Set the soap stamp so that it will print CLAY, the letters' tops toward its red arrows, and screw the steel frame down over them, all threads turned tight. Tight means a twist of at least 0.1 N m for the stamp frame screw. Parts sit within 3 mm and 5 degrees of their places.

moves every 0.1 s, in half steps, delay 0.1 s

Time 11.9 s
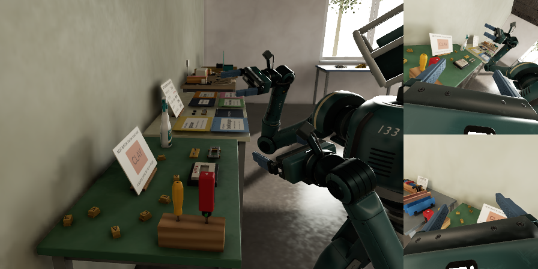C518 R522544506407507465464464586110e571611549 L545565416466509594591478535110e601624345

hold
R500484500 L500490500
R500458500 L500474500
R500428500 L500456500
R499404498 L500442500
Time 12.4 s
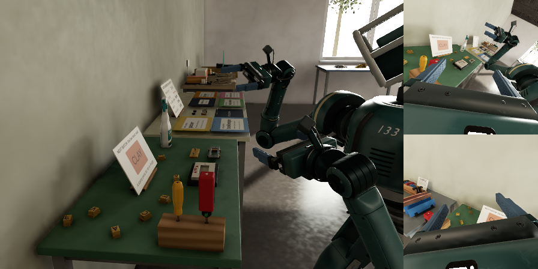C518 R522537506407507465464464586110e570606551 L545562416466509594591478535110e599622345

R500408500e495388538 L500444500
R503428501e498418521 L500456500
R503456501 L500474500
R500482500 L500490500
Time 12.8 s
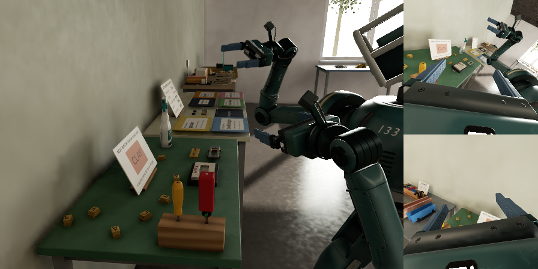C518 R522520506407507465465464586110e568584559 L545551416466509594591478535110e592614343

hold
hold
hold
hold
B500497500
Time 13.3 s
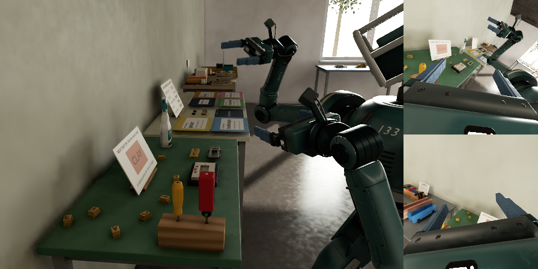C518 R522519506407507465465464586110e568582560 L545550416466509594591478535110e591613343

B501494500
B502491499
B502489499
B502487499
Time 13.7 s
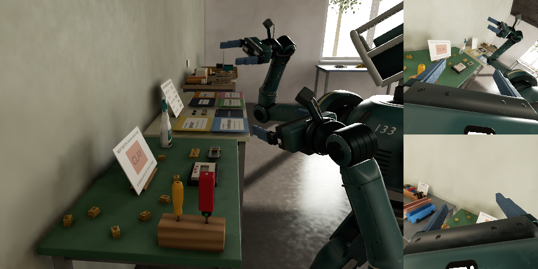C518 R521519509407507465465464586110e567582562 L544550419466509594591478535110e590613345

B502484499
B503481499
B503479499
B504477498
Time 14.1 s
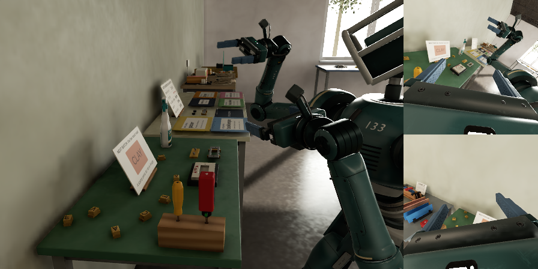C518 R518519516407507465465464586110e565582569 L541550426467509594591478534110e587613352

B504475498
B504473498
B504471498
B505469498
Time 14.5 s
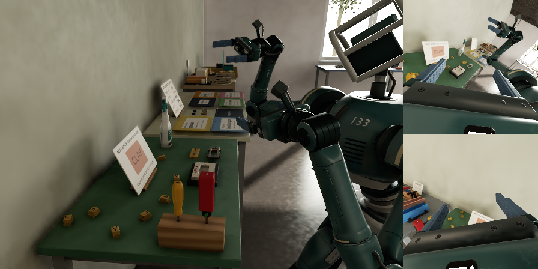C518 R515519528406507466465464587110e562582579 L537550437467509594591478534110e583613363

B505467498
B505466498
B506465498
B506464498
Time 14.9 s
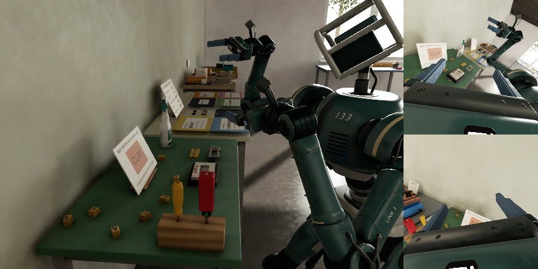C518 R510519542406507466466464587110e557582593 L532550452468509594592478533110e577613376

B506462497
B506462497
B506461497
B506461498
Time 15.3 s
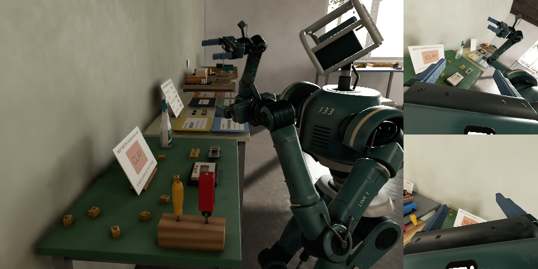C518 R504519559406507467467464587110e552582609 L525550468469509595592478533110e570613392

B506461498
B506460497
B506461497
B506461497
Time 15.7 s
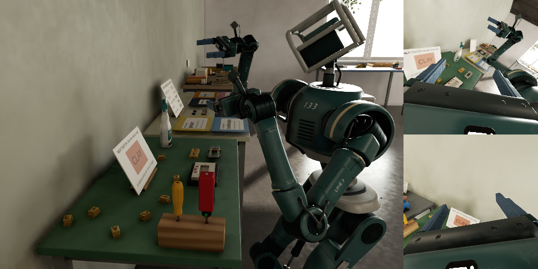C518 R499519577406507468467464587110e547582626 L519550485469509595592478532110e563613409

B506462498
B506463498
B506463498
B505464497
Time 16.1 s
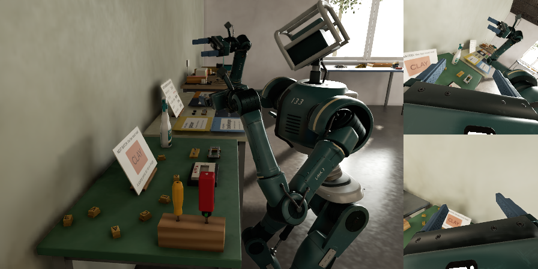C518 R494519593405507468468464588110e542582643 L513550502470509595592478531110e557613426

B505465497
B505467498
B505469498
B505470498
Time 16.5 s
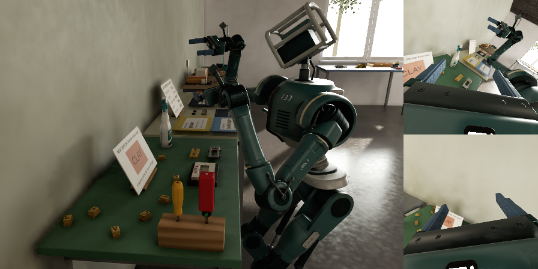C518 R489519609405507469469464588110e538582658 L508550517471509595593478530110e551613441

B504472498
B504475499
B504477499
B503479498
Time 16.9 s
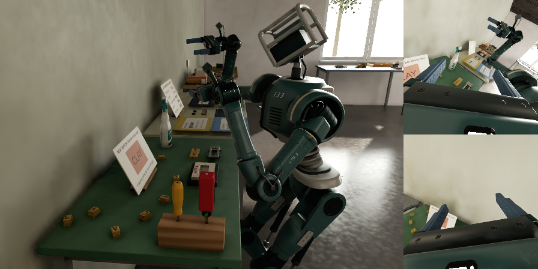C518 R486519621405507469469464588110e535582670 L504550529471509595593478530110e547613453

B503481498
B503483499
B502486499
B501488499
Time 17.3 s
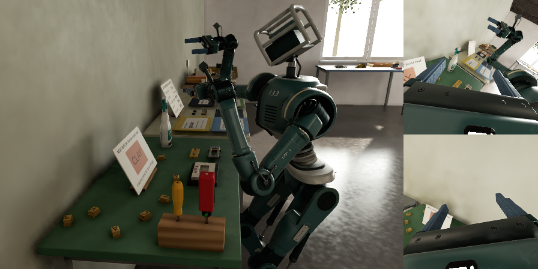C518 R483519629405507470469464588110e533582679 L501550537472509595593478530110e543613462

B501491500
B501494500
B501497500
hold
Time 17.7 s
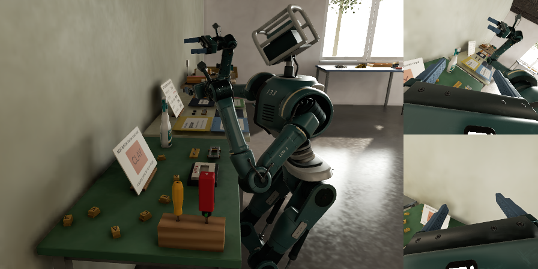C518 R482519632405507470470464588110e532582683 L500550541472509596593478529110e542613466

hold
hold
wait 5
R490518485503502498460
R477538470505504494460
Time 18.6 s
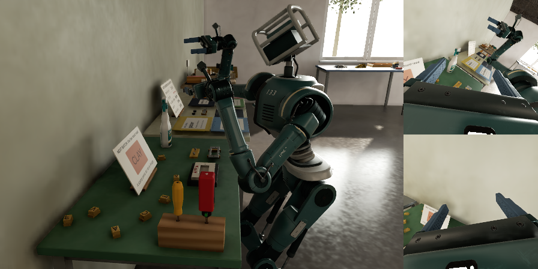C518 R482519632405507470470464588110e531582683 L500550541472509596593478530110e542613466

R464556452509506492460
R457570442509508489460
R457576438508508487460
R461576437508508487500
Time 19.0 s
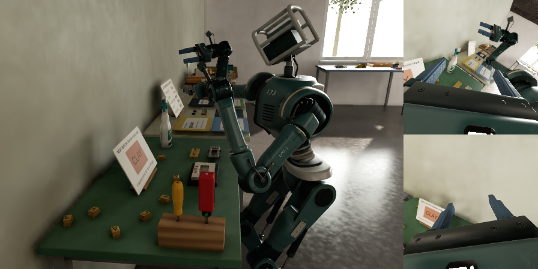C518 R474533621404516476472460587075e529583681 L500550541472509596593478530110e542613466

R464576435508508487500e451518454
R464578435507508485500
R469578434504508485500
R473578433503508483500e461512454
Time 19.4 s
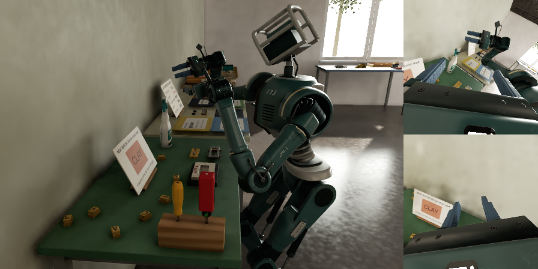C518 R466550607405527483473458587049e519586672 L500550541472509596593478530110e542613466

R475580432503508483500e468496464
R478580433501508484500e473478472
R484584431500508483500e472474466
R487584431499508481500e469478458
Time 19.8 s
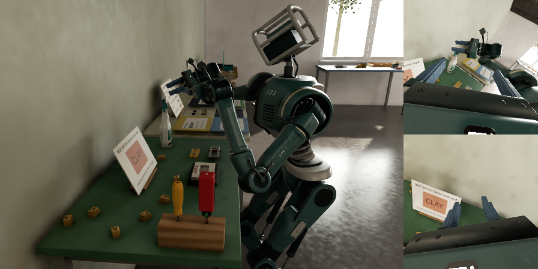C518 R460567592408538490474460588049e511585663 L500550541472509596593478530110e542613466

R489584432499508481500e469476456
R494586431497510482500e469472448
R498584431495510482500e471472440
R503584430494510480500e472474439
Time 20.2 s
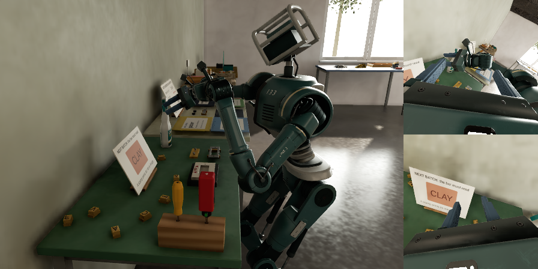C518 R458586576414550496475465590049e505580652 L500550541472509596593478530110e542613466

R507584432494510480500e476474437
R511586432492510481500e479480434
R514584429489512481500e482494432
R518582431487512482500e488524430
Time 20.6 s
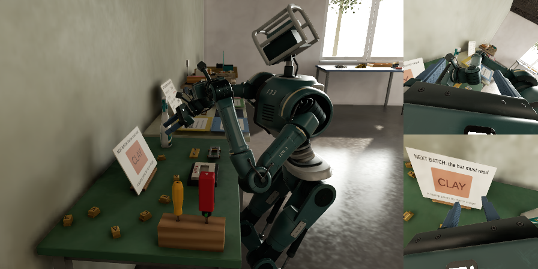C518 R460605561421562500479474594049e499575638 L500550541472509596593478530110e542613466

R523582431487512482500e494544429
R527582433485514481500e500552434
R532580434480516482500
R534576437479516483500
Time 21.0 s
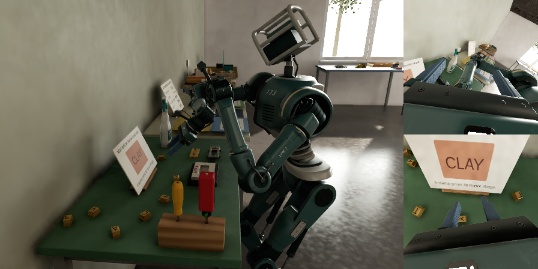C518 R465623546431572500487487598049e498582622 L500550541472509596593478530110e542613466

R530560452482512488500
R523542467486510490500
R513520484
R504506495
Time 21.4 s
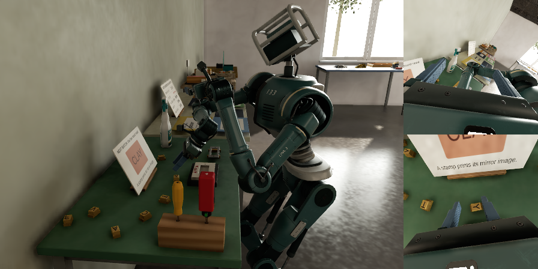C518 R471635537437578497495500600049e500592613 L500550541472509596593478530110e542613466

R500500500498500501500
hold
hold
hold
R499516506
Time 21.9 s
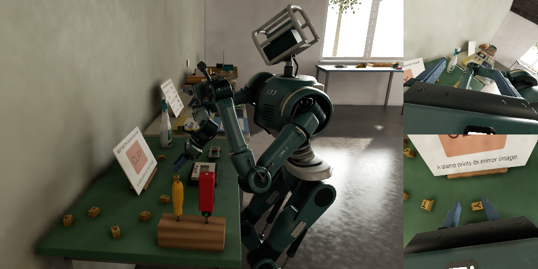C518 R471635536437577497496500600049e500593613 L500550541472509596593478530110e542613466

R498534511
R497540514502502499500
R498538511
R499532506
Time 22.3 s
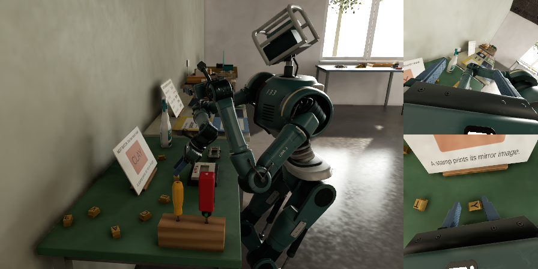C518 R471641538437578498496500600049e501596614 L500550541472509596593478530110e542613466

R499524503
R500512500
hold
hold
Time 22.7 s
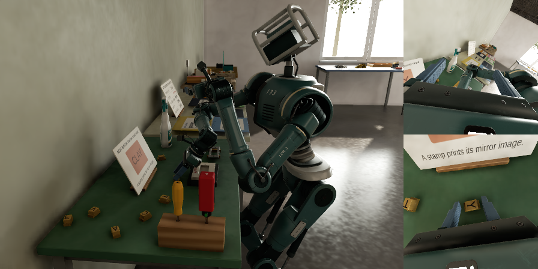C518 R471647539437578498496500600049e502598615 L500550541472509596593478530110e542613466

R500500500500500500471
hold
hold
hold
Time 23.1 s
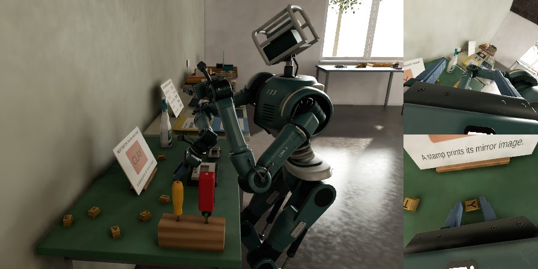C518 R471647539437578498496500600036e502598615 L500550541472509596593478530110e542613466

hold
hold
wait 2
R502480499500496500500
R504462499500490500500
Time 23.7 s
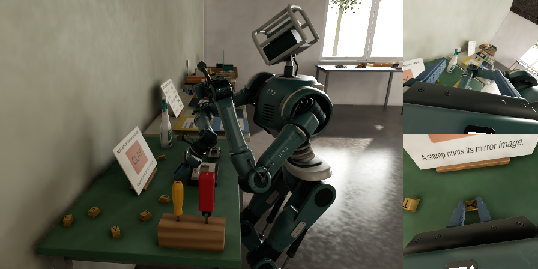C518 R471647539437578498496500600027e502598615 L500550541472509596593478530110e542613466

R509458499500478500500
R519466499500468500500
R523470498500462500500
R525476497500462500500
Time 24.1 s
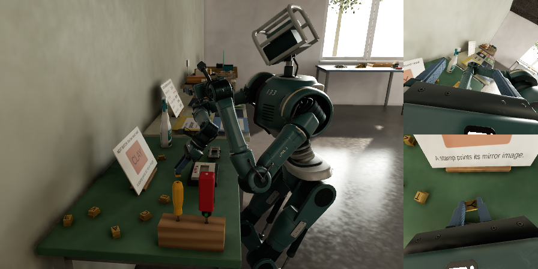C518 R473639539438578488481500598027e500594620 L500550541472509596593478529110e542613466

R528482498500462500500
R529484499500462500500e499480540
R530484498500462500500e499480537
R530486498500462500500e502486538
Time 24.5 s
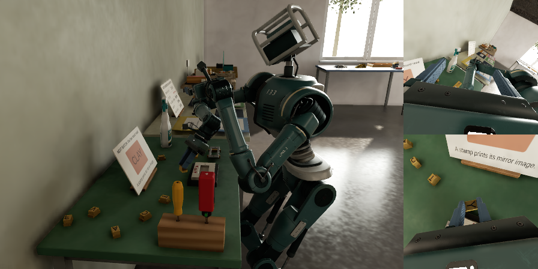C518 R479634538444578471453500588027e500590628 L500550541472509596593478529110e542613466

R532488500499462498500e503486537
R532488500499462498500e503482537
R532490500500462500500
R533492499500462500500
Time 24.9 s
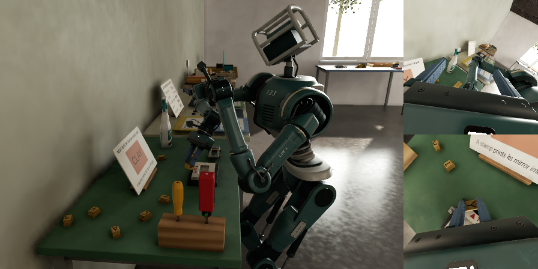C518 R486631538455578456430500571027e500586636 L500550541472509596593478530110e542613466

R533496502500462500500
R531496503500460500500
R530498501500460500500
R529502499500462500500
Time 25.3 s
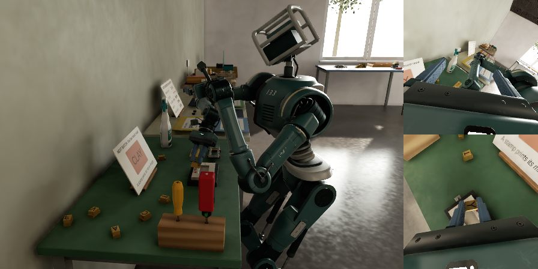C518 R493630538470578445412500548027e501584643 L500550541472509596593478529110e542613466

R527508501500462500500e504486519
R524510503500464500500e504488512
R518510502500470500500e502492510
R511510502500478500500
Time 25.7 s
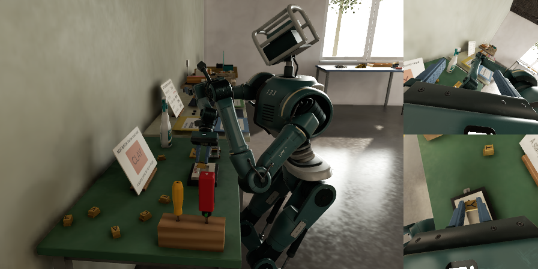C518 R499631538486578438402500521027e502582647 L500550541472509596593478529110e542613466

R504504499500490500500
R502502499
hold
hold
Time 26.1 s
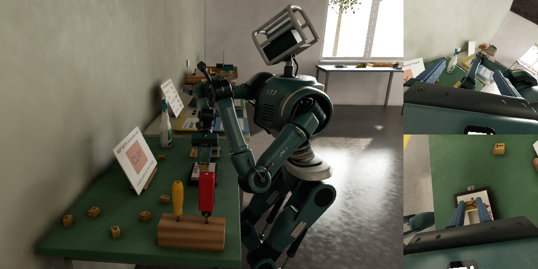C518 R500633538493578437401500511027e503581647 L500550541472509596593478529110e542613466

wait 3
R499514503500498500500
R497528507
R496528505
R498522501
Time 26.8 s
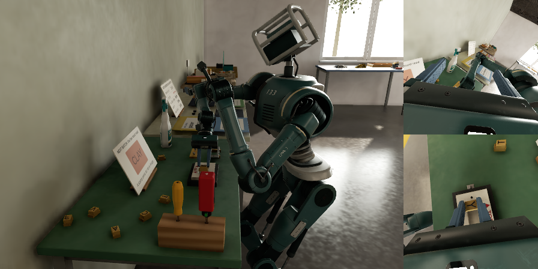C518 R500636539493578438401500511027e503583647 L500550541472509596593478530110e542613466

R501520497
R499516496
R501510497
hold
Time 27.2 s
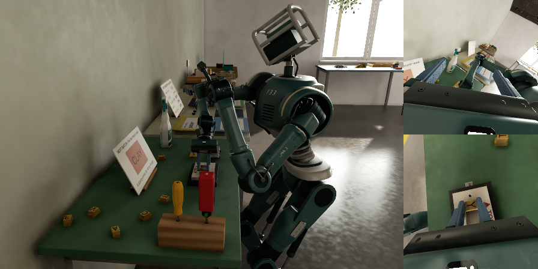C518 R500640539493578437401500511027e503586647 L500550541472509596593478530110e542613466

hold
R500506500502500499512
hold
R500502500
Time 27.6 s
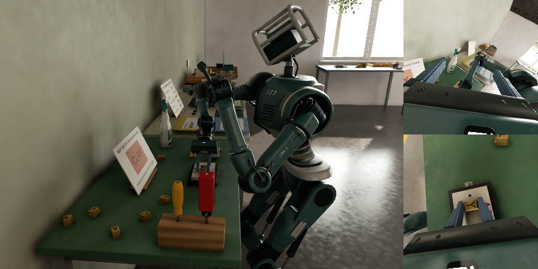C518 R500641539493578438401500511037e503586647 L500550541472509596593478530110e542613466

hold
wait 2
R499478503 L488516486497496492460
R496456508 L475534471493492483460
R481450533e508460536 L465552456489490474460
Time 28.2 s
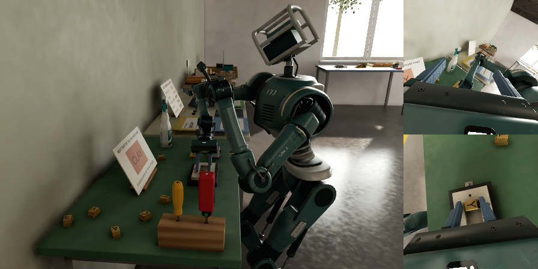C518 R500639539493578438401500511039e503585647 L499552540471510595592476531108e543613465

R466452560 L454566444486490469460
R457458578 L451574439481490469460
R453464584 L448578436477490470467
R450470583 L449580433475490471500
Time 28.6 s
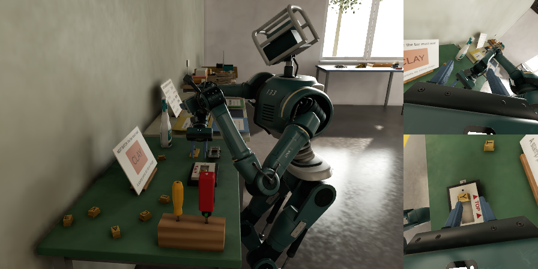C518 R493629550493578438401500511039e507577658 L490565528468526591583461541072e547612459

R450474583 L448582432473490472500
R452476585 L448586432470492474500
R452478585 L450586432468494476500e487476495
R450480586 L452586434467496477500
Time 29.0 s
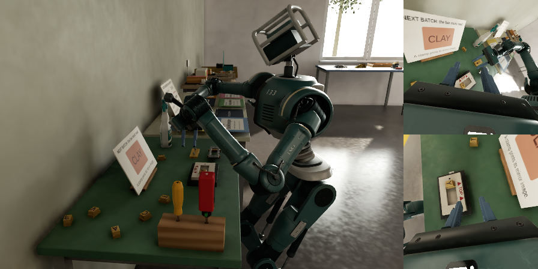C518 R483623569493578438401500511039e517575672 L478583513470550581570454555048e548607454

R452484582 L453584435466496480500
R462492565499500498500 L454584434465498481500
R475496544e512492511 L457584438466498482500
R486500522e506494505 L458582439464500483500
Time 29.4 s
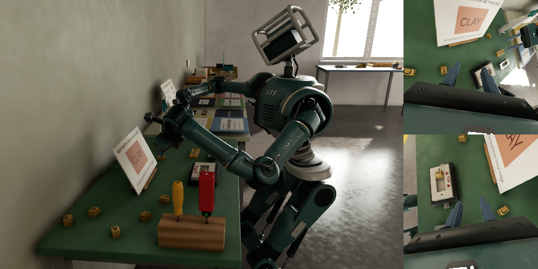C518 R473619587493578437401500511039e524575679 L468602499478573565561458567048e544601454

R495500506 L461578440463502485500
L463576443462504487500
L465574446462506490500
L466572448463506492500
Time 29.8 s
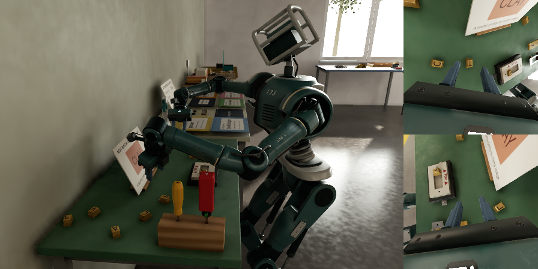C518 R471619590493578438401500511039e525574679 L459619485489589543558470576048e537594459

L469568451461508493500
L472564456461510493500
L474558462464510493500
L481544472471508496500
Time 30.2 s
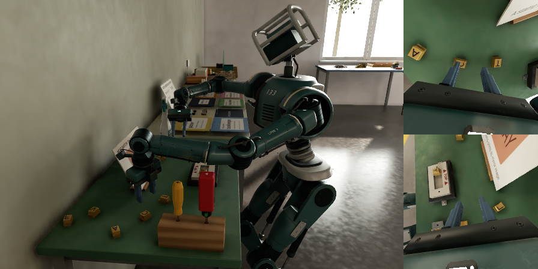C518 R471619590493578438401500511039e525574679 L453634474498599517561488578048e529589467

L487528482478506500500
L493514490488504501500
L496506498
hold
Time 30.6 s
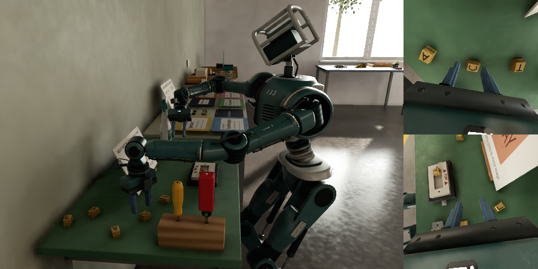C518 R471619590493578438401500511039e525574679 L450641469500600500565500576048e525588473

hold
hold
L511512502
L518524502500498500500
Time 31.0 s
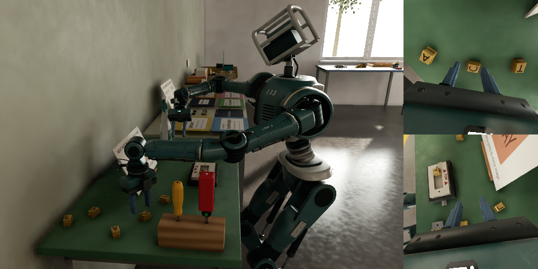C518 R471619590493578438401500511039e525574679 L450641470500600500565500576048e525588474

L514530500
L506526501501498502500
hold
L500504500500500500500
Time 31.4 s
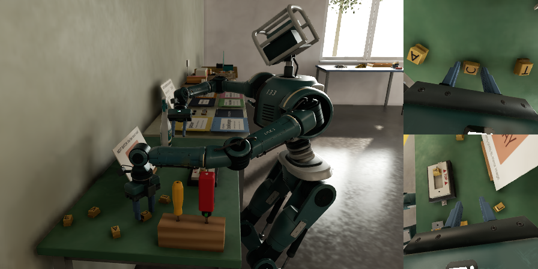C518 R471619590493578438401500511039e525574679 L452647470500600500564500577048e528592470

hold
L500500500500500500471
hold
hold
hold
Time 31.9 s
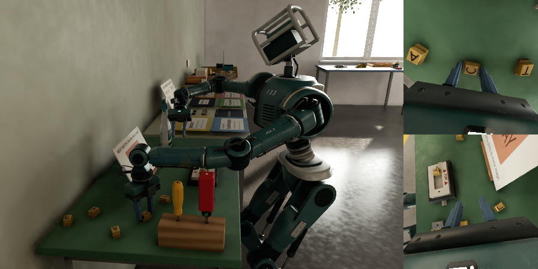C518 R471619590493578438401500511039e525574679 L452647470500600500564500577037e528592470

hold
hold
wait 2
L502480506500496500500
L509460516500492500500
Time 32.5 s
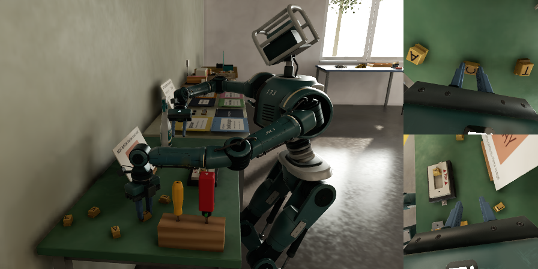C518 R471619590493578438401500511039e525574679 L452647470500600500564500577027e528592470

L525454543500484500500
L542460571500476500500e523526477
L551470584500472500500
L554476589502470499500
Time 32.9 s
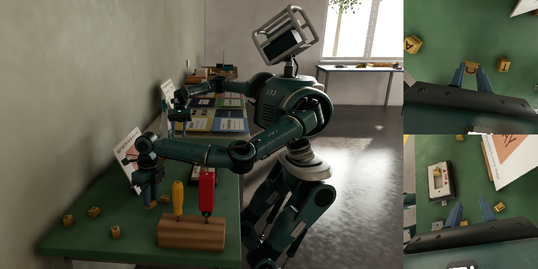C518 R471619590493578438401500511039e525574679 L458639479499600500554501584027e531594466

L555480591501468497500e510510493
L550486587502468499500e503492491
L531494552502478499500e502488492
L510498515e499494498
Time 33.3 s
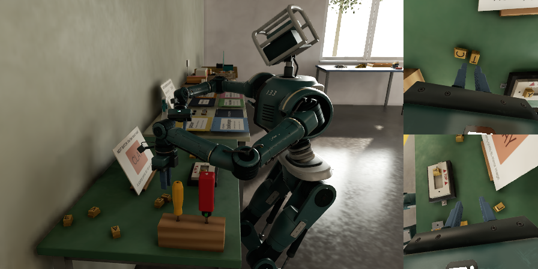C518 R471619590493578438401500511039e525574679 L469634498499600500534501594019e534597463

hold
R500500500 L499502498500500500515
L487508485500498500500
L473516468500494500500
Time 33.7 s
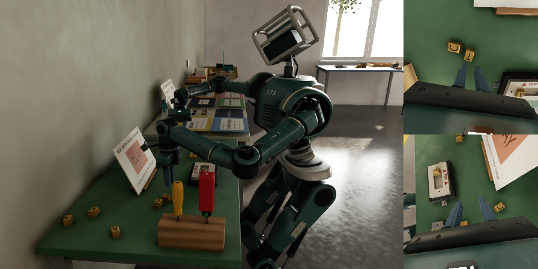C518 R471619590493578438401500511039e525574679 L470634500499600500530500595019e534596463

L470524464500492500500
L477532470499494498500
L485524481
L494510492500498500500
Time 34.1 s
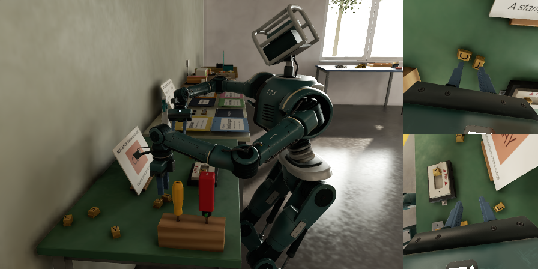C518 R471619590493578438401500511039e525574679 L465639493500600500525500597034e533596464

hold
hold
hold
L488506494500506500500
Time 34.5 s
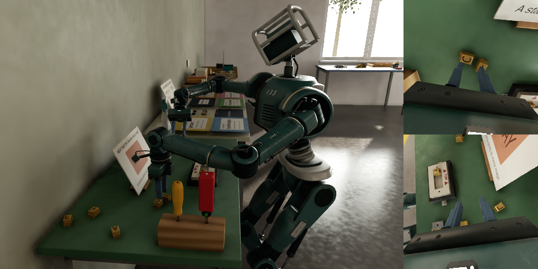C518 R471619590493578438401500511039e525574679 L464640492500600500525500597034e533596464

L480514485500510500500
L482520488500508500500
L491522494
L498522497500502500500
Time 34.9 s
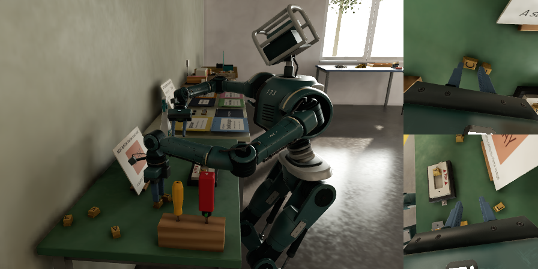C518 R471619590493578438401500511039e525574679 L461643490500600500529500596034e532596466

L499522498
L500514500
hold
L500500500
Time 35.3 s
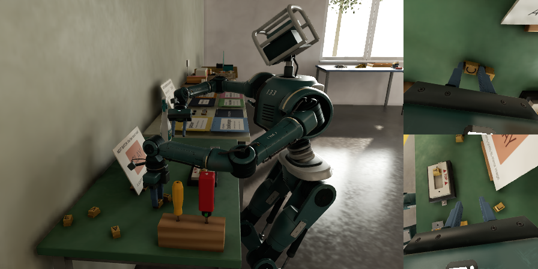C518 R471619590493578438401500511039e525574679 L461647490500600500530500595034e532597467

L500500500501500502485
hold
L500500500500500500500
hold
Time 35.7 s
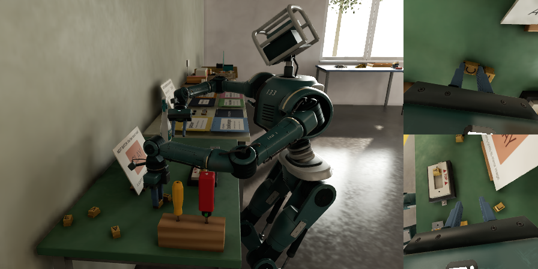C518 R471619590493578438401500511039e525574679 L461647489500600501530500595028e532598466

hold
hold
L499478503500498500500
L498454508500494500500
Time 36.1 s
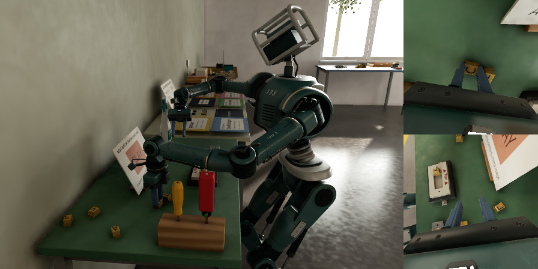C518 R471619590493578438401500511039e525574679 L461647490500600500530500595027e532597466

L498438526500482500500
L498438546500470500500
L499444559500464500500
L502454562500462500500
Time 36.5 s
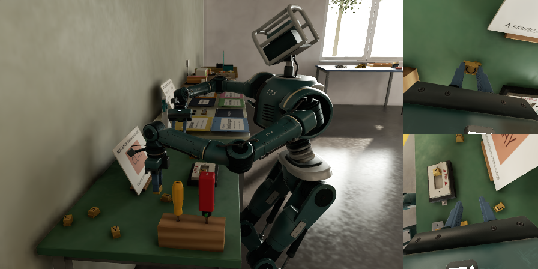C518 R471619590493578438401500511039e525574679 L460634497500600500514500599027e529593468

L506462564500462500500e481484525
L508468565500464500500e482474520
L513472564500464500500e483466514
L517474566500464500500e484468516
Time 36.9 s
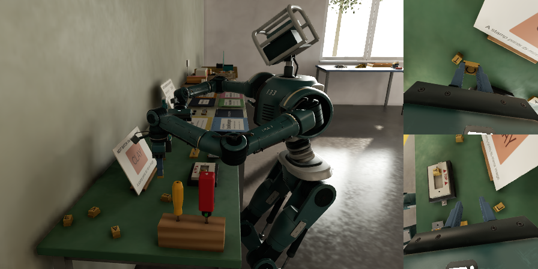C518 R471619590493578438401500511039e525574679 L462626511500600500486500599027e525590473

L520478564500462500500e485478520
L523482564502462499500e488480518
L527484564502464499500e488478518
L529486560500464500500e492478513
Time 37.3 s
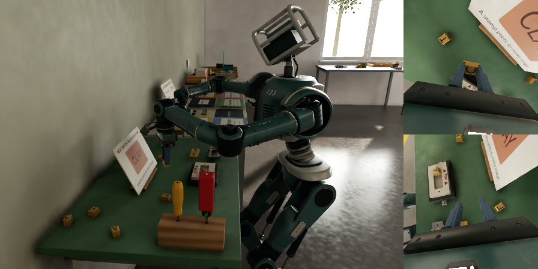C518 R471619590493578438401500511039e525574679 L466622525500600500459500591027e522584477

L534490559500462500500e491484516
L536494555500462500500e491484516
L539498553500464500500e493488515
L543500551502464499500e495496513
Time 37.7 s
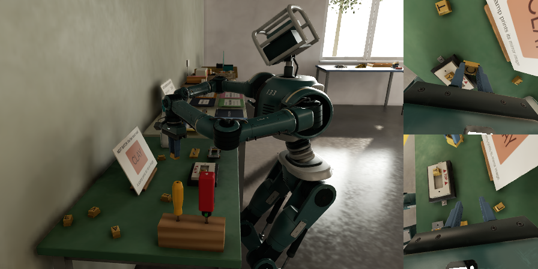C518 R471619590493578438401500511039e525574679 L474620538499600500435500576027e520580480

L545504547502462499500
L548508545500462500500
L550512541500464500500
L551516535501464497500
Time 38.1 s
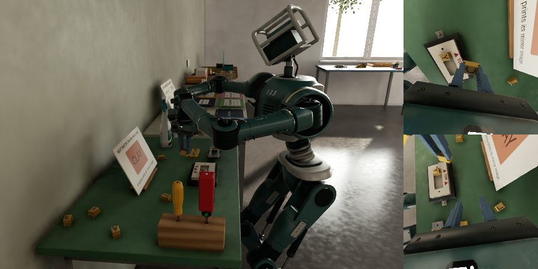C518 R471619590493578438401500511039e525574679 L484622548499600500417499555027e520581483

L555522530501462497500
L554526526500462500500
L554532518500464500500
L551534513500466500500
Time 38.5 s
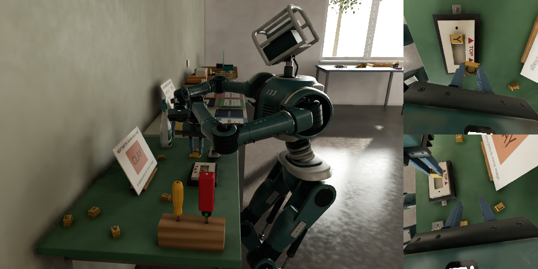C518 R471619590493578438401500511039e525574679 L496627554499600500405499530027e520585485

L540530509500472500500
L527522503500480500500
L513512501502488499500
hold
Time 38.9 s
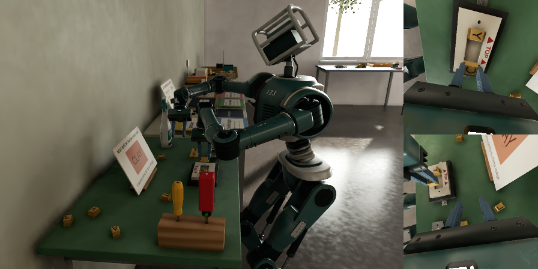C518 R471619590493578438401500511039e525574679 L504633556499600500401499512027e521590484

L500500500
hold
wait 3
L498516501
L497530499500498500500
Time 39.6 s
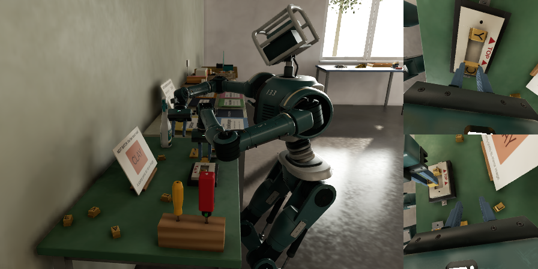C518 R471619590493578438401500511039e525574679 L504634556500600501401500511027e521591484

L499532498
L500526500
L501522502
L499518503
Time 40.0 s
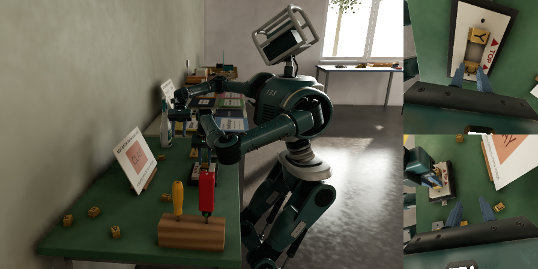C518 R471619590493578438401500511039e525574679 L503641556500600501400500510027e522594484

hold
L501506502
hold
hold
L501506502500500500512
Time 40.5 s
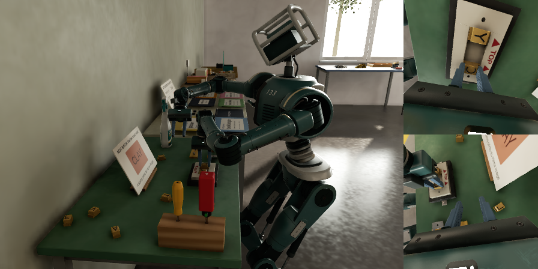C518 R471619590493578438401500511039e525574679 L503642556499600500400499510027e523595484

hold
hold
hold
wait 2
R494506502507496500509 L503476498
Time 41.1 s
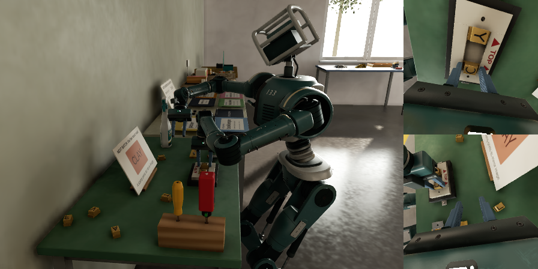C518 R471619590493578438401500511039e525574679 L503642556499600500400499510039e523595484

R486514505514492500500 L503450491
R477522506522486500500 L503432462
R470528509528484498500 L509428433
R464532508530482498500 L512430416e520440420
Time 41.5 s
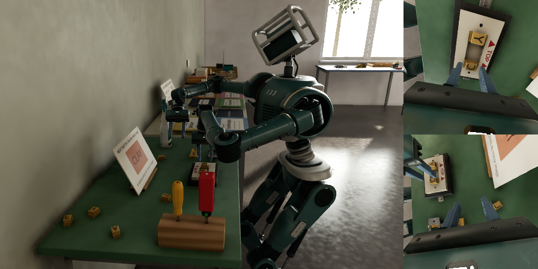C518 R468622591497584445400500505048e521573675 L504633553499600500400499510039e522591481

R462534509530482501500 L514436408e531424411
R464536511529482504500 L514442405e542430413
R464536511529482504500 L515446402e552450417
R464536511529482504500 L514450398e564452417
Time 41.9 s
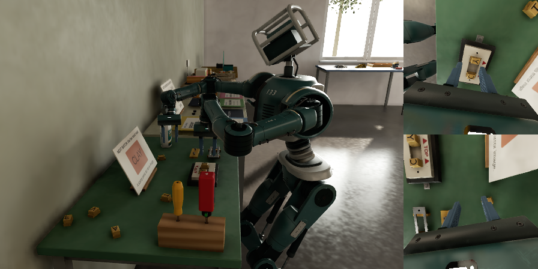C518 R460629593503594465400500492048e511572665 L507619533499600500400499510039e529577463

R465534510531484506500 L516454397e573456423
R468534510529484507500 L516460397
R471532508527482508500 L515466399
R479526508522486507500 L512478416
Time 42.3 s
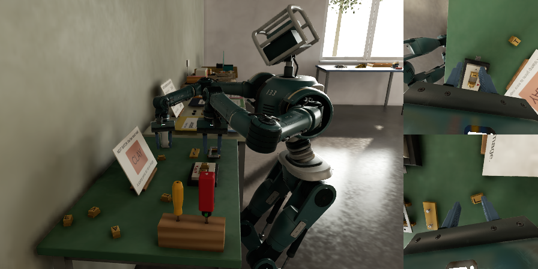C518 R453637595503599488402501479048e504572653 L511609511499600501400499510039e545569445

R487518506515492504500 L508488438
R495510503507496503500 L506496469
L503500491
hold
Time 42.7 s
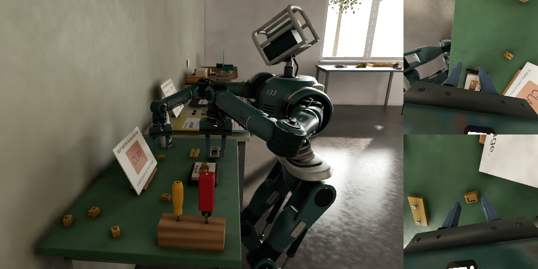C518 R450641596501600500404501471048e502573648 L513605497499600501400499510039e556569438

R500500500500500500500
hold
hold
R497518499
R496534501500502500500
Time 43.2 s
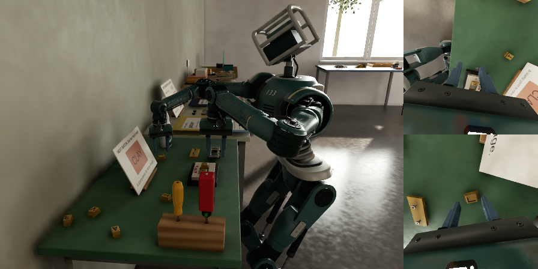C518 R450642596500600500404500471048e502573648 L513605497499600500400499510039e556569438

R498536501
R500526500
R500514500
hold
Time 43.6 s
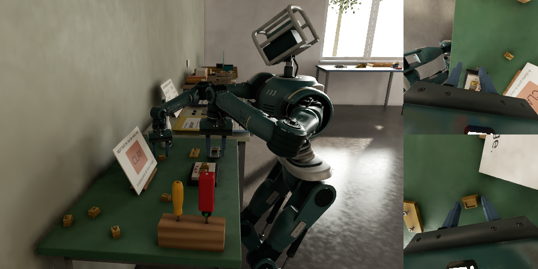C518 R449648596501600500404501472048e502576647 L513605497499600500400499510039e556569438

hold
R500500500500500500471
hold
hold
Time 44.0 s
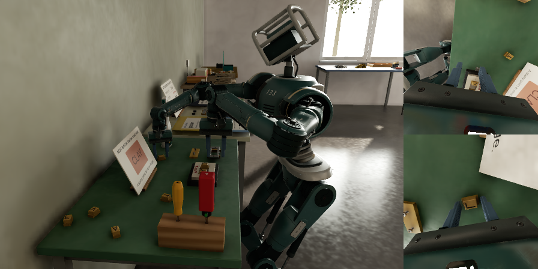C518 R449649596501600500404500472041e502576647 L513605497499600500400499510039e556569438

hold
hold
hold
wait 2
R503478501
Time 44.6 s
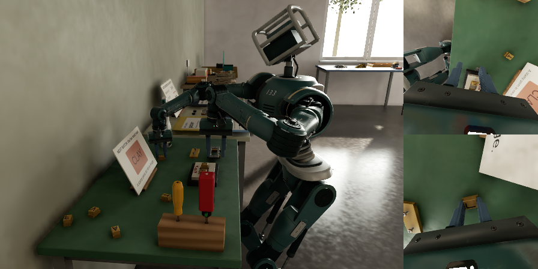C518 R449649596501600500404501472027e502576646 L513605497499600500400499510039e556569438

R508454502500502500500
R530434501500506500500
R557426497500508500500
R576430494501510502500 L500500500
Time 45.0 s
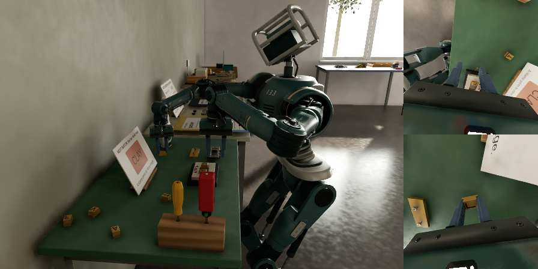C518 R453640596501600500403501474027e503572650 L513605497500600500400500510039e556569438

R587440486502512499500e521464537
R592452478502514499500e514466520
R594460467502514499500
R592470458502514499500
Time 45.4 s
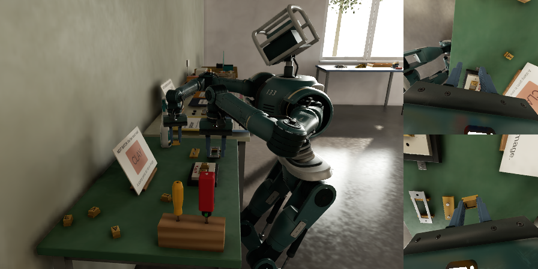C518 R470627593500600500402500482027e507564658 L513606497500600500400500510039e556569438

R589476446500514500500
R582488436499514498500
R572498425499514498500
R561512416500516500500
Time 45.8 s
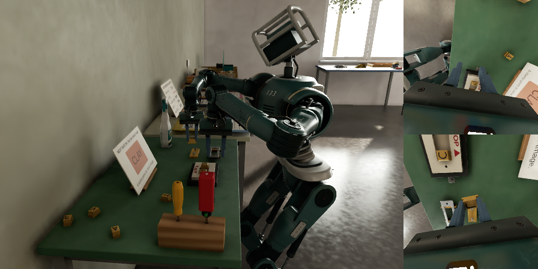C518 R490622581500600500400500493027e506561654 L513605497499600500400499510039e556569438

R548524411500516500500
R531538408500514500500
R517546415500512500500
R506544435500510500500
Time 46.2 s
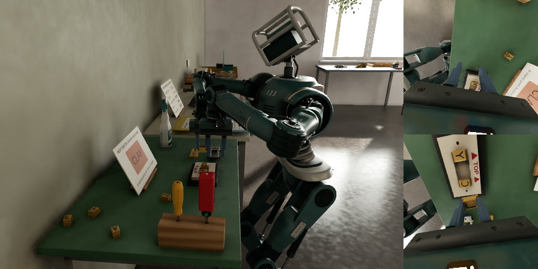C518 R500627562500600500400500504027e499563636 L513605497499600500400499510039e556569438

R499534457498508501500
R498520480
hold
hold
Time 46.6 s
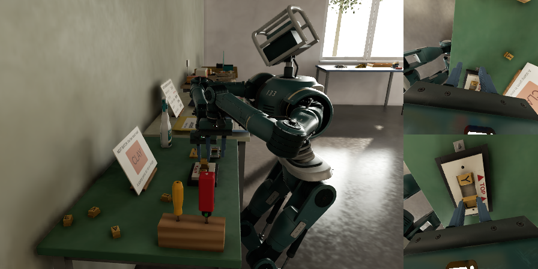C518 R501634551500600500401500510027e497567625 L513605497499600500400499510039e556569438

hold
hold
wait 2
R502514499
R503528498500502500500
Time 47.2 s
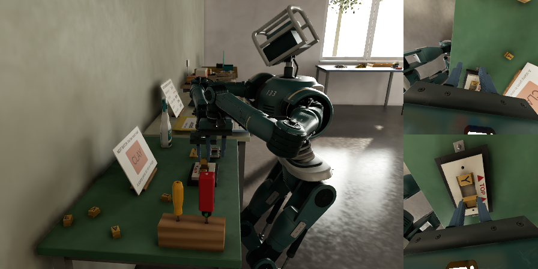C518 R501634551500600500401500510027e497567625 L513605497499600500400499510039e556569438

R503530498e499510498
R502524499e499506496
R500520500
R500516500
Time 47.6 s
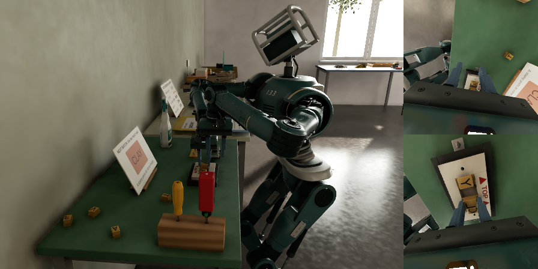C518 R501640551500600500401500511027e497569624 L513605497499600500400499510039e556569438

R500508500
R500502500
hold
hold
R501502502500500500512
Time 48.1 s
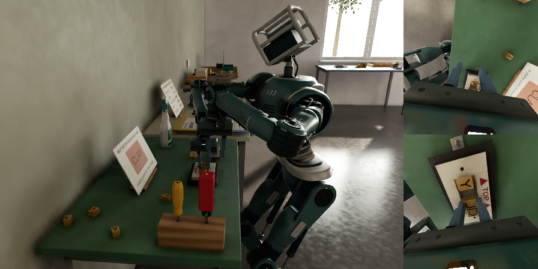C518 R501642551500600500401500511027e497571624 L513605497499600500400499510039e556569438

hold
hold
hold
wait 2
R500480500 L482504488496508501509
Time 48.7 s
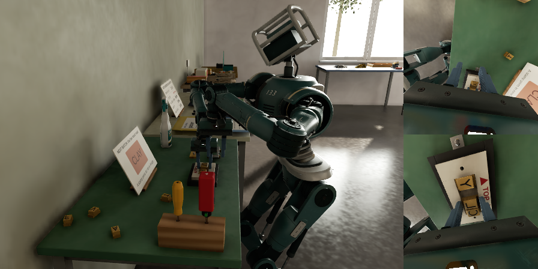C518 R502643551500600500401500511039e497571624 L513605497499600500400499510039e556569438

R498460504 L463508475488516501500
R493452532 L442514462484522501500
R489452561 L426518454481528504500
R487458580 L415522447479532508500
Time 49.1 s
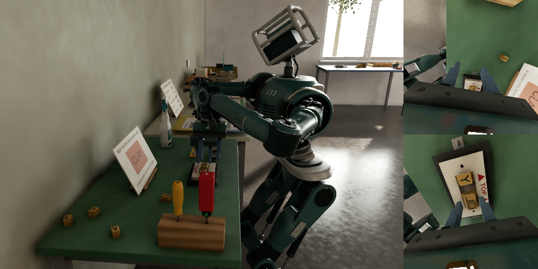C518 R501636554500600500401500511039e497567628 L505607492499600493402500520048e553569440

R486464585 L411524445478532510500
R486470588 L409524442480530509500
R486474588 L406526441480530509500e480500514
R487478590 L404530442479532512500e482502513
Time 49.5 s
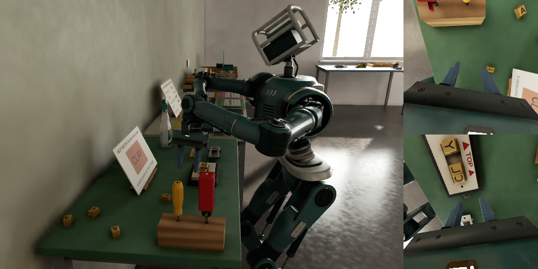C518 R498627572500600500401500511039e502563647 L487612480491597479409500542048e548570443

R486482585 L405532444480532514500e484504511
R489490568 L405534444481532515500
R493494546 L405534444483530517500
R496498522 L407538447484530519500
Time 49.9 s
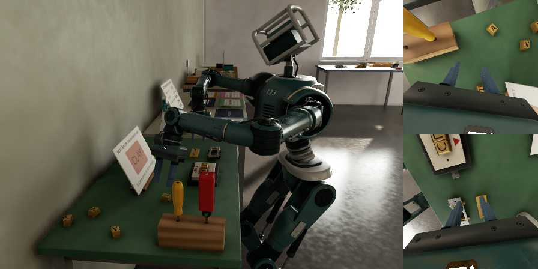C518 R495623590500600500401500511039e511562663 L466619468477592470422501562048e543571447

L411540449485532517500
L415540454485532517500
L420540458486532519500
L428540462488532521500
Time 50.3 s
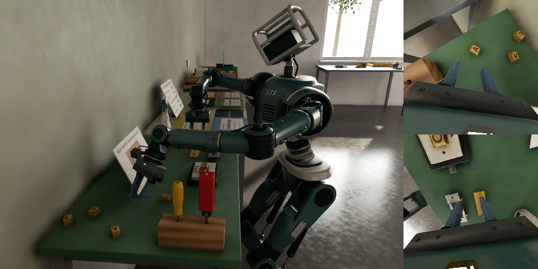C518 R494623593500600500401500511039e512562666 L447627457459585467438500578048e540576450

L437538468489530522500
L454532479493526517500
L469524487496518512500
L485512493497508507500
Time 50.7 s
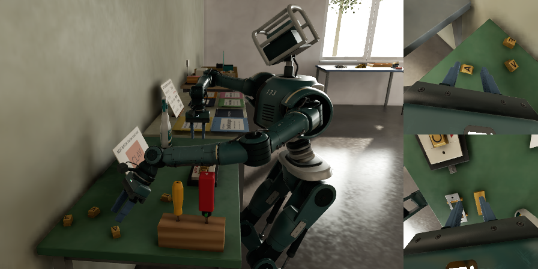C518 R494623593500600500401500511039e512562666 L433635450441576471456500590048e539582452

hold
L498500501
hold
hold
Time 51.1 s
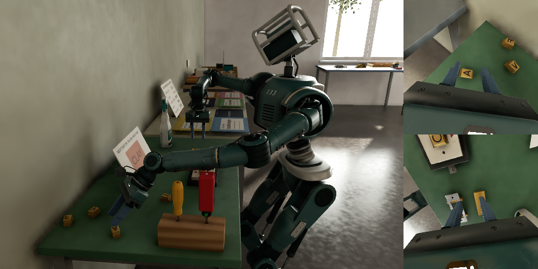C518 R494623593500600500401500511039e512562665 L431637449438574472459500591048e538583453

hold
L502514499
L504528495499498503500
L504532495499496503500
L502530496
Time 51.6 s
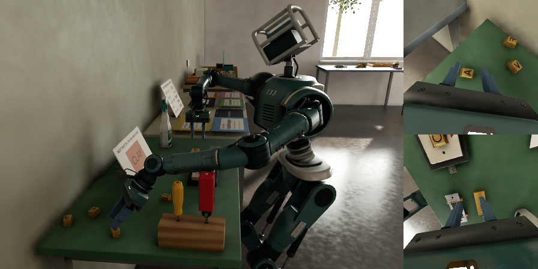C518 R494623593500600500401500511039e512562665 L432640448438573472459500591048e538585453

L500524500
L500520500
L500510500
hold
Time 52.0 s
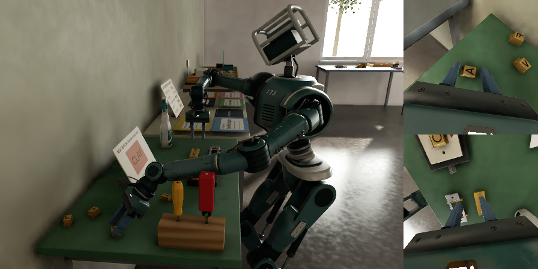C518 R494623593500600500401500511039e512562665 L432645448438573471458500591048e538587454

hold
L500500500500500500471
hold
hold
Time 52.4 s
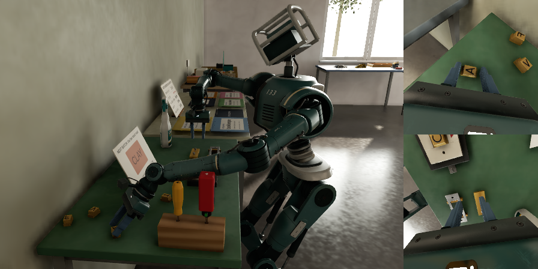C518 R494623593500600500401500511039e512562665 L432646448438573471458500591040e538588454

hold
hold
hold
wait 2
L499478503500502500500
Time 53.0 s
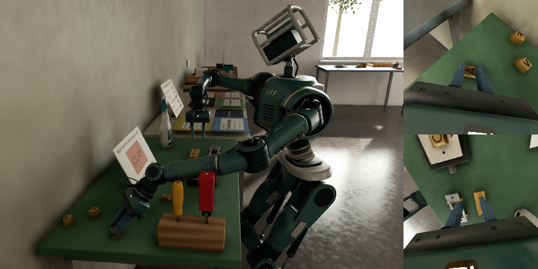C518 R494623593500600500401500511039e512562665 L432646448438573471458500591027e538588454

L498452511500508500500
L497434534500520500500
L498434557500530500500e512464482
L503440568500536500500
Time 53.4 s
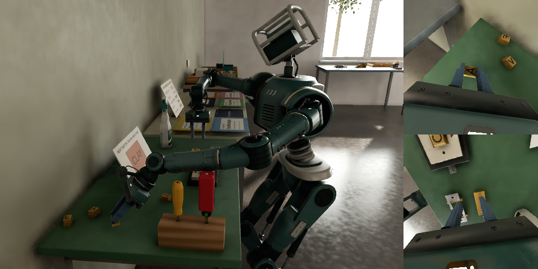C518 R494623593500600500401500511039e512562665 L432636453435573478467500595027e539584452

L510450574500538500500
L514458576500538500500
L516464579500538500500
L520468578502538499500
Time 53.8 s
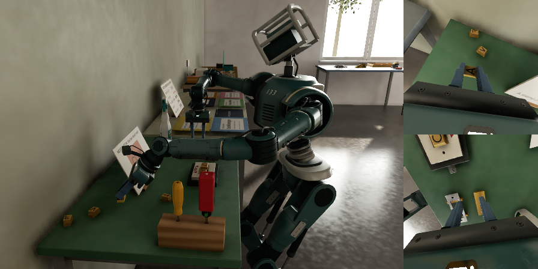C518 R494623593500600500401500511039e512562665 L434625469432573497495500600027e542578448

L526470579502538499500
L530476579500538500500
L533480579500538500500
L538480579500538500500
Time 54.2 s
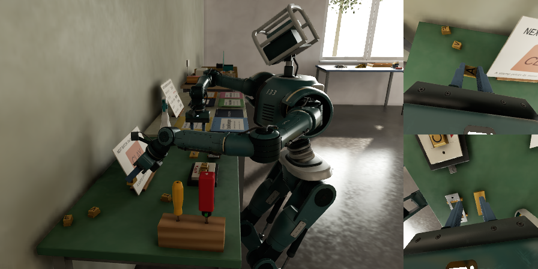C518 R494623593500600500401500511039e512562665 L440619487434573516524500597027e544577447

L542482578500538500500e502490496
Re501496502 L546486577502538499500
L548490576502538499500
L550492572501538502500
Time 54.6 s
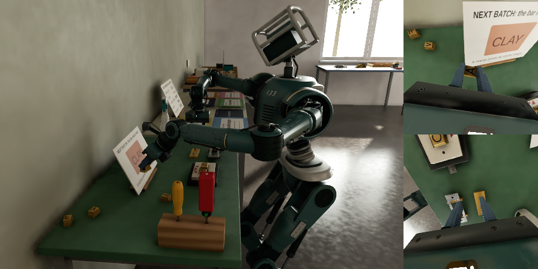C518 R494623593500600500401500511039e512562666 L449616504441573535551500586027e545575446

L555498572500538500500
L555498569500538500500
L558500567502538499500
L562504564502538499500
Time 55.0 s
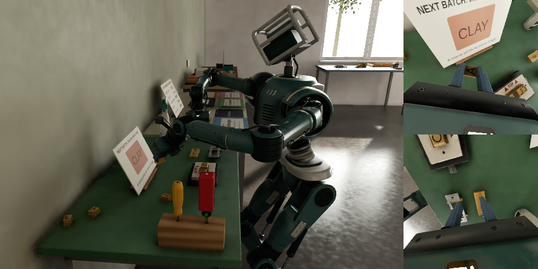C518 R494623593500600500401500511039e512562665 L461615520454573550574500567027e545576445

L563508559500536500500
L565512555500538500500
L565516552500538500500
L566518549500538500500
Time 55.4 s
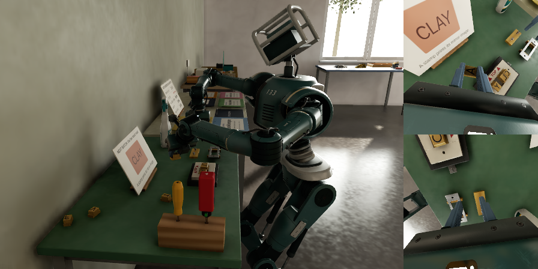C518 R494623593500600500401500511039e512562665 L475618533470573561590500544027e545578446

L568522545500538500500
L568526538502538499500
L566532532502538499500
L564536526500538500500
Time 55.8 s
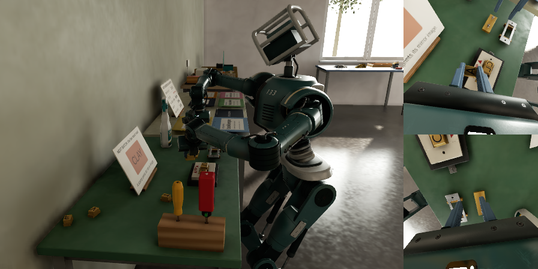C518 R494623593500600500401500511039e512562665 L490623542489573568599500516027e544583447

L561538521500536500500
L549534515500530500500
L532526507500520500500
L516514501500510500500
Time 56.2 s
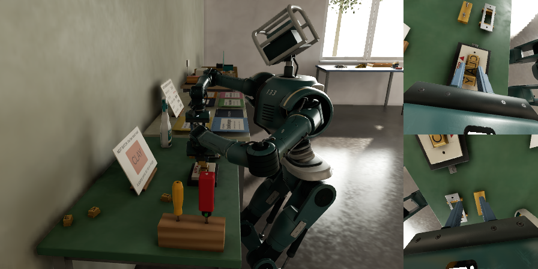C518 R494623593500600500401500511039e512562665 L502631546505573568600500492027e544588449

L504506499
L500500500
hold
hold
hold
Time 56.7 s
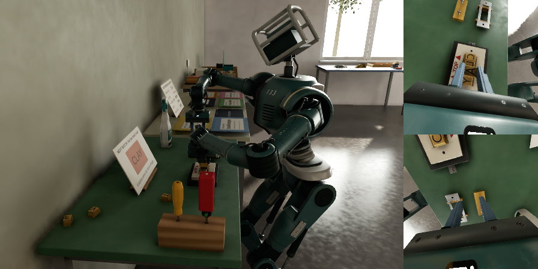C518 R494623593500600500401500511039e512562665 L503632547507573568599500489027e544589449

hold
L498514501500498500500
L498528504
L499530503499498498500e498506504
L500526500
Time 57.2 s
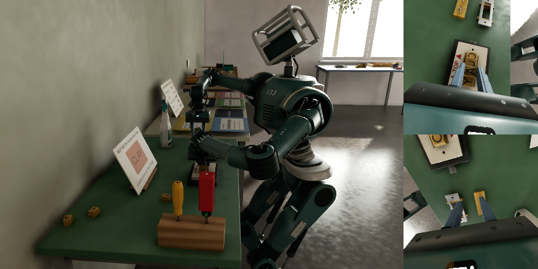C518 R494623593500600500401500511039e512562665 L503636547507573568600500490027e544590450

L498520501
L500518500
L500510500
hold
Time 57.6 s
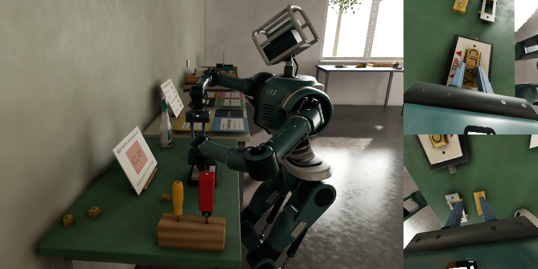C518 R494623593500600500401500511039e512562665 L502640547507573568600500490027e543592450

L500502500500500500500
hold
L500502500500500500512
hold
hold
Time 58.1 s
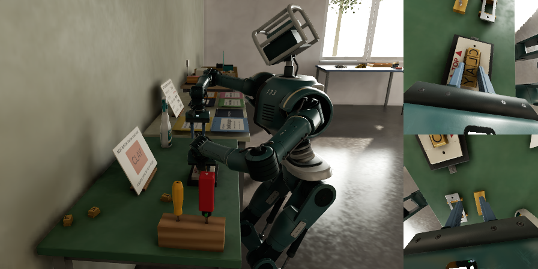C518 R494623593500600500401500511039e512562665 L502640547506573568600500491036e544592450

hold
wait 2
R500482510 L500482500
R496460522 L501464504500500500529
R494436533 L508458529
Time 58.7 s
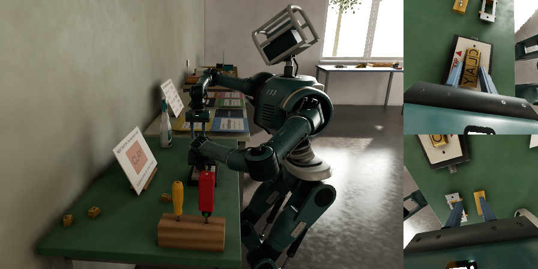C518 R494622594500600500401500511039e513561666 L502639547507573568600500490039e544591450

R492422542 L514462556497500499500
R491420547 L518472578496502501500
R492420552 L521486590496502501500
R491424557 L524494595e446492566
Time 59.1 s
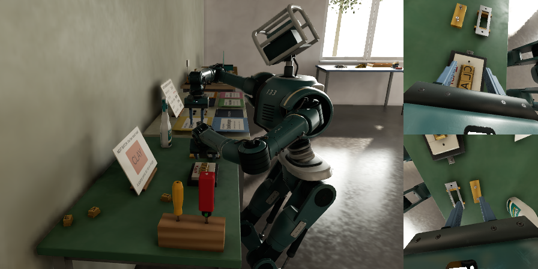C518 R493606603500600500401500511039e519557673 L505631558507574567599500490067e537588456

R489434561 L524498598497500499500e448492573
R490456553 L523504596496500501500e451492577
R493476539 L523506596
R496492522 L523508593498500501500
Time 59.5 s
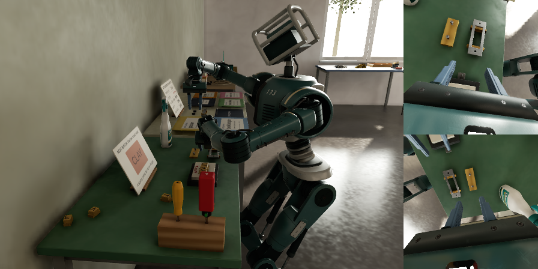C518 R491592615500600499401500511039e526555678 L510631579507576564599500489068e525586471

L523512593497502499500
L522518592496502501500
L522524587
R500500500 L517524566498500501500
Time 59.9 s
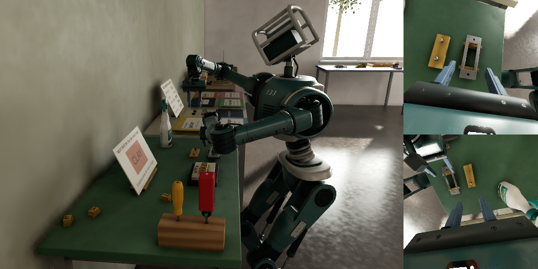C518 R490591618500600500401500511039e528555680 L515634600508578562599499488068e519587491

L510522539498500501500
L504514517
hold
L500500500
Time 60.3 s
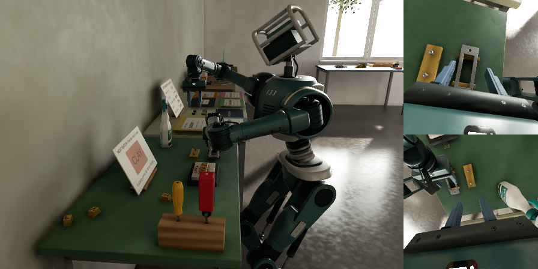C518 R490591618500600500401500511039e528555680 L517638610507579561599500488068e518590502

hold
hold
L495518503500498500500
L491536504500496500500
L493538505
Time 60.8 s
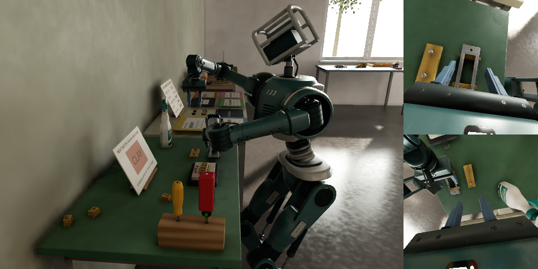C518 R490591618500600500401500511039e528555680 L517641610507579561599500489068e518590502

L497528502
L500516500
hold
hold
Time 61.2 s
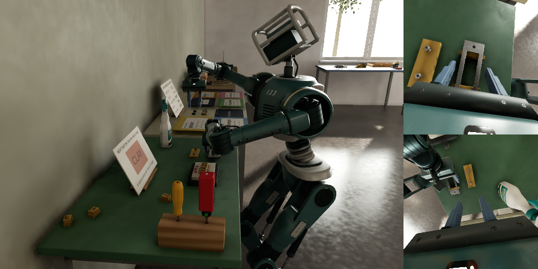C518 R490591618500600500401500511039e528555680 L516646611506579561599500490068e519594503

L497500499500500500473
hold
L500500500
hold
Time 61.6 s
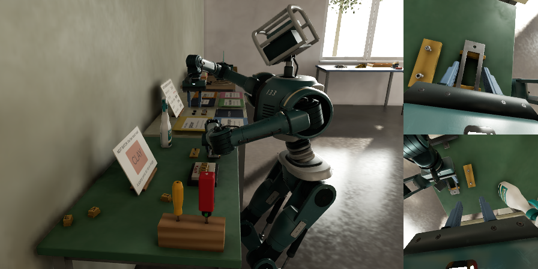C518 R490591618500600500401500511039e528555680 L516646611506579561599500490050e519594503

hold
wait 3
L499478496
L497458485
L488452455
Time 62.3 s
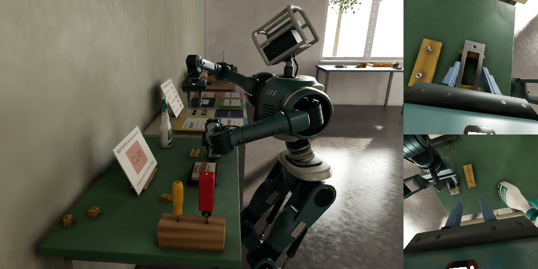C518 R490591618500600500401500511039e528555680 L516645610506579561600500490049e519593503

L482458425
L478466406
L477474399
L475480398
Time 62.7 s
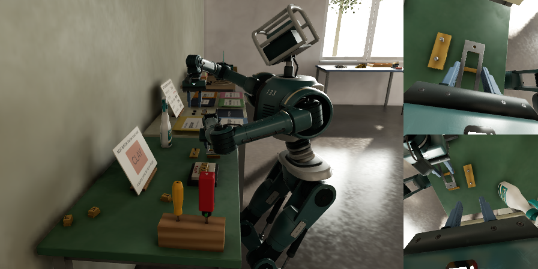C518 R490591618500600500401500511039e528555680 L513635596506579561600500490049e519588488

L477486397
L477490397e540488414
L477494397e545488418
L475500398
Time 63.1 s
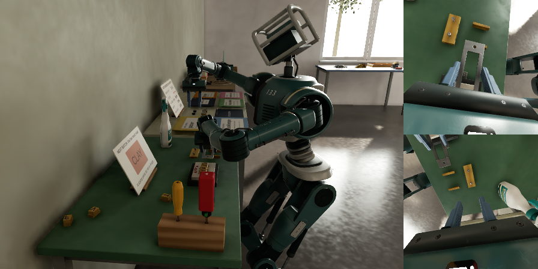C518 R490591618500600500401500511039e528555680 L508632573506579562600500490049e527585468

L476508402
L484514424
L490516451
L493512476
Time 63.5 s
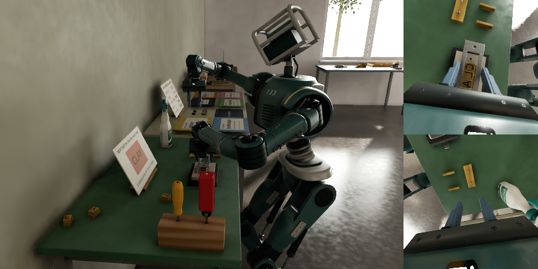C518 R490591618500600500401500511039e528555680 L503633553506578562599500490049e537586454

L497506492
hold
hold
hold
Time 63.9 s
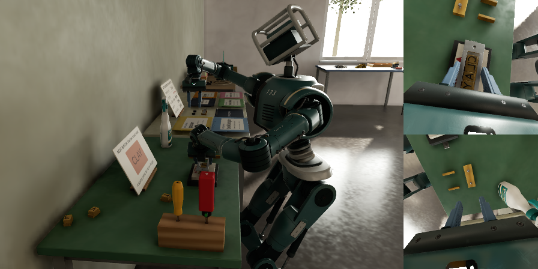C518 R490591618500600500401500511039e528555680 L502635550506579562599500490049e539586453

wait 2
L502510499
L503522501
L502524499
L500518500
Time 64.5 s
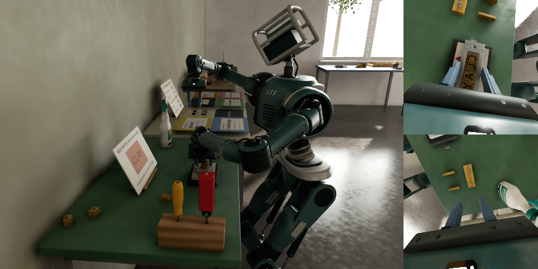C518 R490591618500600500401500511039e528555680 L503637550506579561599500490049e539587453

L500516500
L500514500
hold
hold
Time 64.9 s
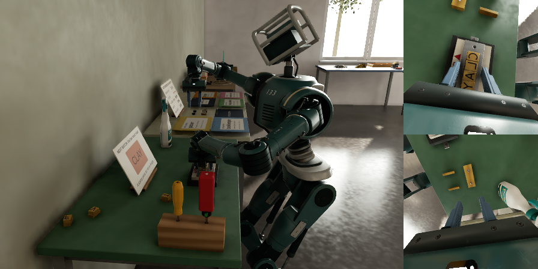C518 R490591618500600500401500511039e528555680 L503641550506578562599500490049e539589453

hold
L502504499497500499511
hold
hold
L497504499500498500500
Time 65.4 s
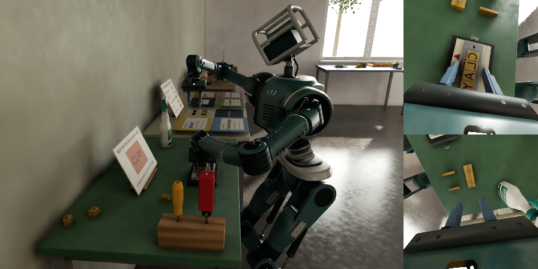C518 R490591618500600500401500511039e528555680 L503641550506579561599500490059e539589453

hold
hold
hold
R489486498 L497486499
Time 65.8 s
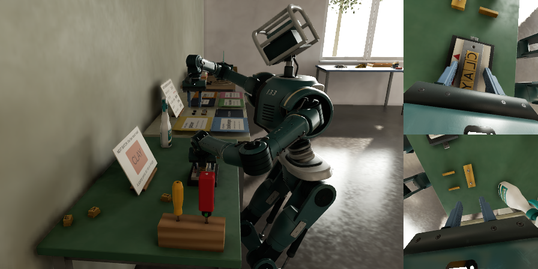C518 R490591618500600500401500511039e528555680 L503641550506579561600500490060e539589453

R475470495e487482485 L496468505500498500500
R460452491e479470473 L493462536500490500500
R450442491e473466465 L491470572497484499466
R440442491e474458459 L487482594497480499500
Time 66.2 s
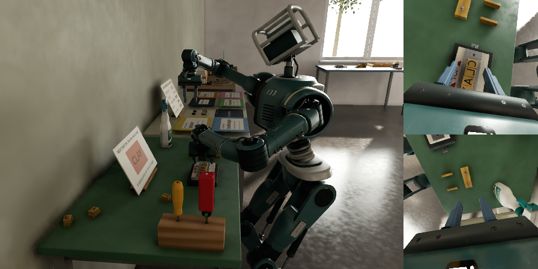C518 R484583617500600500401500511039e525552676 L502635555503579561600500495060e537587455

R437450490e480450458 L486492602497478499500
R450466491e488458465 L487498604498480501500
R464484493e490476475 L487500604498480501500
R479494498 L488502606500480500500
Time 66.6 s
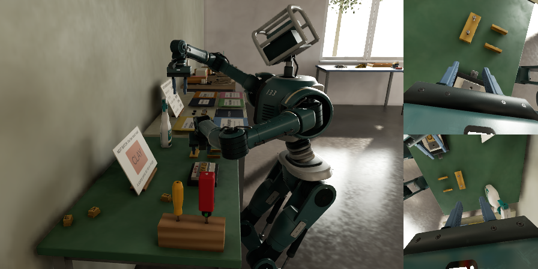C518 R472574615500600500401500511039e521542668 L499633577494580559599500510050e525584471

L487504604500480500500
L487506601498480501500e474496603
L487510601497480499500e482498605
L486514600497480499500e492506608
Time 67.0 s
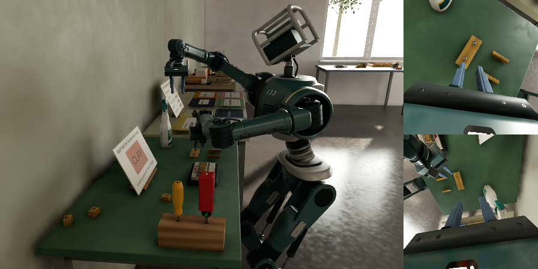C518 R470573615500600500401500511039e520541666 L496634600485581557597500525026e518584493

L486516595497478499500e500506605
L489518576500480500500
L493518549500484500500
L496512522
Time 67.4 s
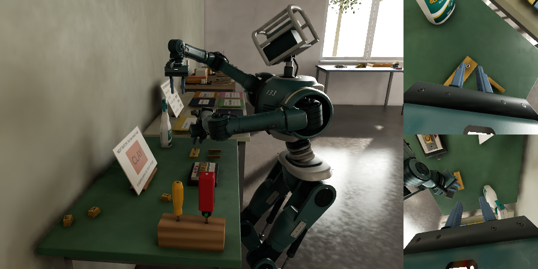C518 R470573615500600500401500511039e520541666 L493638619478582553592500539026e517585515

hold
hold
hold
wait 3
L491516501500498500500
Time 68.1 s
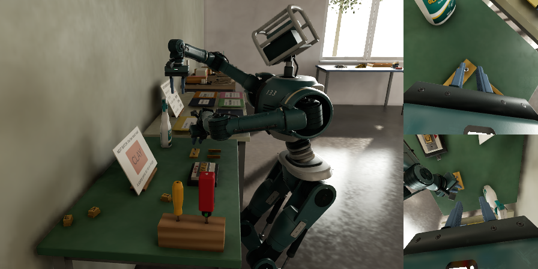C518 R470573615500600500401500511039e520541666 L493639621477582552591500541026e518586518

L485532503
L490534502
L496526501
L497514499
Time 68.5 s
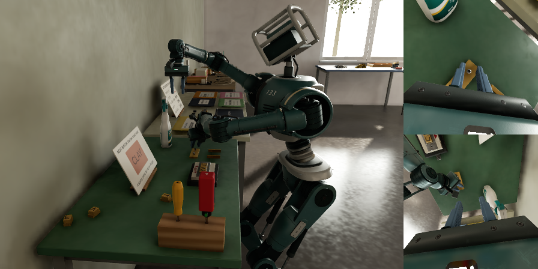C518 R470573615500600500401500511039e520541666 L491644621476582552591500542026e518589520

hold
hold
hold
L502500499500500500474
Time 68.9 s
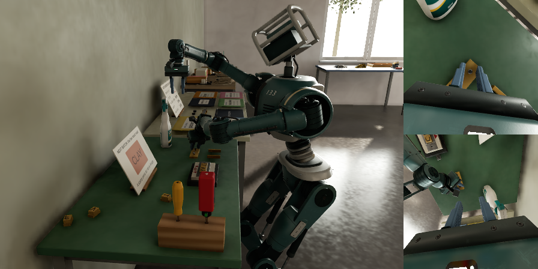C518 R470573615500600500401500511039e520541666 L490646621476582552591500542026e519590520

hold
L500500500
hold
hold
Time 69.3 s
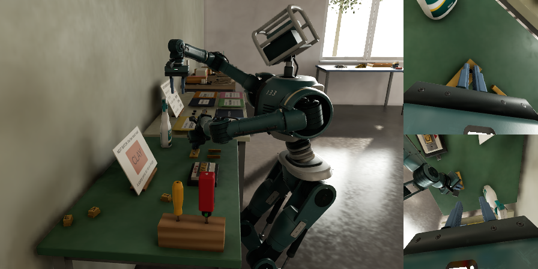C518 R470573615500600500401500511039e520541666 L491646621476582552591500542009e519590520

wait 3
L500482500
L501464494500502500500
L509462467500512500500
L516470435500522500500
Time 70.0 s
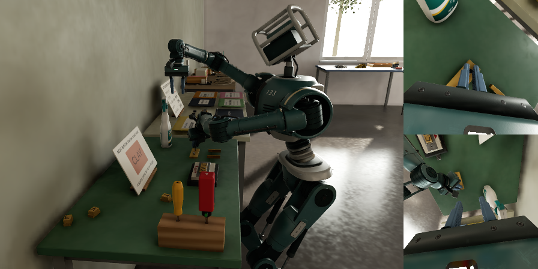C518 R470573615500600500401500511039e520541666 L491642620477582552591500541009e518588519

L518476414500524500500
L519482404500524500500
L519488401499524498500
L519490401499524498500
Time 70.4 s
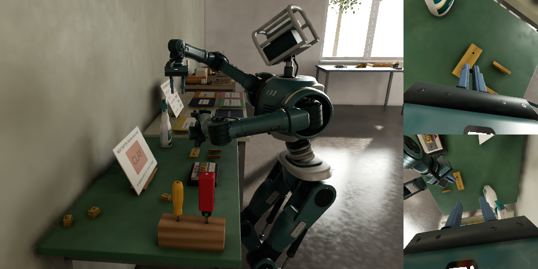C518 R470573614500600500401500511039e520541666 L495636603485582556597500525009e517585500

L520490399500524500500
L520490399500524500500
L521492400499524498500
L523496406499526498500
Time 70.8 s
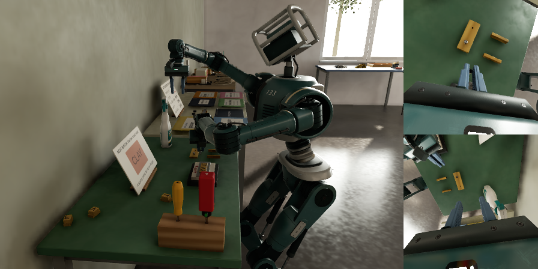C518 R470573615500600500401500511039e520541666 L499634582495582557600500508009e522584478

L520502428499522498500e531496442
L516506453499516498500
L507504475500510500500
L502502492
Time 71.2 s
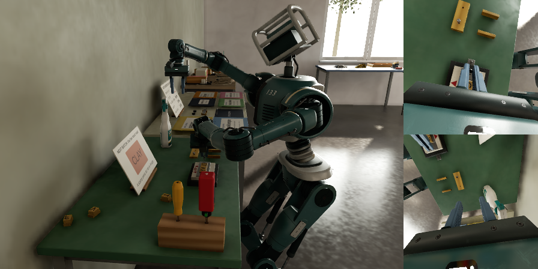C518 R470573614500600500401500511039e520541666 L504633566505582557600500492009e528584465

hold
hold
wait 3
L500504500
L500508500
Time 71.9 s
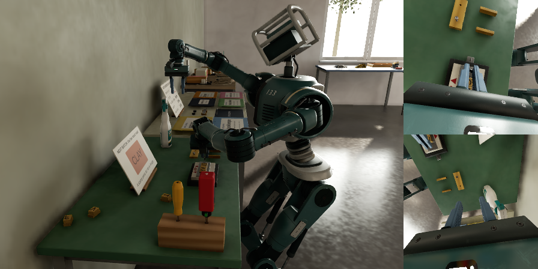C518 R470573615500600500401500511039e520541666 L504634565505582557600500491009e529584464

L500512500
L500512500
L500512500
L500510500
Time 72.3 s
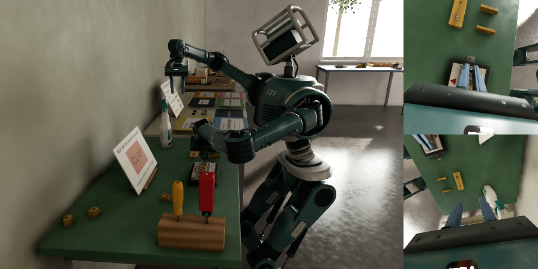C518 R470573615500600500401500511039e520541666 L504636565506582557600500491009e529585464

L500510500
L500508500
hold
hold
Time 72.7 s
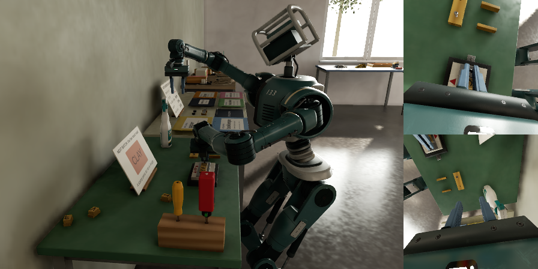C518 R470573615500600500401500511039e520541666 L504638565505582557600500491009e529586464

hold
L500506500
L500510500
L500508500
hold
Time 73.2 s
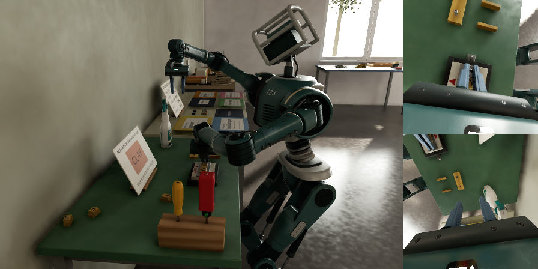C518 R470573614500600500401500511039e520541666 L504639565506582557600500491009e530587465

hold
L500502500500498500510
L500502500500498500509
hold
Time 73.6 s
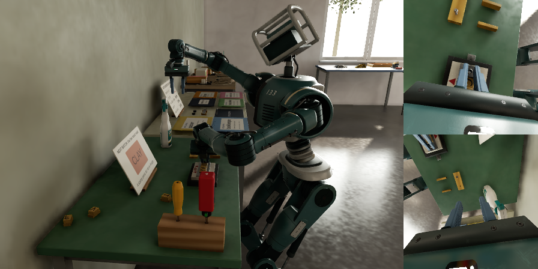C518 R470573615500600500401500511039e520541666 L504640564505582557600500491018e530587465

hold
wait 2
L497482509500496500500
L492466523500490500508
L483474556500480500500
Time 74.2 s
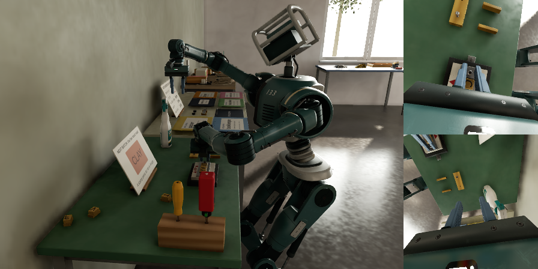C518 R470573614500600500401500511039e520541666 L503637566504582557600500494020e529586465

L474492589500470500500
L469504607500464500500
L468508608500464500500
L468510608501464502500
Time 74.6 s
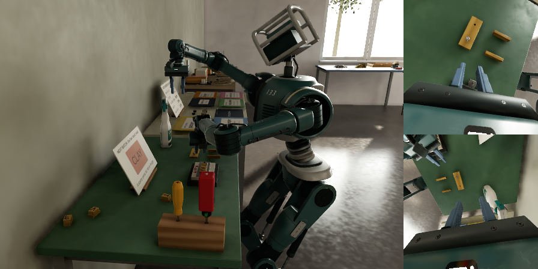C518 R470573615500600500401500511039e520541666 L497636585491582556599499516026e522584479

L469512599501464502500
L476512575500470500500e489502583
L485512545500478500500
L492508520
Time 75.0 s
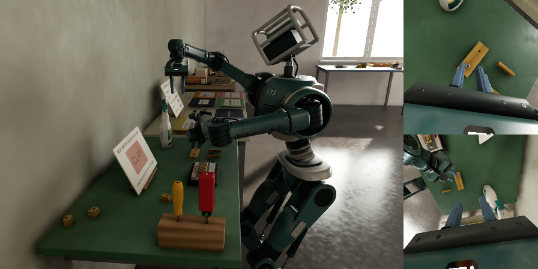C518 R470573615500600500401500511039e520541666 L492638604478582553592499539026e517585500

L497506507501496502500
hold
hold
hold
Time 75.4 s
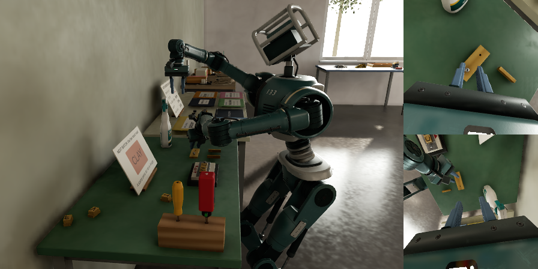C518 R470573615500600500401500511039e520541666 L491639605476582552591500542026e517586503

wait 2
L494516502
L490530502
L491532501
L496526501
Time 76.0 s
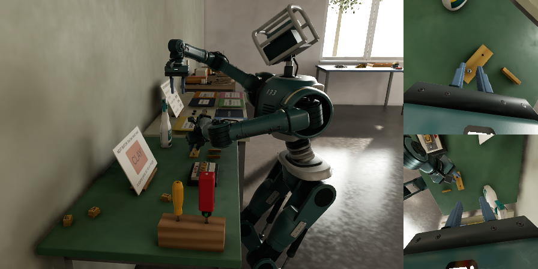C518 R470573615500600500401500511039e520541666 L489643606476582552591500542026e517588504

L500516500
hold
hold
hold
L500500500500500500474
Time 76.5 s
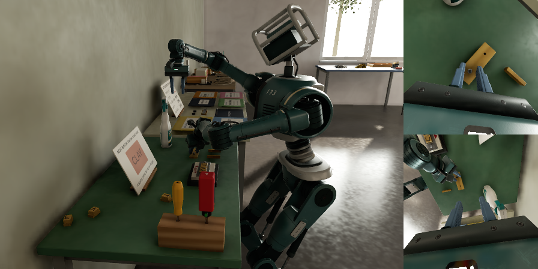C518 R470573615500600500401500511039e520541666 L489646606476582553591500542026e518590505

hold
hold
hold
hold
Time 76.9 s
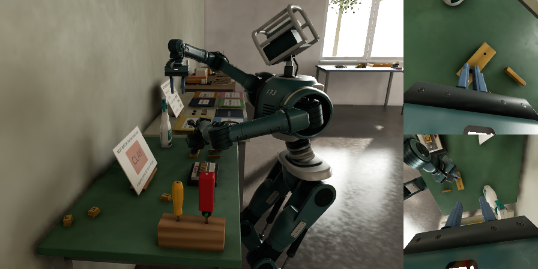C518 R470573615500600500401500511039e520541666 L489646606476582553591500542010e518590505

hold
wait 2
L500478500
L499456496500502500500
L504440471500508500500
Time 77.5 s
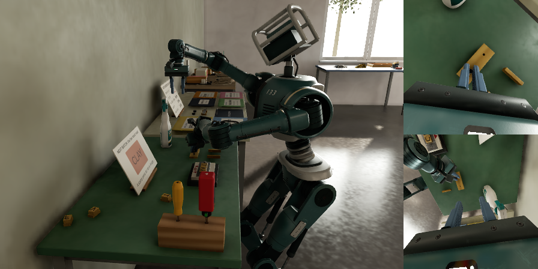C518 R470573615500600500401500511039e520541666 L489642606476582553591500542009e518589504

L509434443500514500500
L512442416500518500500
L515456402499522498500
L516470394499522498500
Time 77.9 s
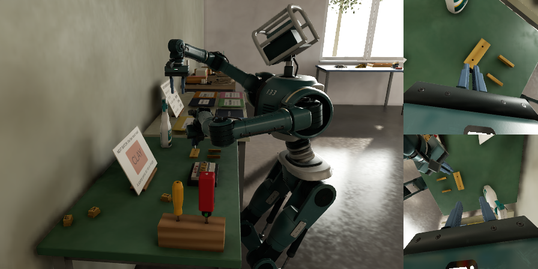C518 R470573615500600500401500511039e520541666 L492630592481582555595500531009e518582492

L515478392500520500500
L516486389500520500500
L517492388499522498500
L517500388499522498500
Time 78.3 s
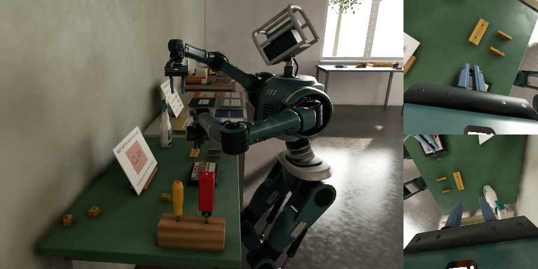C518 R470573614500600500401500511039e520541666 L495625568490582557599501516009e525580469

L517508388500522500500e564502417
L519522390500522500500
L517532398501522497500
L512538423499520498500
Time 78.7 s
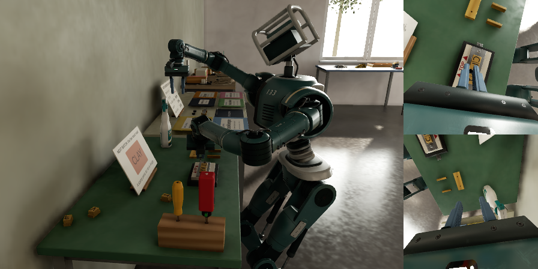C518 R470573615500600500401500511039e520541666 L499628544500582558600500500009e539581452

L509536453499514498500
L504522478500508500500
L500508493
hold
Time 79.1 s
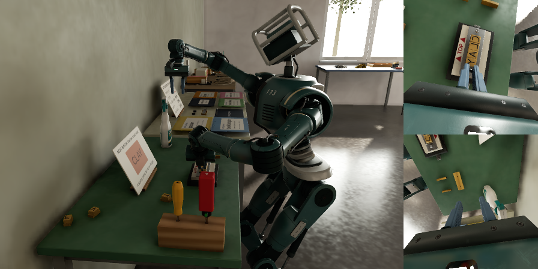C518 R470573615500600500401500511039e520541666 L501634535505581558600500491009e546584446

L500500500
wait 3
L501504502
L504508502
L504512502499502498500
L500512500
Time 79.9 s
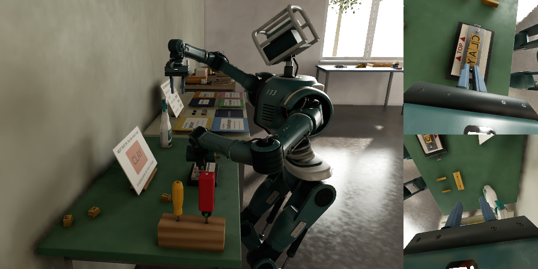C518 R470573615500600500401500511039e520541666 L501635535505581558600500491009e546585446

L500512500
L500510500
L500508500
L500508500
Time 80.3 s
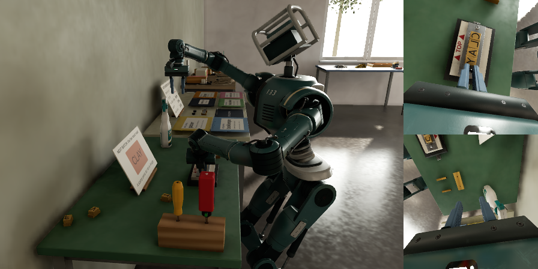C518 R470573614500600500401500511039e520541666 L501637535506582557599499490009e546586447

hold
hold
hold
L500506500
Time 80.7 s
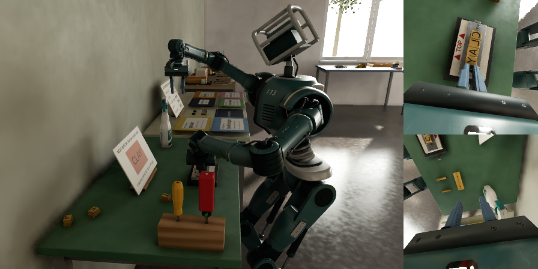C518 R470573615500600500401500511039e520541666 L501638535506582557599499490009e546586447

L498510501
L498508501
hold
hold
L500502500500500500510
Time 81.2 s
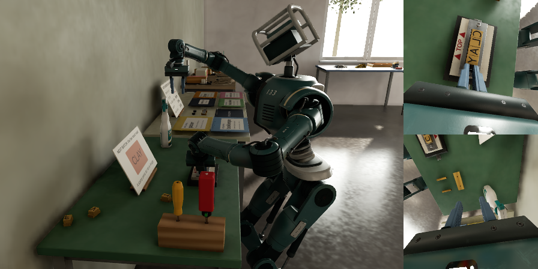C518 R470573614500600500401500511039e520541666 L501639535506582557599499490009e546587447

L500502500501500502509
hold
hold
hold
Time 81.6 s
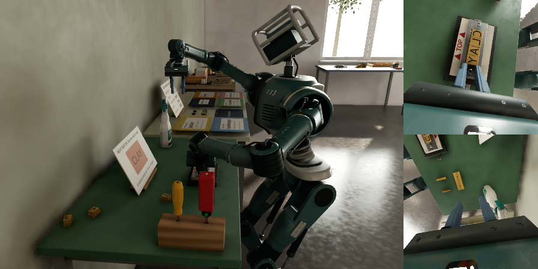C518 R470573615500600500401500511039e520541666 L501640535506581558599500490018e546587447

hold
L499476498497498499500
L495450496497494499540
L483430483493482500540
L473422468488472501540
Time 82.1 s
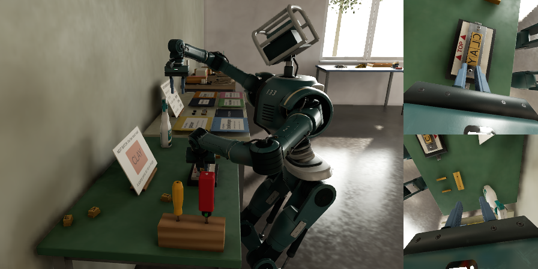C518 R470573615500600500401500511039e520541666 L501634535505582557600500492023e546584446

L466426458487468499534e506446488
L465432453486466497500
L466438448486464497500
L467442445486464497500
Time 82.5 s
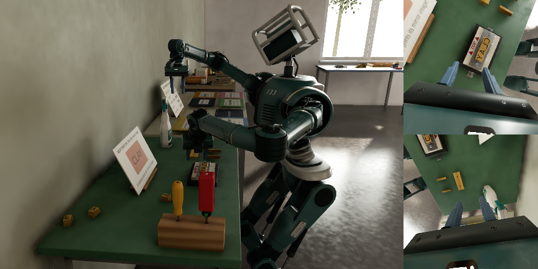C518 R470573615500600500401500511039e520541666 L494618526493587548599499515059e547574444

L467446442485466496500
L471448440487466495500
L474450438487466495500
L474452435485466493500
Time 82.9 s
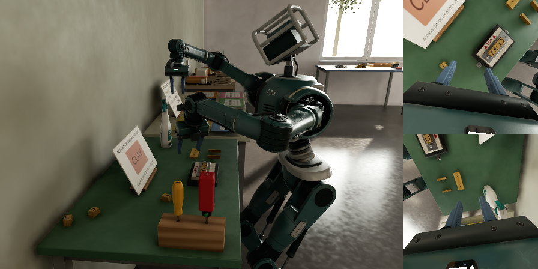C518 R470573615500600500401500511039e520541666 L487606514484592536591500541066e549566442

L476452434487466492500
L479454432489466491500
L481454428489464491500
L485454425489464491500
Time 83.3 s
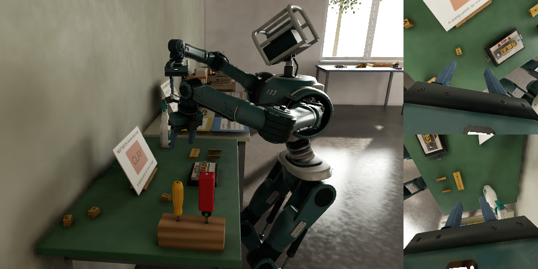C518 R470573615500600500401500511039e520541666 L482595499482596523577499564066e550560442

L489458420489466491500e507470503
L493460417490466490500
L500460412492466488500
L507464408491464487500
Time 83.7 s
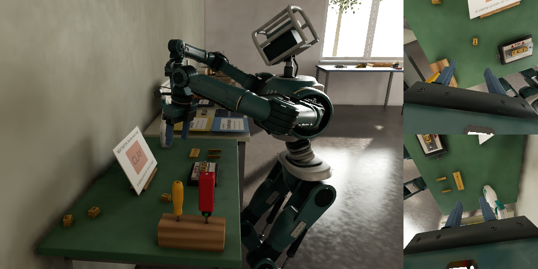C518 R470573615500600500401500511039e520541666 L480586482485598511557500582066e552554443

L516472404491466487500
L527478399494468487500
L540492399495470489500
L552506403496474491500
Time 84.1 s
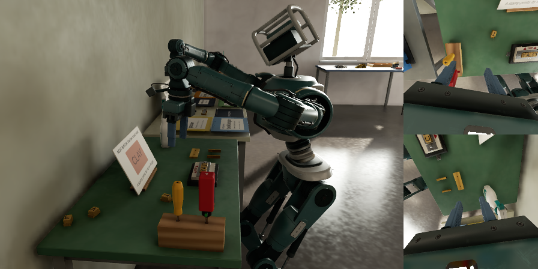C518 R470573615500600500401500511039e520541666 L484579461493600503534499594066e555552442

L562528418497480492500
L565542433498484494500
L554544455498490494500
L537536477498494497500
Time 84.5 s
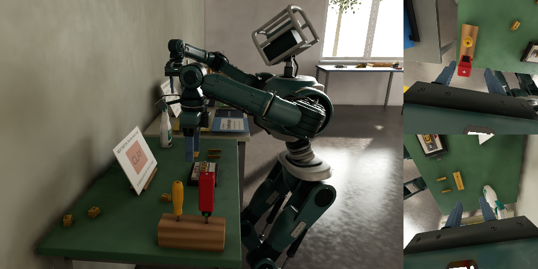C518 R470573614500600500401500511039e520541666 L497584442499600501518500598066e567556435

L520522491
hold
hold
hold
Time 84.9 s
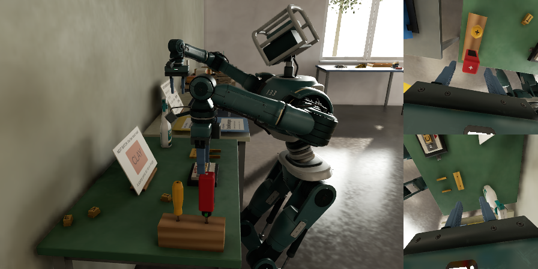C518 R470573615500600500401500511039e520541666 L502589439500600500515500599066e572559433

hold
L504520499500498500500e508500497
L510540500500496500500
L510556500500496500500
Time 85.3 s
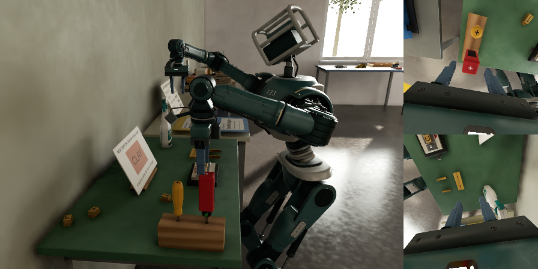C518 R470573615500600500401500511039e520541666 L502591439500600500515500599066e573559432

L507564500
L503558501
L500544500
L500524500
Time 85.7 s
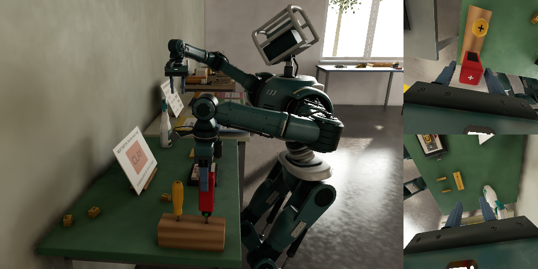C518 R470573614500600500401500511039e520541666 L504604439500600500513500599066e576563431

L500508500501498502500
hold
L500498500500500500464
hold
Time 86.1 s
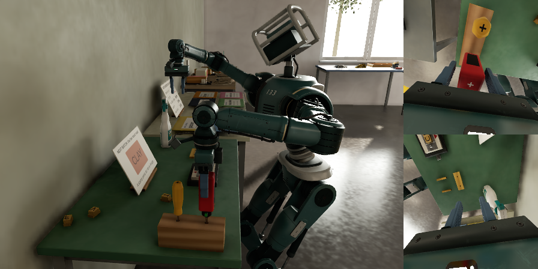C518 R470573615500600500401500511039e520541666 L504607439500600500512500599066e577564431

hold
hold
hold
hold
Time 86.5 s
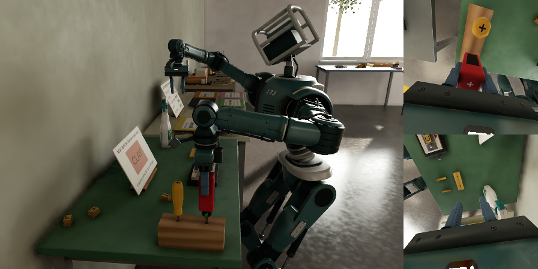C518 R470573615500600500401500511039e520541666 L504607439500600500513500599042e577564431

hold
hold
L500476500
L500448500
L498424501
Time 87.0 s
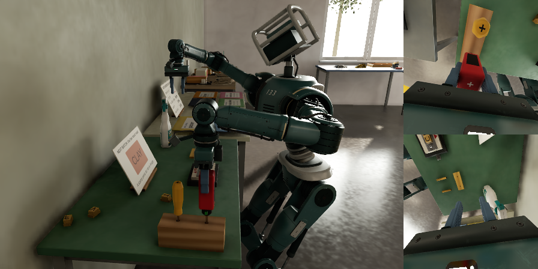C518 R470573614500600500401500511039e520541666 L504603439500600500513500599042e577564431

L499416506
L499426527500506500500
L499446554500510500500e484474509
L498472582500514500500
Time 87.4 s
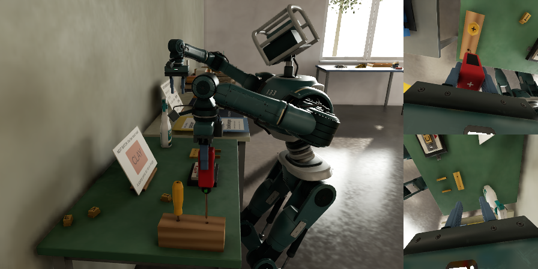C518 R470573614500600500401500511039e520541666 L503587443500600500515500599042e573559432

L498492599500516500500
L496502607500516500500
L498502609502514499500
L498504609502514499500e462482519
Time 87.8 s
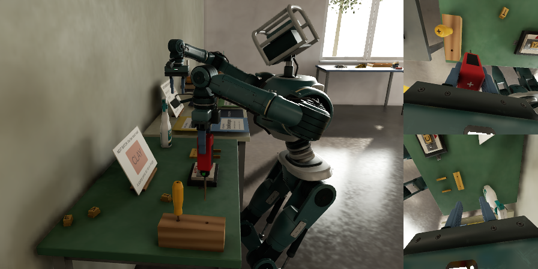C518 R470573614500600500401500511039e520541666 L503586465500600499527501596042e568556434

L498504609500514500500
L498504609500514500500
L499504608503514501500
L498506606503514501500
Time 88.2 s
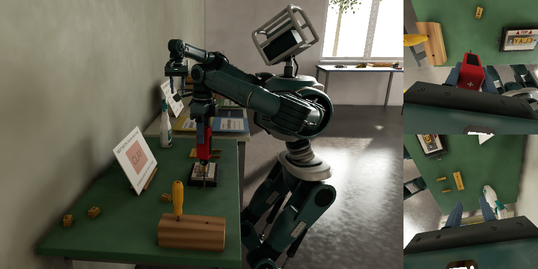C518 R470573615500600500401500511039e520541666 L502587488500600500537500593042e558552440

L498506609500514500500
L498504609500514500500e440478554
L498504609500514500500
L498506606500516500500
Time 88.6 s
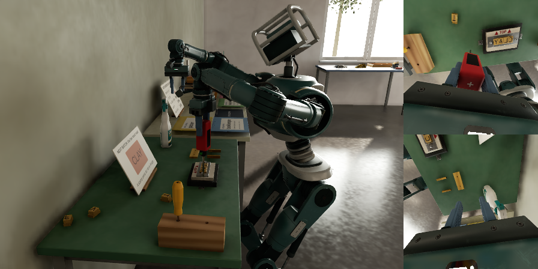C518 R470573615500600500401500511039e520541666 L502589512500600500546500589042e545549450

L499510600501516502500
L499510579503514501500
L499508554502512499500
L499504527500508500500
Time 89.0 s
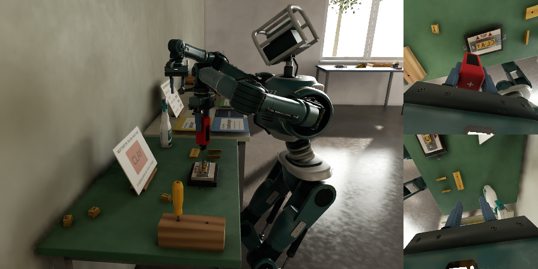C518 R470573615500600500401500511039e520541666 L501591532500600500556500583042e533547463

L498500508
hold
hold
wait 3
L500508500
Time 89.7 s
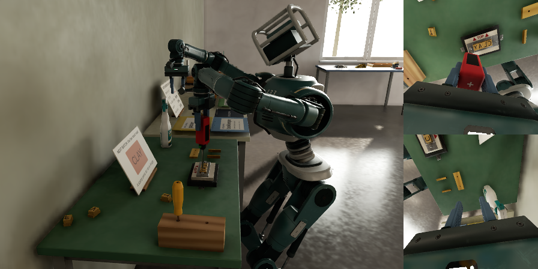C518 R470573615500600500401500511039e520541666 L501592534500600500558500581042e531547466

L499516498501500497500
L501518497
L499516498
L500512500
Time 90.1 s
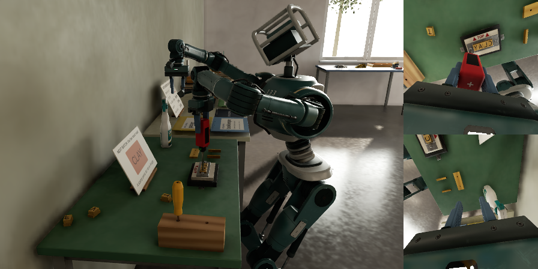C518 R470573615500600500401500511039e520541666 L501595534501600500558499581042e531549466

L500508500
hold
hold
hold
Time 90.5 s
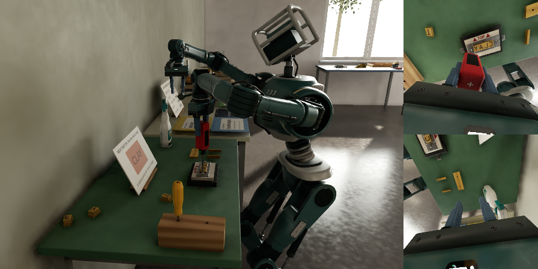C518 R470573615500600500401500511039e520541666 L501597533501600501558499581042e531550465

L503504501
L503508501
L502512499
L500516500
hold
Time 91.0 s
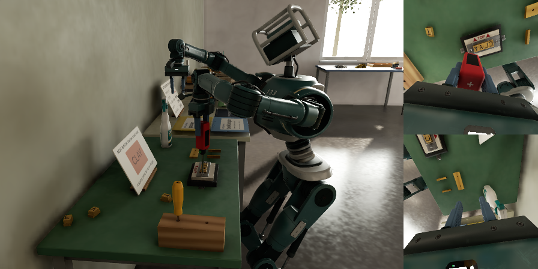C518 R471573615500600500401500511039e520541666 L501597534500600500558500581042e531550465

hold
hold
L502516499
hold
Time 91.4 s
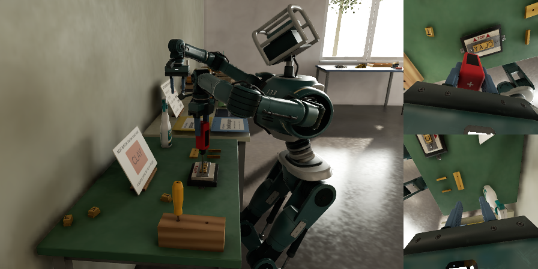C518 R471573615500600500401500511039e520541666 L501597534500600500558500581042e530550465

hold
L500516500
hold
L502516499
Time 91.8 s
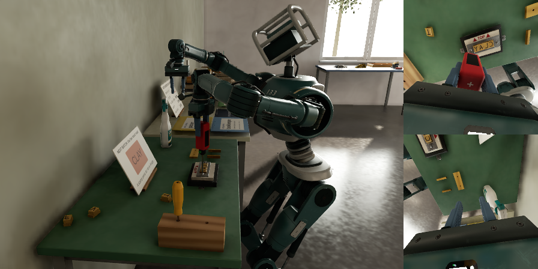C518 R471573615500600500401500511039e520541666 L501597534500600500558500581042e530550465

hold
hold
L500516500
hold
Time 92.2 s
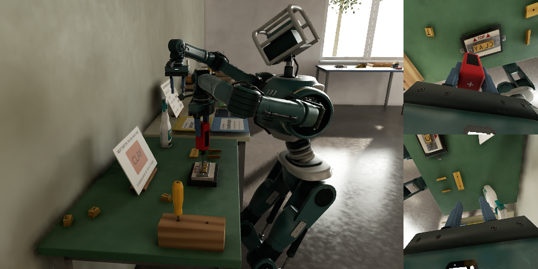C518 R471573615500600500401500511039e520541666 L501598534500600500558500581042e530550465

hold
L502516499
hold
hold
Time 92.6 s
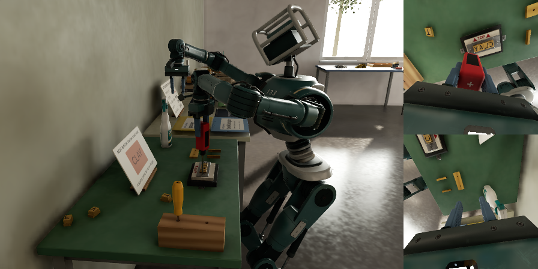C518 R471573615500600500401500511039e520541666 L501598534500600500558500581042e530550465

hold
hold
L502516499
hold
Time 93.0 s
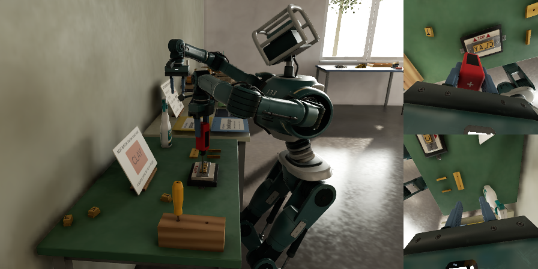C518 R471573615500600500401500511039e520541666 L501598534500600500558500581042e530550465

hold
hold
hold
L502516499
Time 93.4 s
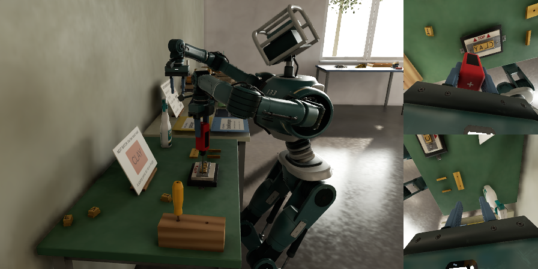C518 R471573615500600500401500511039e520541666 L501598533500600500557499582042e530550465

hold
hold
L502508499499498498500
L502500499499490498500
L500496500
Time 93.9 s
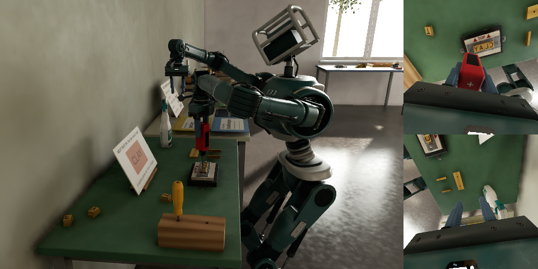C518 R471573615500600500401500511039e520541666 L501598533500600500556499583042e531550465

L500492500
hold
L502494499
hold
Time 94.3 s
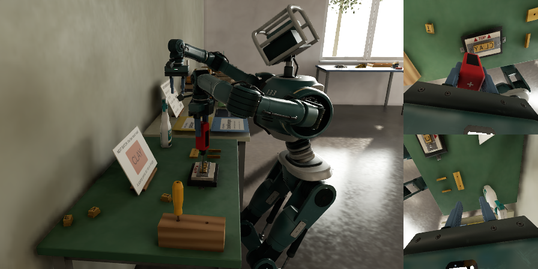C518 R470573615500600500401500511039e520541666 L501598533501600500553499585042e530550465

hold
L501482502
L501466504e505478504
L502462523
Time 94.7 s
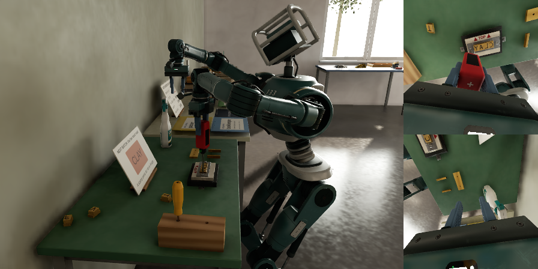C518 R470573614500600500401500511039e520541666 L501595533501600500553499585042e531549465

L505468545500502500500
L507480570500504500500
L508492585500504500500
L509500591500506500500
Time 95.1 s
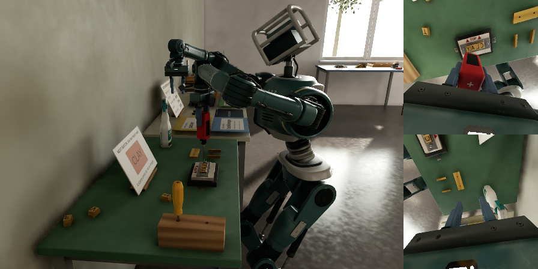C518 R470573614500600500401500511039e520541666 L502590545501600500554499584042e528544473

L510502585501506502500
L508506565501504502500
L504508541
L501506519502502499500
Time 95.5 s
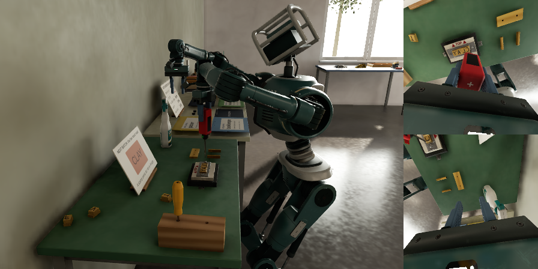C518 R470573615500600500401500511039e520541666 L504591561501600500557500582042e523543488

hold
L500498500
hold
hold
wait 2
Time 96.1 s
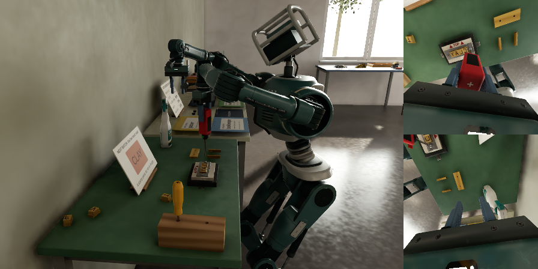C518 R470573615500600500401500511039e520541666 L503592563501600501558499581042e522544490

L502510499
L502520499499500503500
L502520499
L500514500500500500500
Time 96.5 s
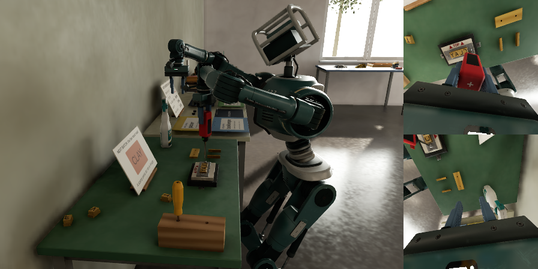C518 R470573615500600500401500511039e520541666 L504595563500600500558500581042e522545490

L500512500
L500508500
L501504502
hold
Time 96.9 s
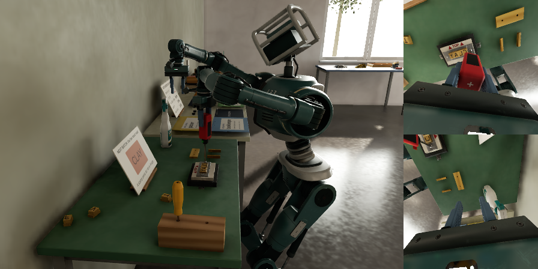C518 R470573615500600500401500511039e520541666 L504597563500600501558499581042e521546490

hold
hold
L500506500
L500510500
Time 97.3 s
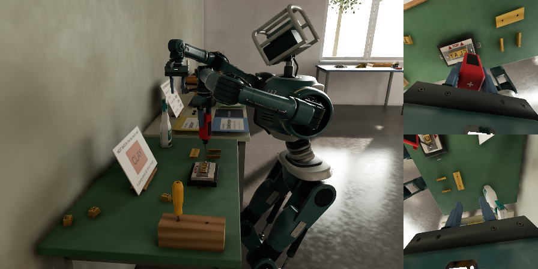C518 R470573615500600500401500511039e520541666 L504597563500600500558500581042e521546490

L500514500
L500516500
hold
hold
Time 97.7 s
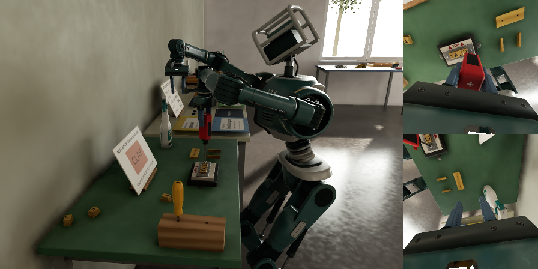C518 R471573614500600500401500511039e520541666 L504597563500600500558500582042e521546490

L500518500
hold
hold
hold
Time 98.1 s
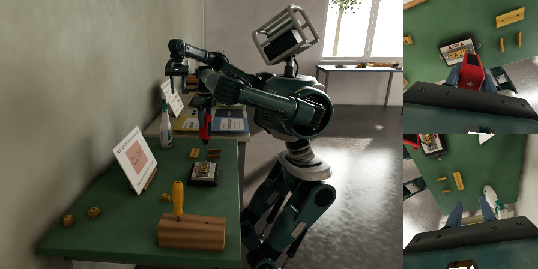C518 R471573615500600500401500511039e520541666 L504597563500600500558500582042e521546490

hold
hold
L499518498
hold
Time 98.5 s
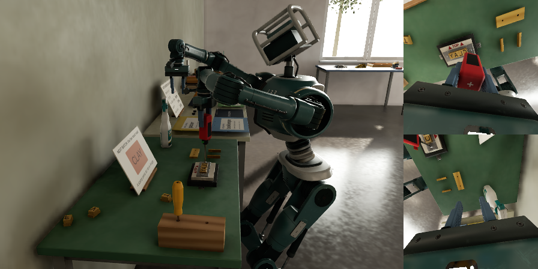C518 R471573615500600500401500511039e520541666 L504598563500600500558500582042e521546490

hold
hold
L500516500
L500516500
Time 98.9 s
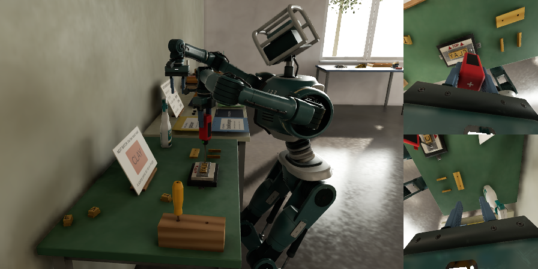C518 R471573615500600500401500511039e520541666 L504598563500600500558500582042e521546490

hold
L500516500
hold
L500516500
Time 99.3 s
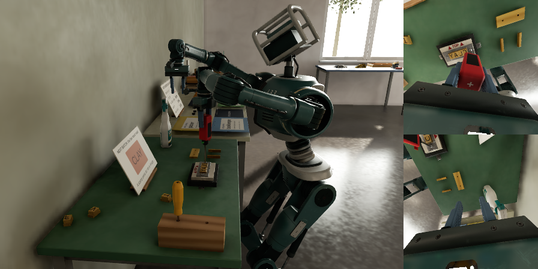C518 R471573615500600500401500511039e520541666 L504598563500600500558500582042e521546490

hold
L500516500
hold
hold
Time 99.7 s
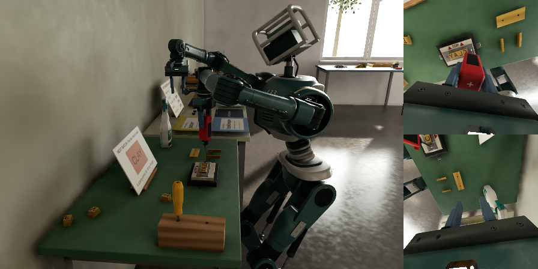C518 R471573614500600500401500511039e520541666 L504598563500600500558500582042e521547490

L500516500
hold
hold
hold
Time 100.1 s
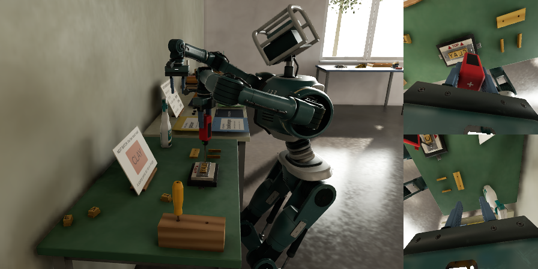C518 R471573614500600500401500511039e520541666 L504598563500600500556500583042e521547490

hold
hold
L500510500500498500500
L500502500500490500500
L500496500
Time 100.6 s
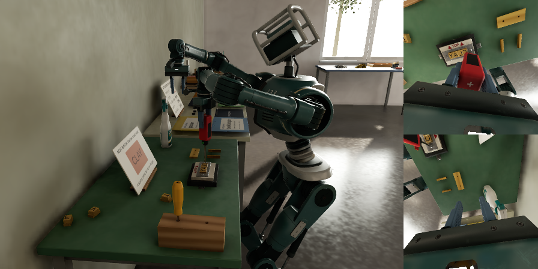C518 R471573615500600500401500511039e520541666 L504598563500600500556500583042e521546490

R500500500 L500492500500496500500
hold
hold
hold
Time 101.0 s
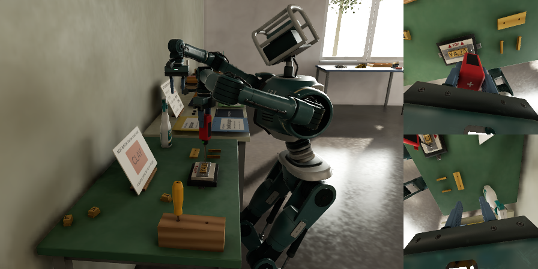C518 R470573615500600500401500511039e520541666 L504598563500600500552500585042e521546490

L500478500
L499456496
L488438476500498500500
L477432453500494500500
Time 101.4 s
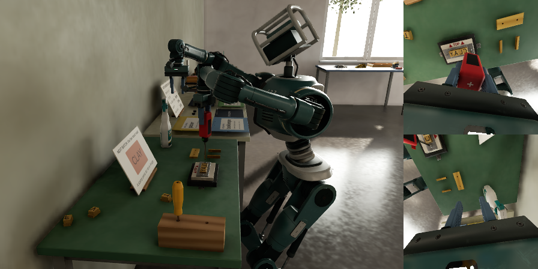C518 R470573615500600500401500511039e520541666 L504593562500600500552500585042e522544490

L470438428500490500500
L466450412500490500500
L466460402500490500500e530490435
L470468397500490500500
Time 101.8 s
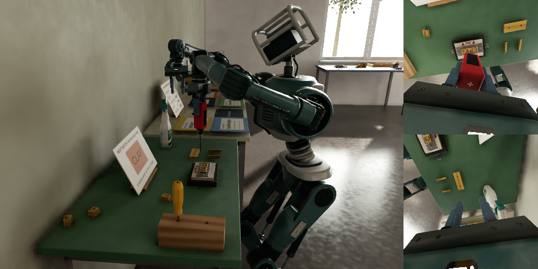C518 R470573615500600500401500511039e520541666 L497580548500600501547500588042e527540480

L473474395500490500500
L476478392498492501500e539494441
L481480392497492499500e546488444
L485482391500490500500e543498446
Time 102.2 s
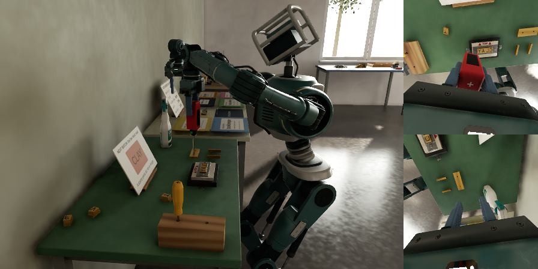C518 R470573614500600500401500511039e520541666 L492575525500600501541499591042e534539466

L488488391500490500500e542504449
L492494391499490498500e549494454
L497494390498490501500e549498454
L502496391498492501500e544512455
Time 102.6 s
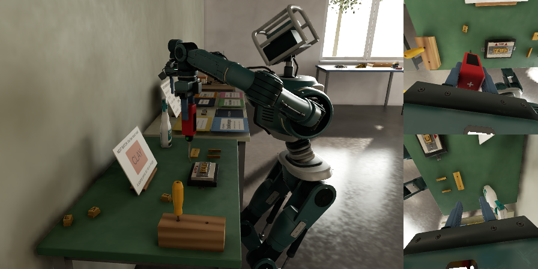C518 R470573614500600500401500511039e520541666 L489572501501600501534499594042e544539455

L507504391500492500500e544518458
L511508390500490500500
L517510391499490498500
L521514393499490498500
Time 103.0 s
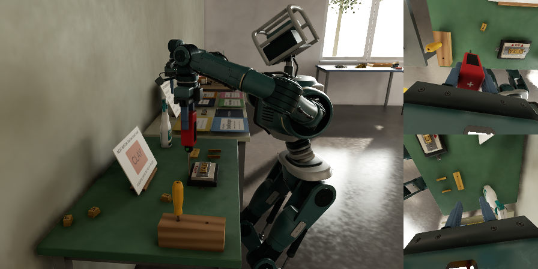C518 R470573615500600500401500511039e520541666 L491573476500600501527499596042e555542445

L527520396500490500500
L534528401498490501500
L542536405498490501500
L544540416500490500500
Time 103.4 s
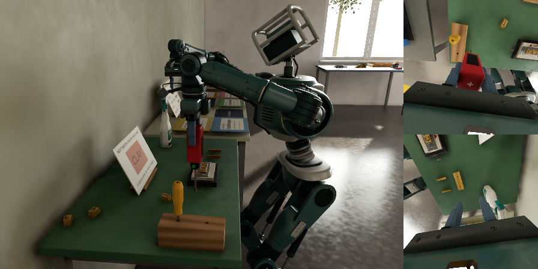C518 R470573614500600500401500511039e520541666 L496578453500600500520500598042e565549437

L539538437500490500500
L527530462
L515516483499498498500
hold
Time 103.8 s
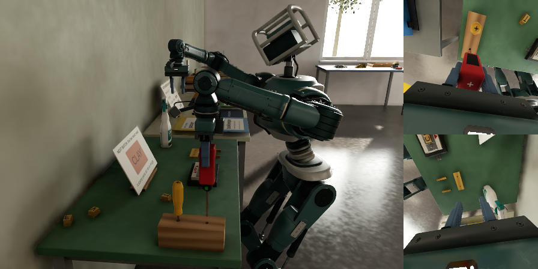C518 R470573614500600500401500511039e520541666 L505587439499600500514500599042e576556432

L500498500
hold
hold
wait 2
L495500503e497492502
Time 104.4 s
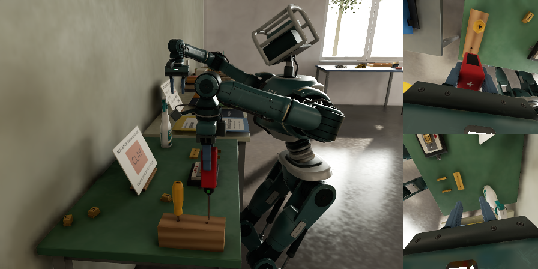C518 R470573614500600500401500511039e520541666 L505588438500600500513500599042e576556432

L491504504e497492502
L492510503
L496516501
L500518500
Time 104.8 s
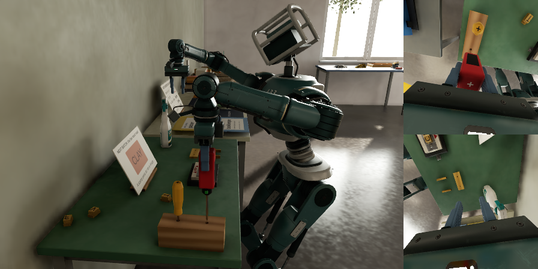C518 R470573614500600500401500511039e520541666 L504589439500600500513500599042e575555432

L501516502
L501508502
hold
hold
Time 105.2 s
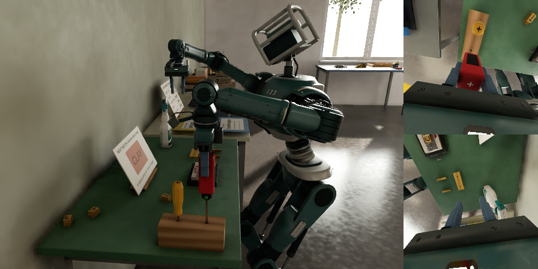C518 R470573614500600500401500511039e520541666 L504593439500600500513500599042e576556432

L502518499
L502540499
L500550500
L500546500
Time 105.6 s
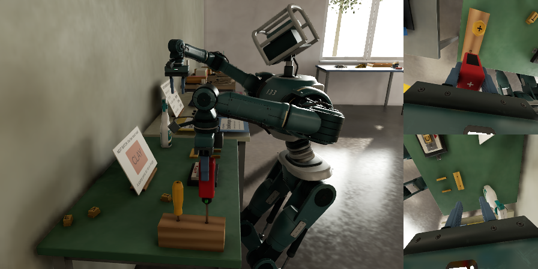C518 R470573615500600500401500511039e520541666 L504597439500600500513500599042e577558432

L500536500
L502526499
L500512500
hold
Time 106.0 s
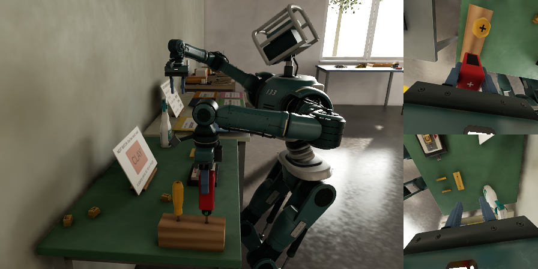C518 R470573614500600500401500511039e520541666 L504606439500600501513499599042e577561431

hold
L500498500500500500522
hold
hold
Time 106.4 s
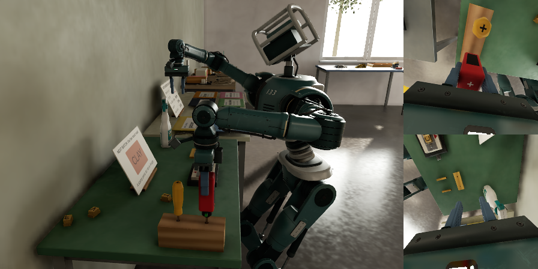C518 R470573614500600500401500511039e520541666 L504606439500600501513499599046e577561431

hold
hold
hold
L500480500
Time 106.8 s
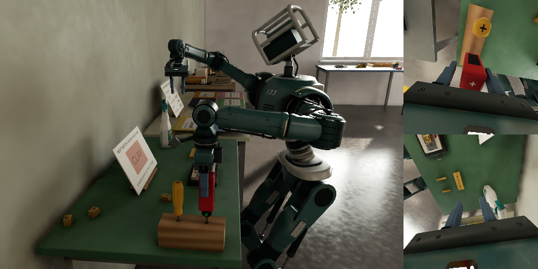C518 R470573615500600500401500511039e520541666 L504606439500600501513499599064e577561431

L500456500
L501436502
L500428500
L500438500e490476507
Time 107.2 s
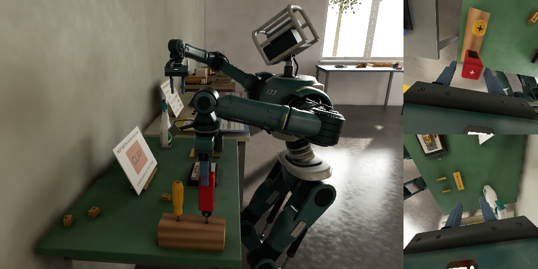C518 R470573615500600500401500511039e520541666 L504596439500600501513499599064e577559431

L500456500e495478506
L500476500
hold
hold
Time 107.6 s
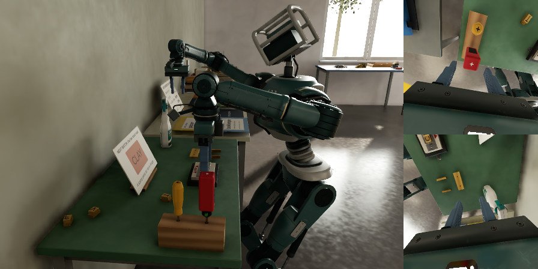C518 R470573615500600500401500511039e520541666 L504587439500600501513499599064e575555433

hold
hold
hold
hold
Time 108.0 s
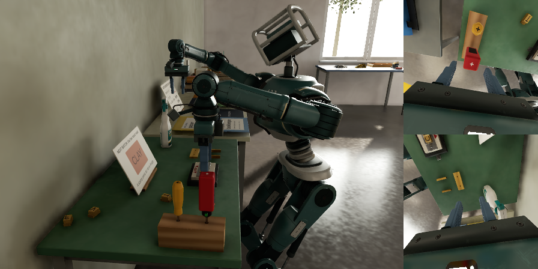C518 R470573615500600500401500511039e520541666 L504588439500600500513500599064e575555433

hold
hold
hold
hold
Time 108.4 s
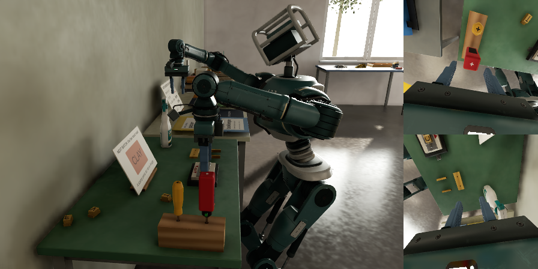C518 R470573615500600500401500511039e520541666 L504588439500600500513500599064e575555433

done
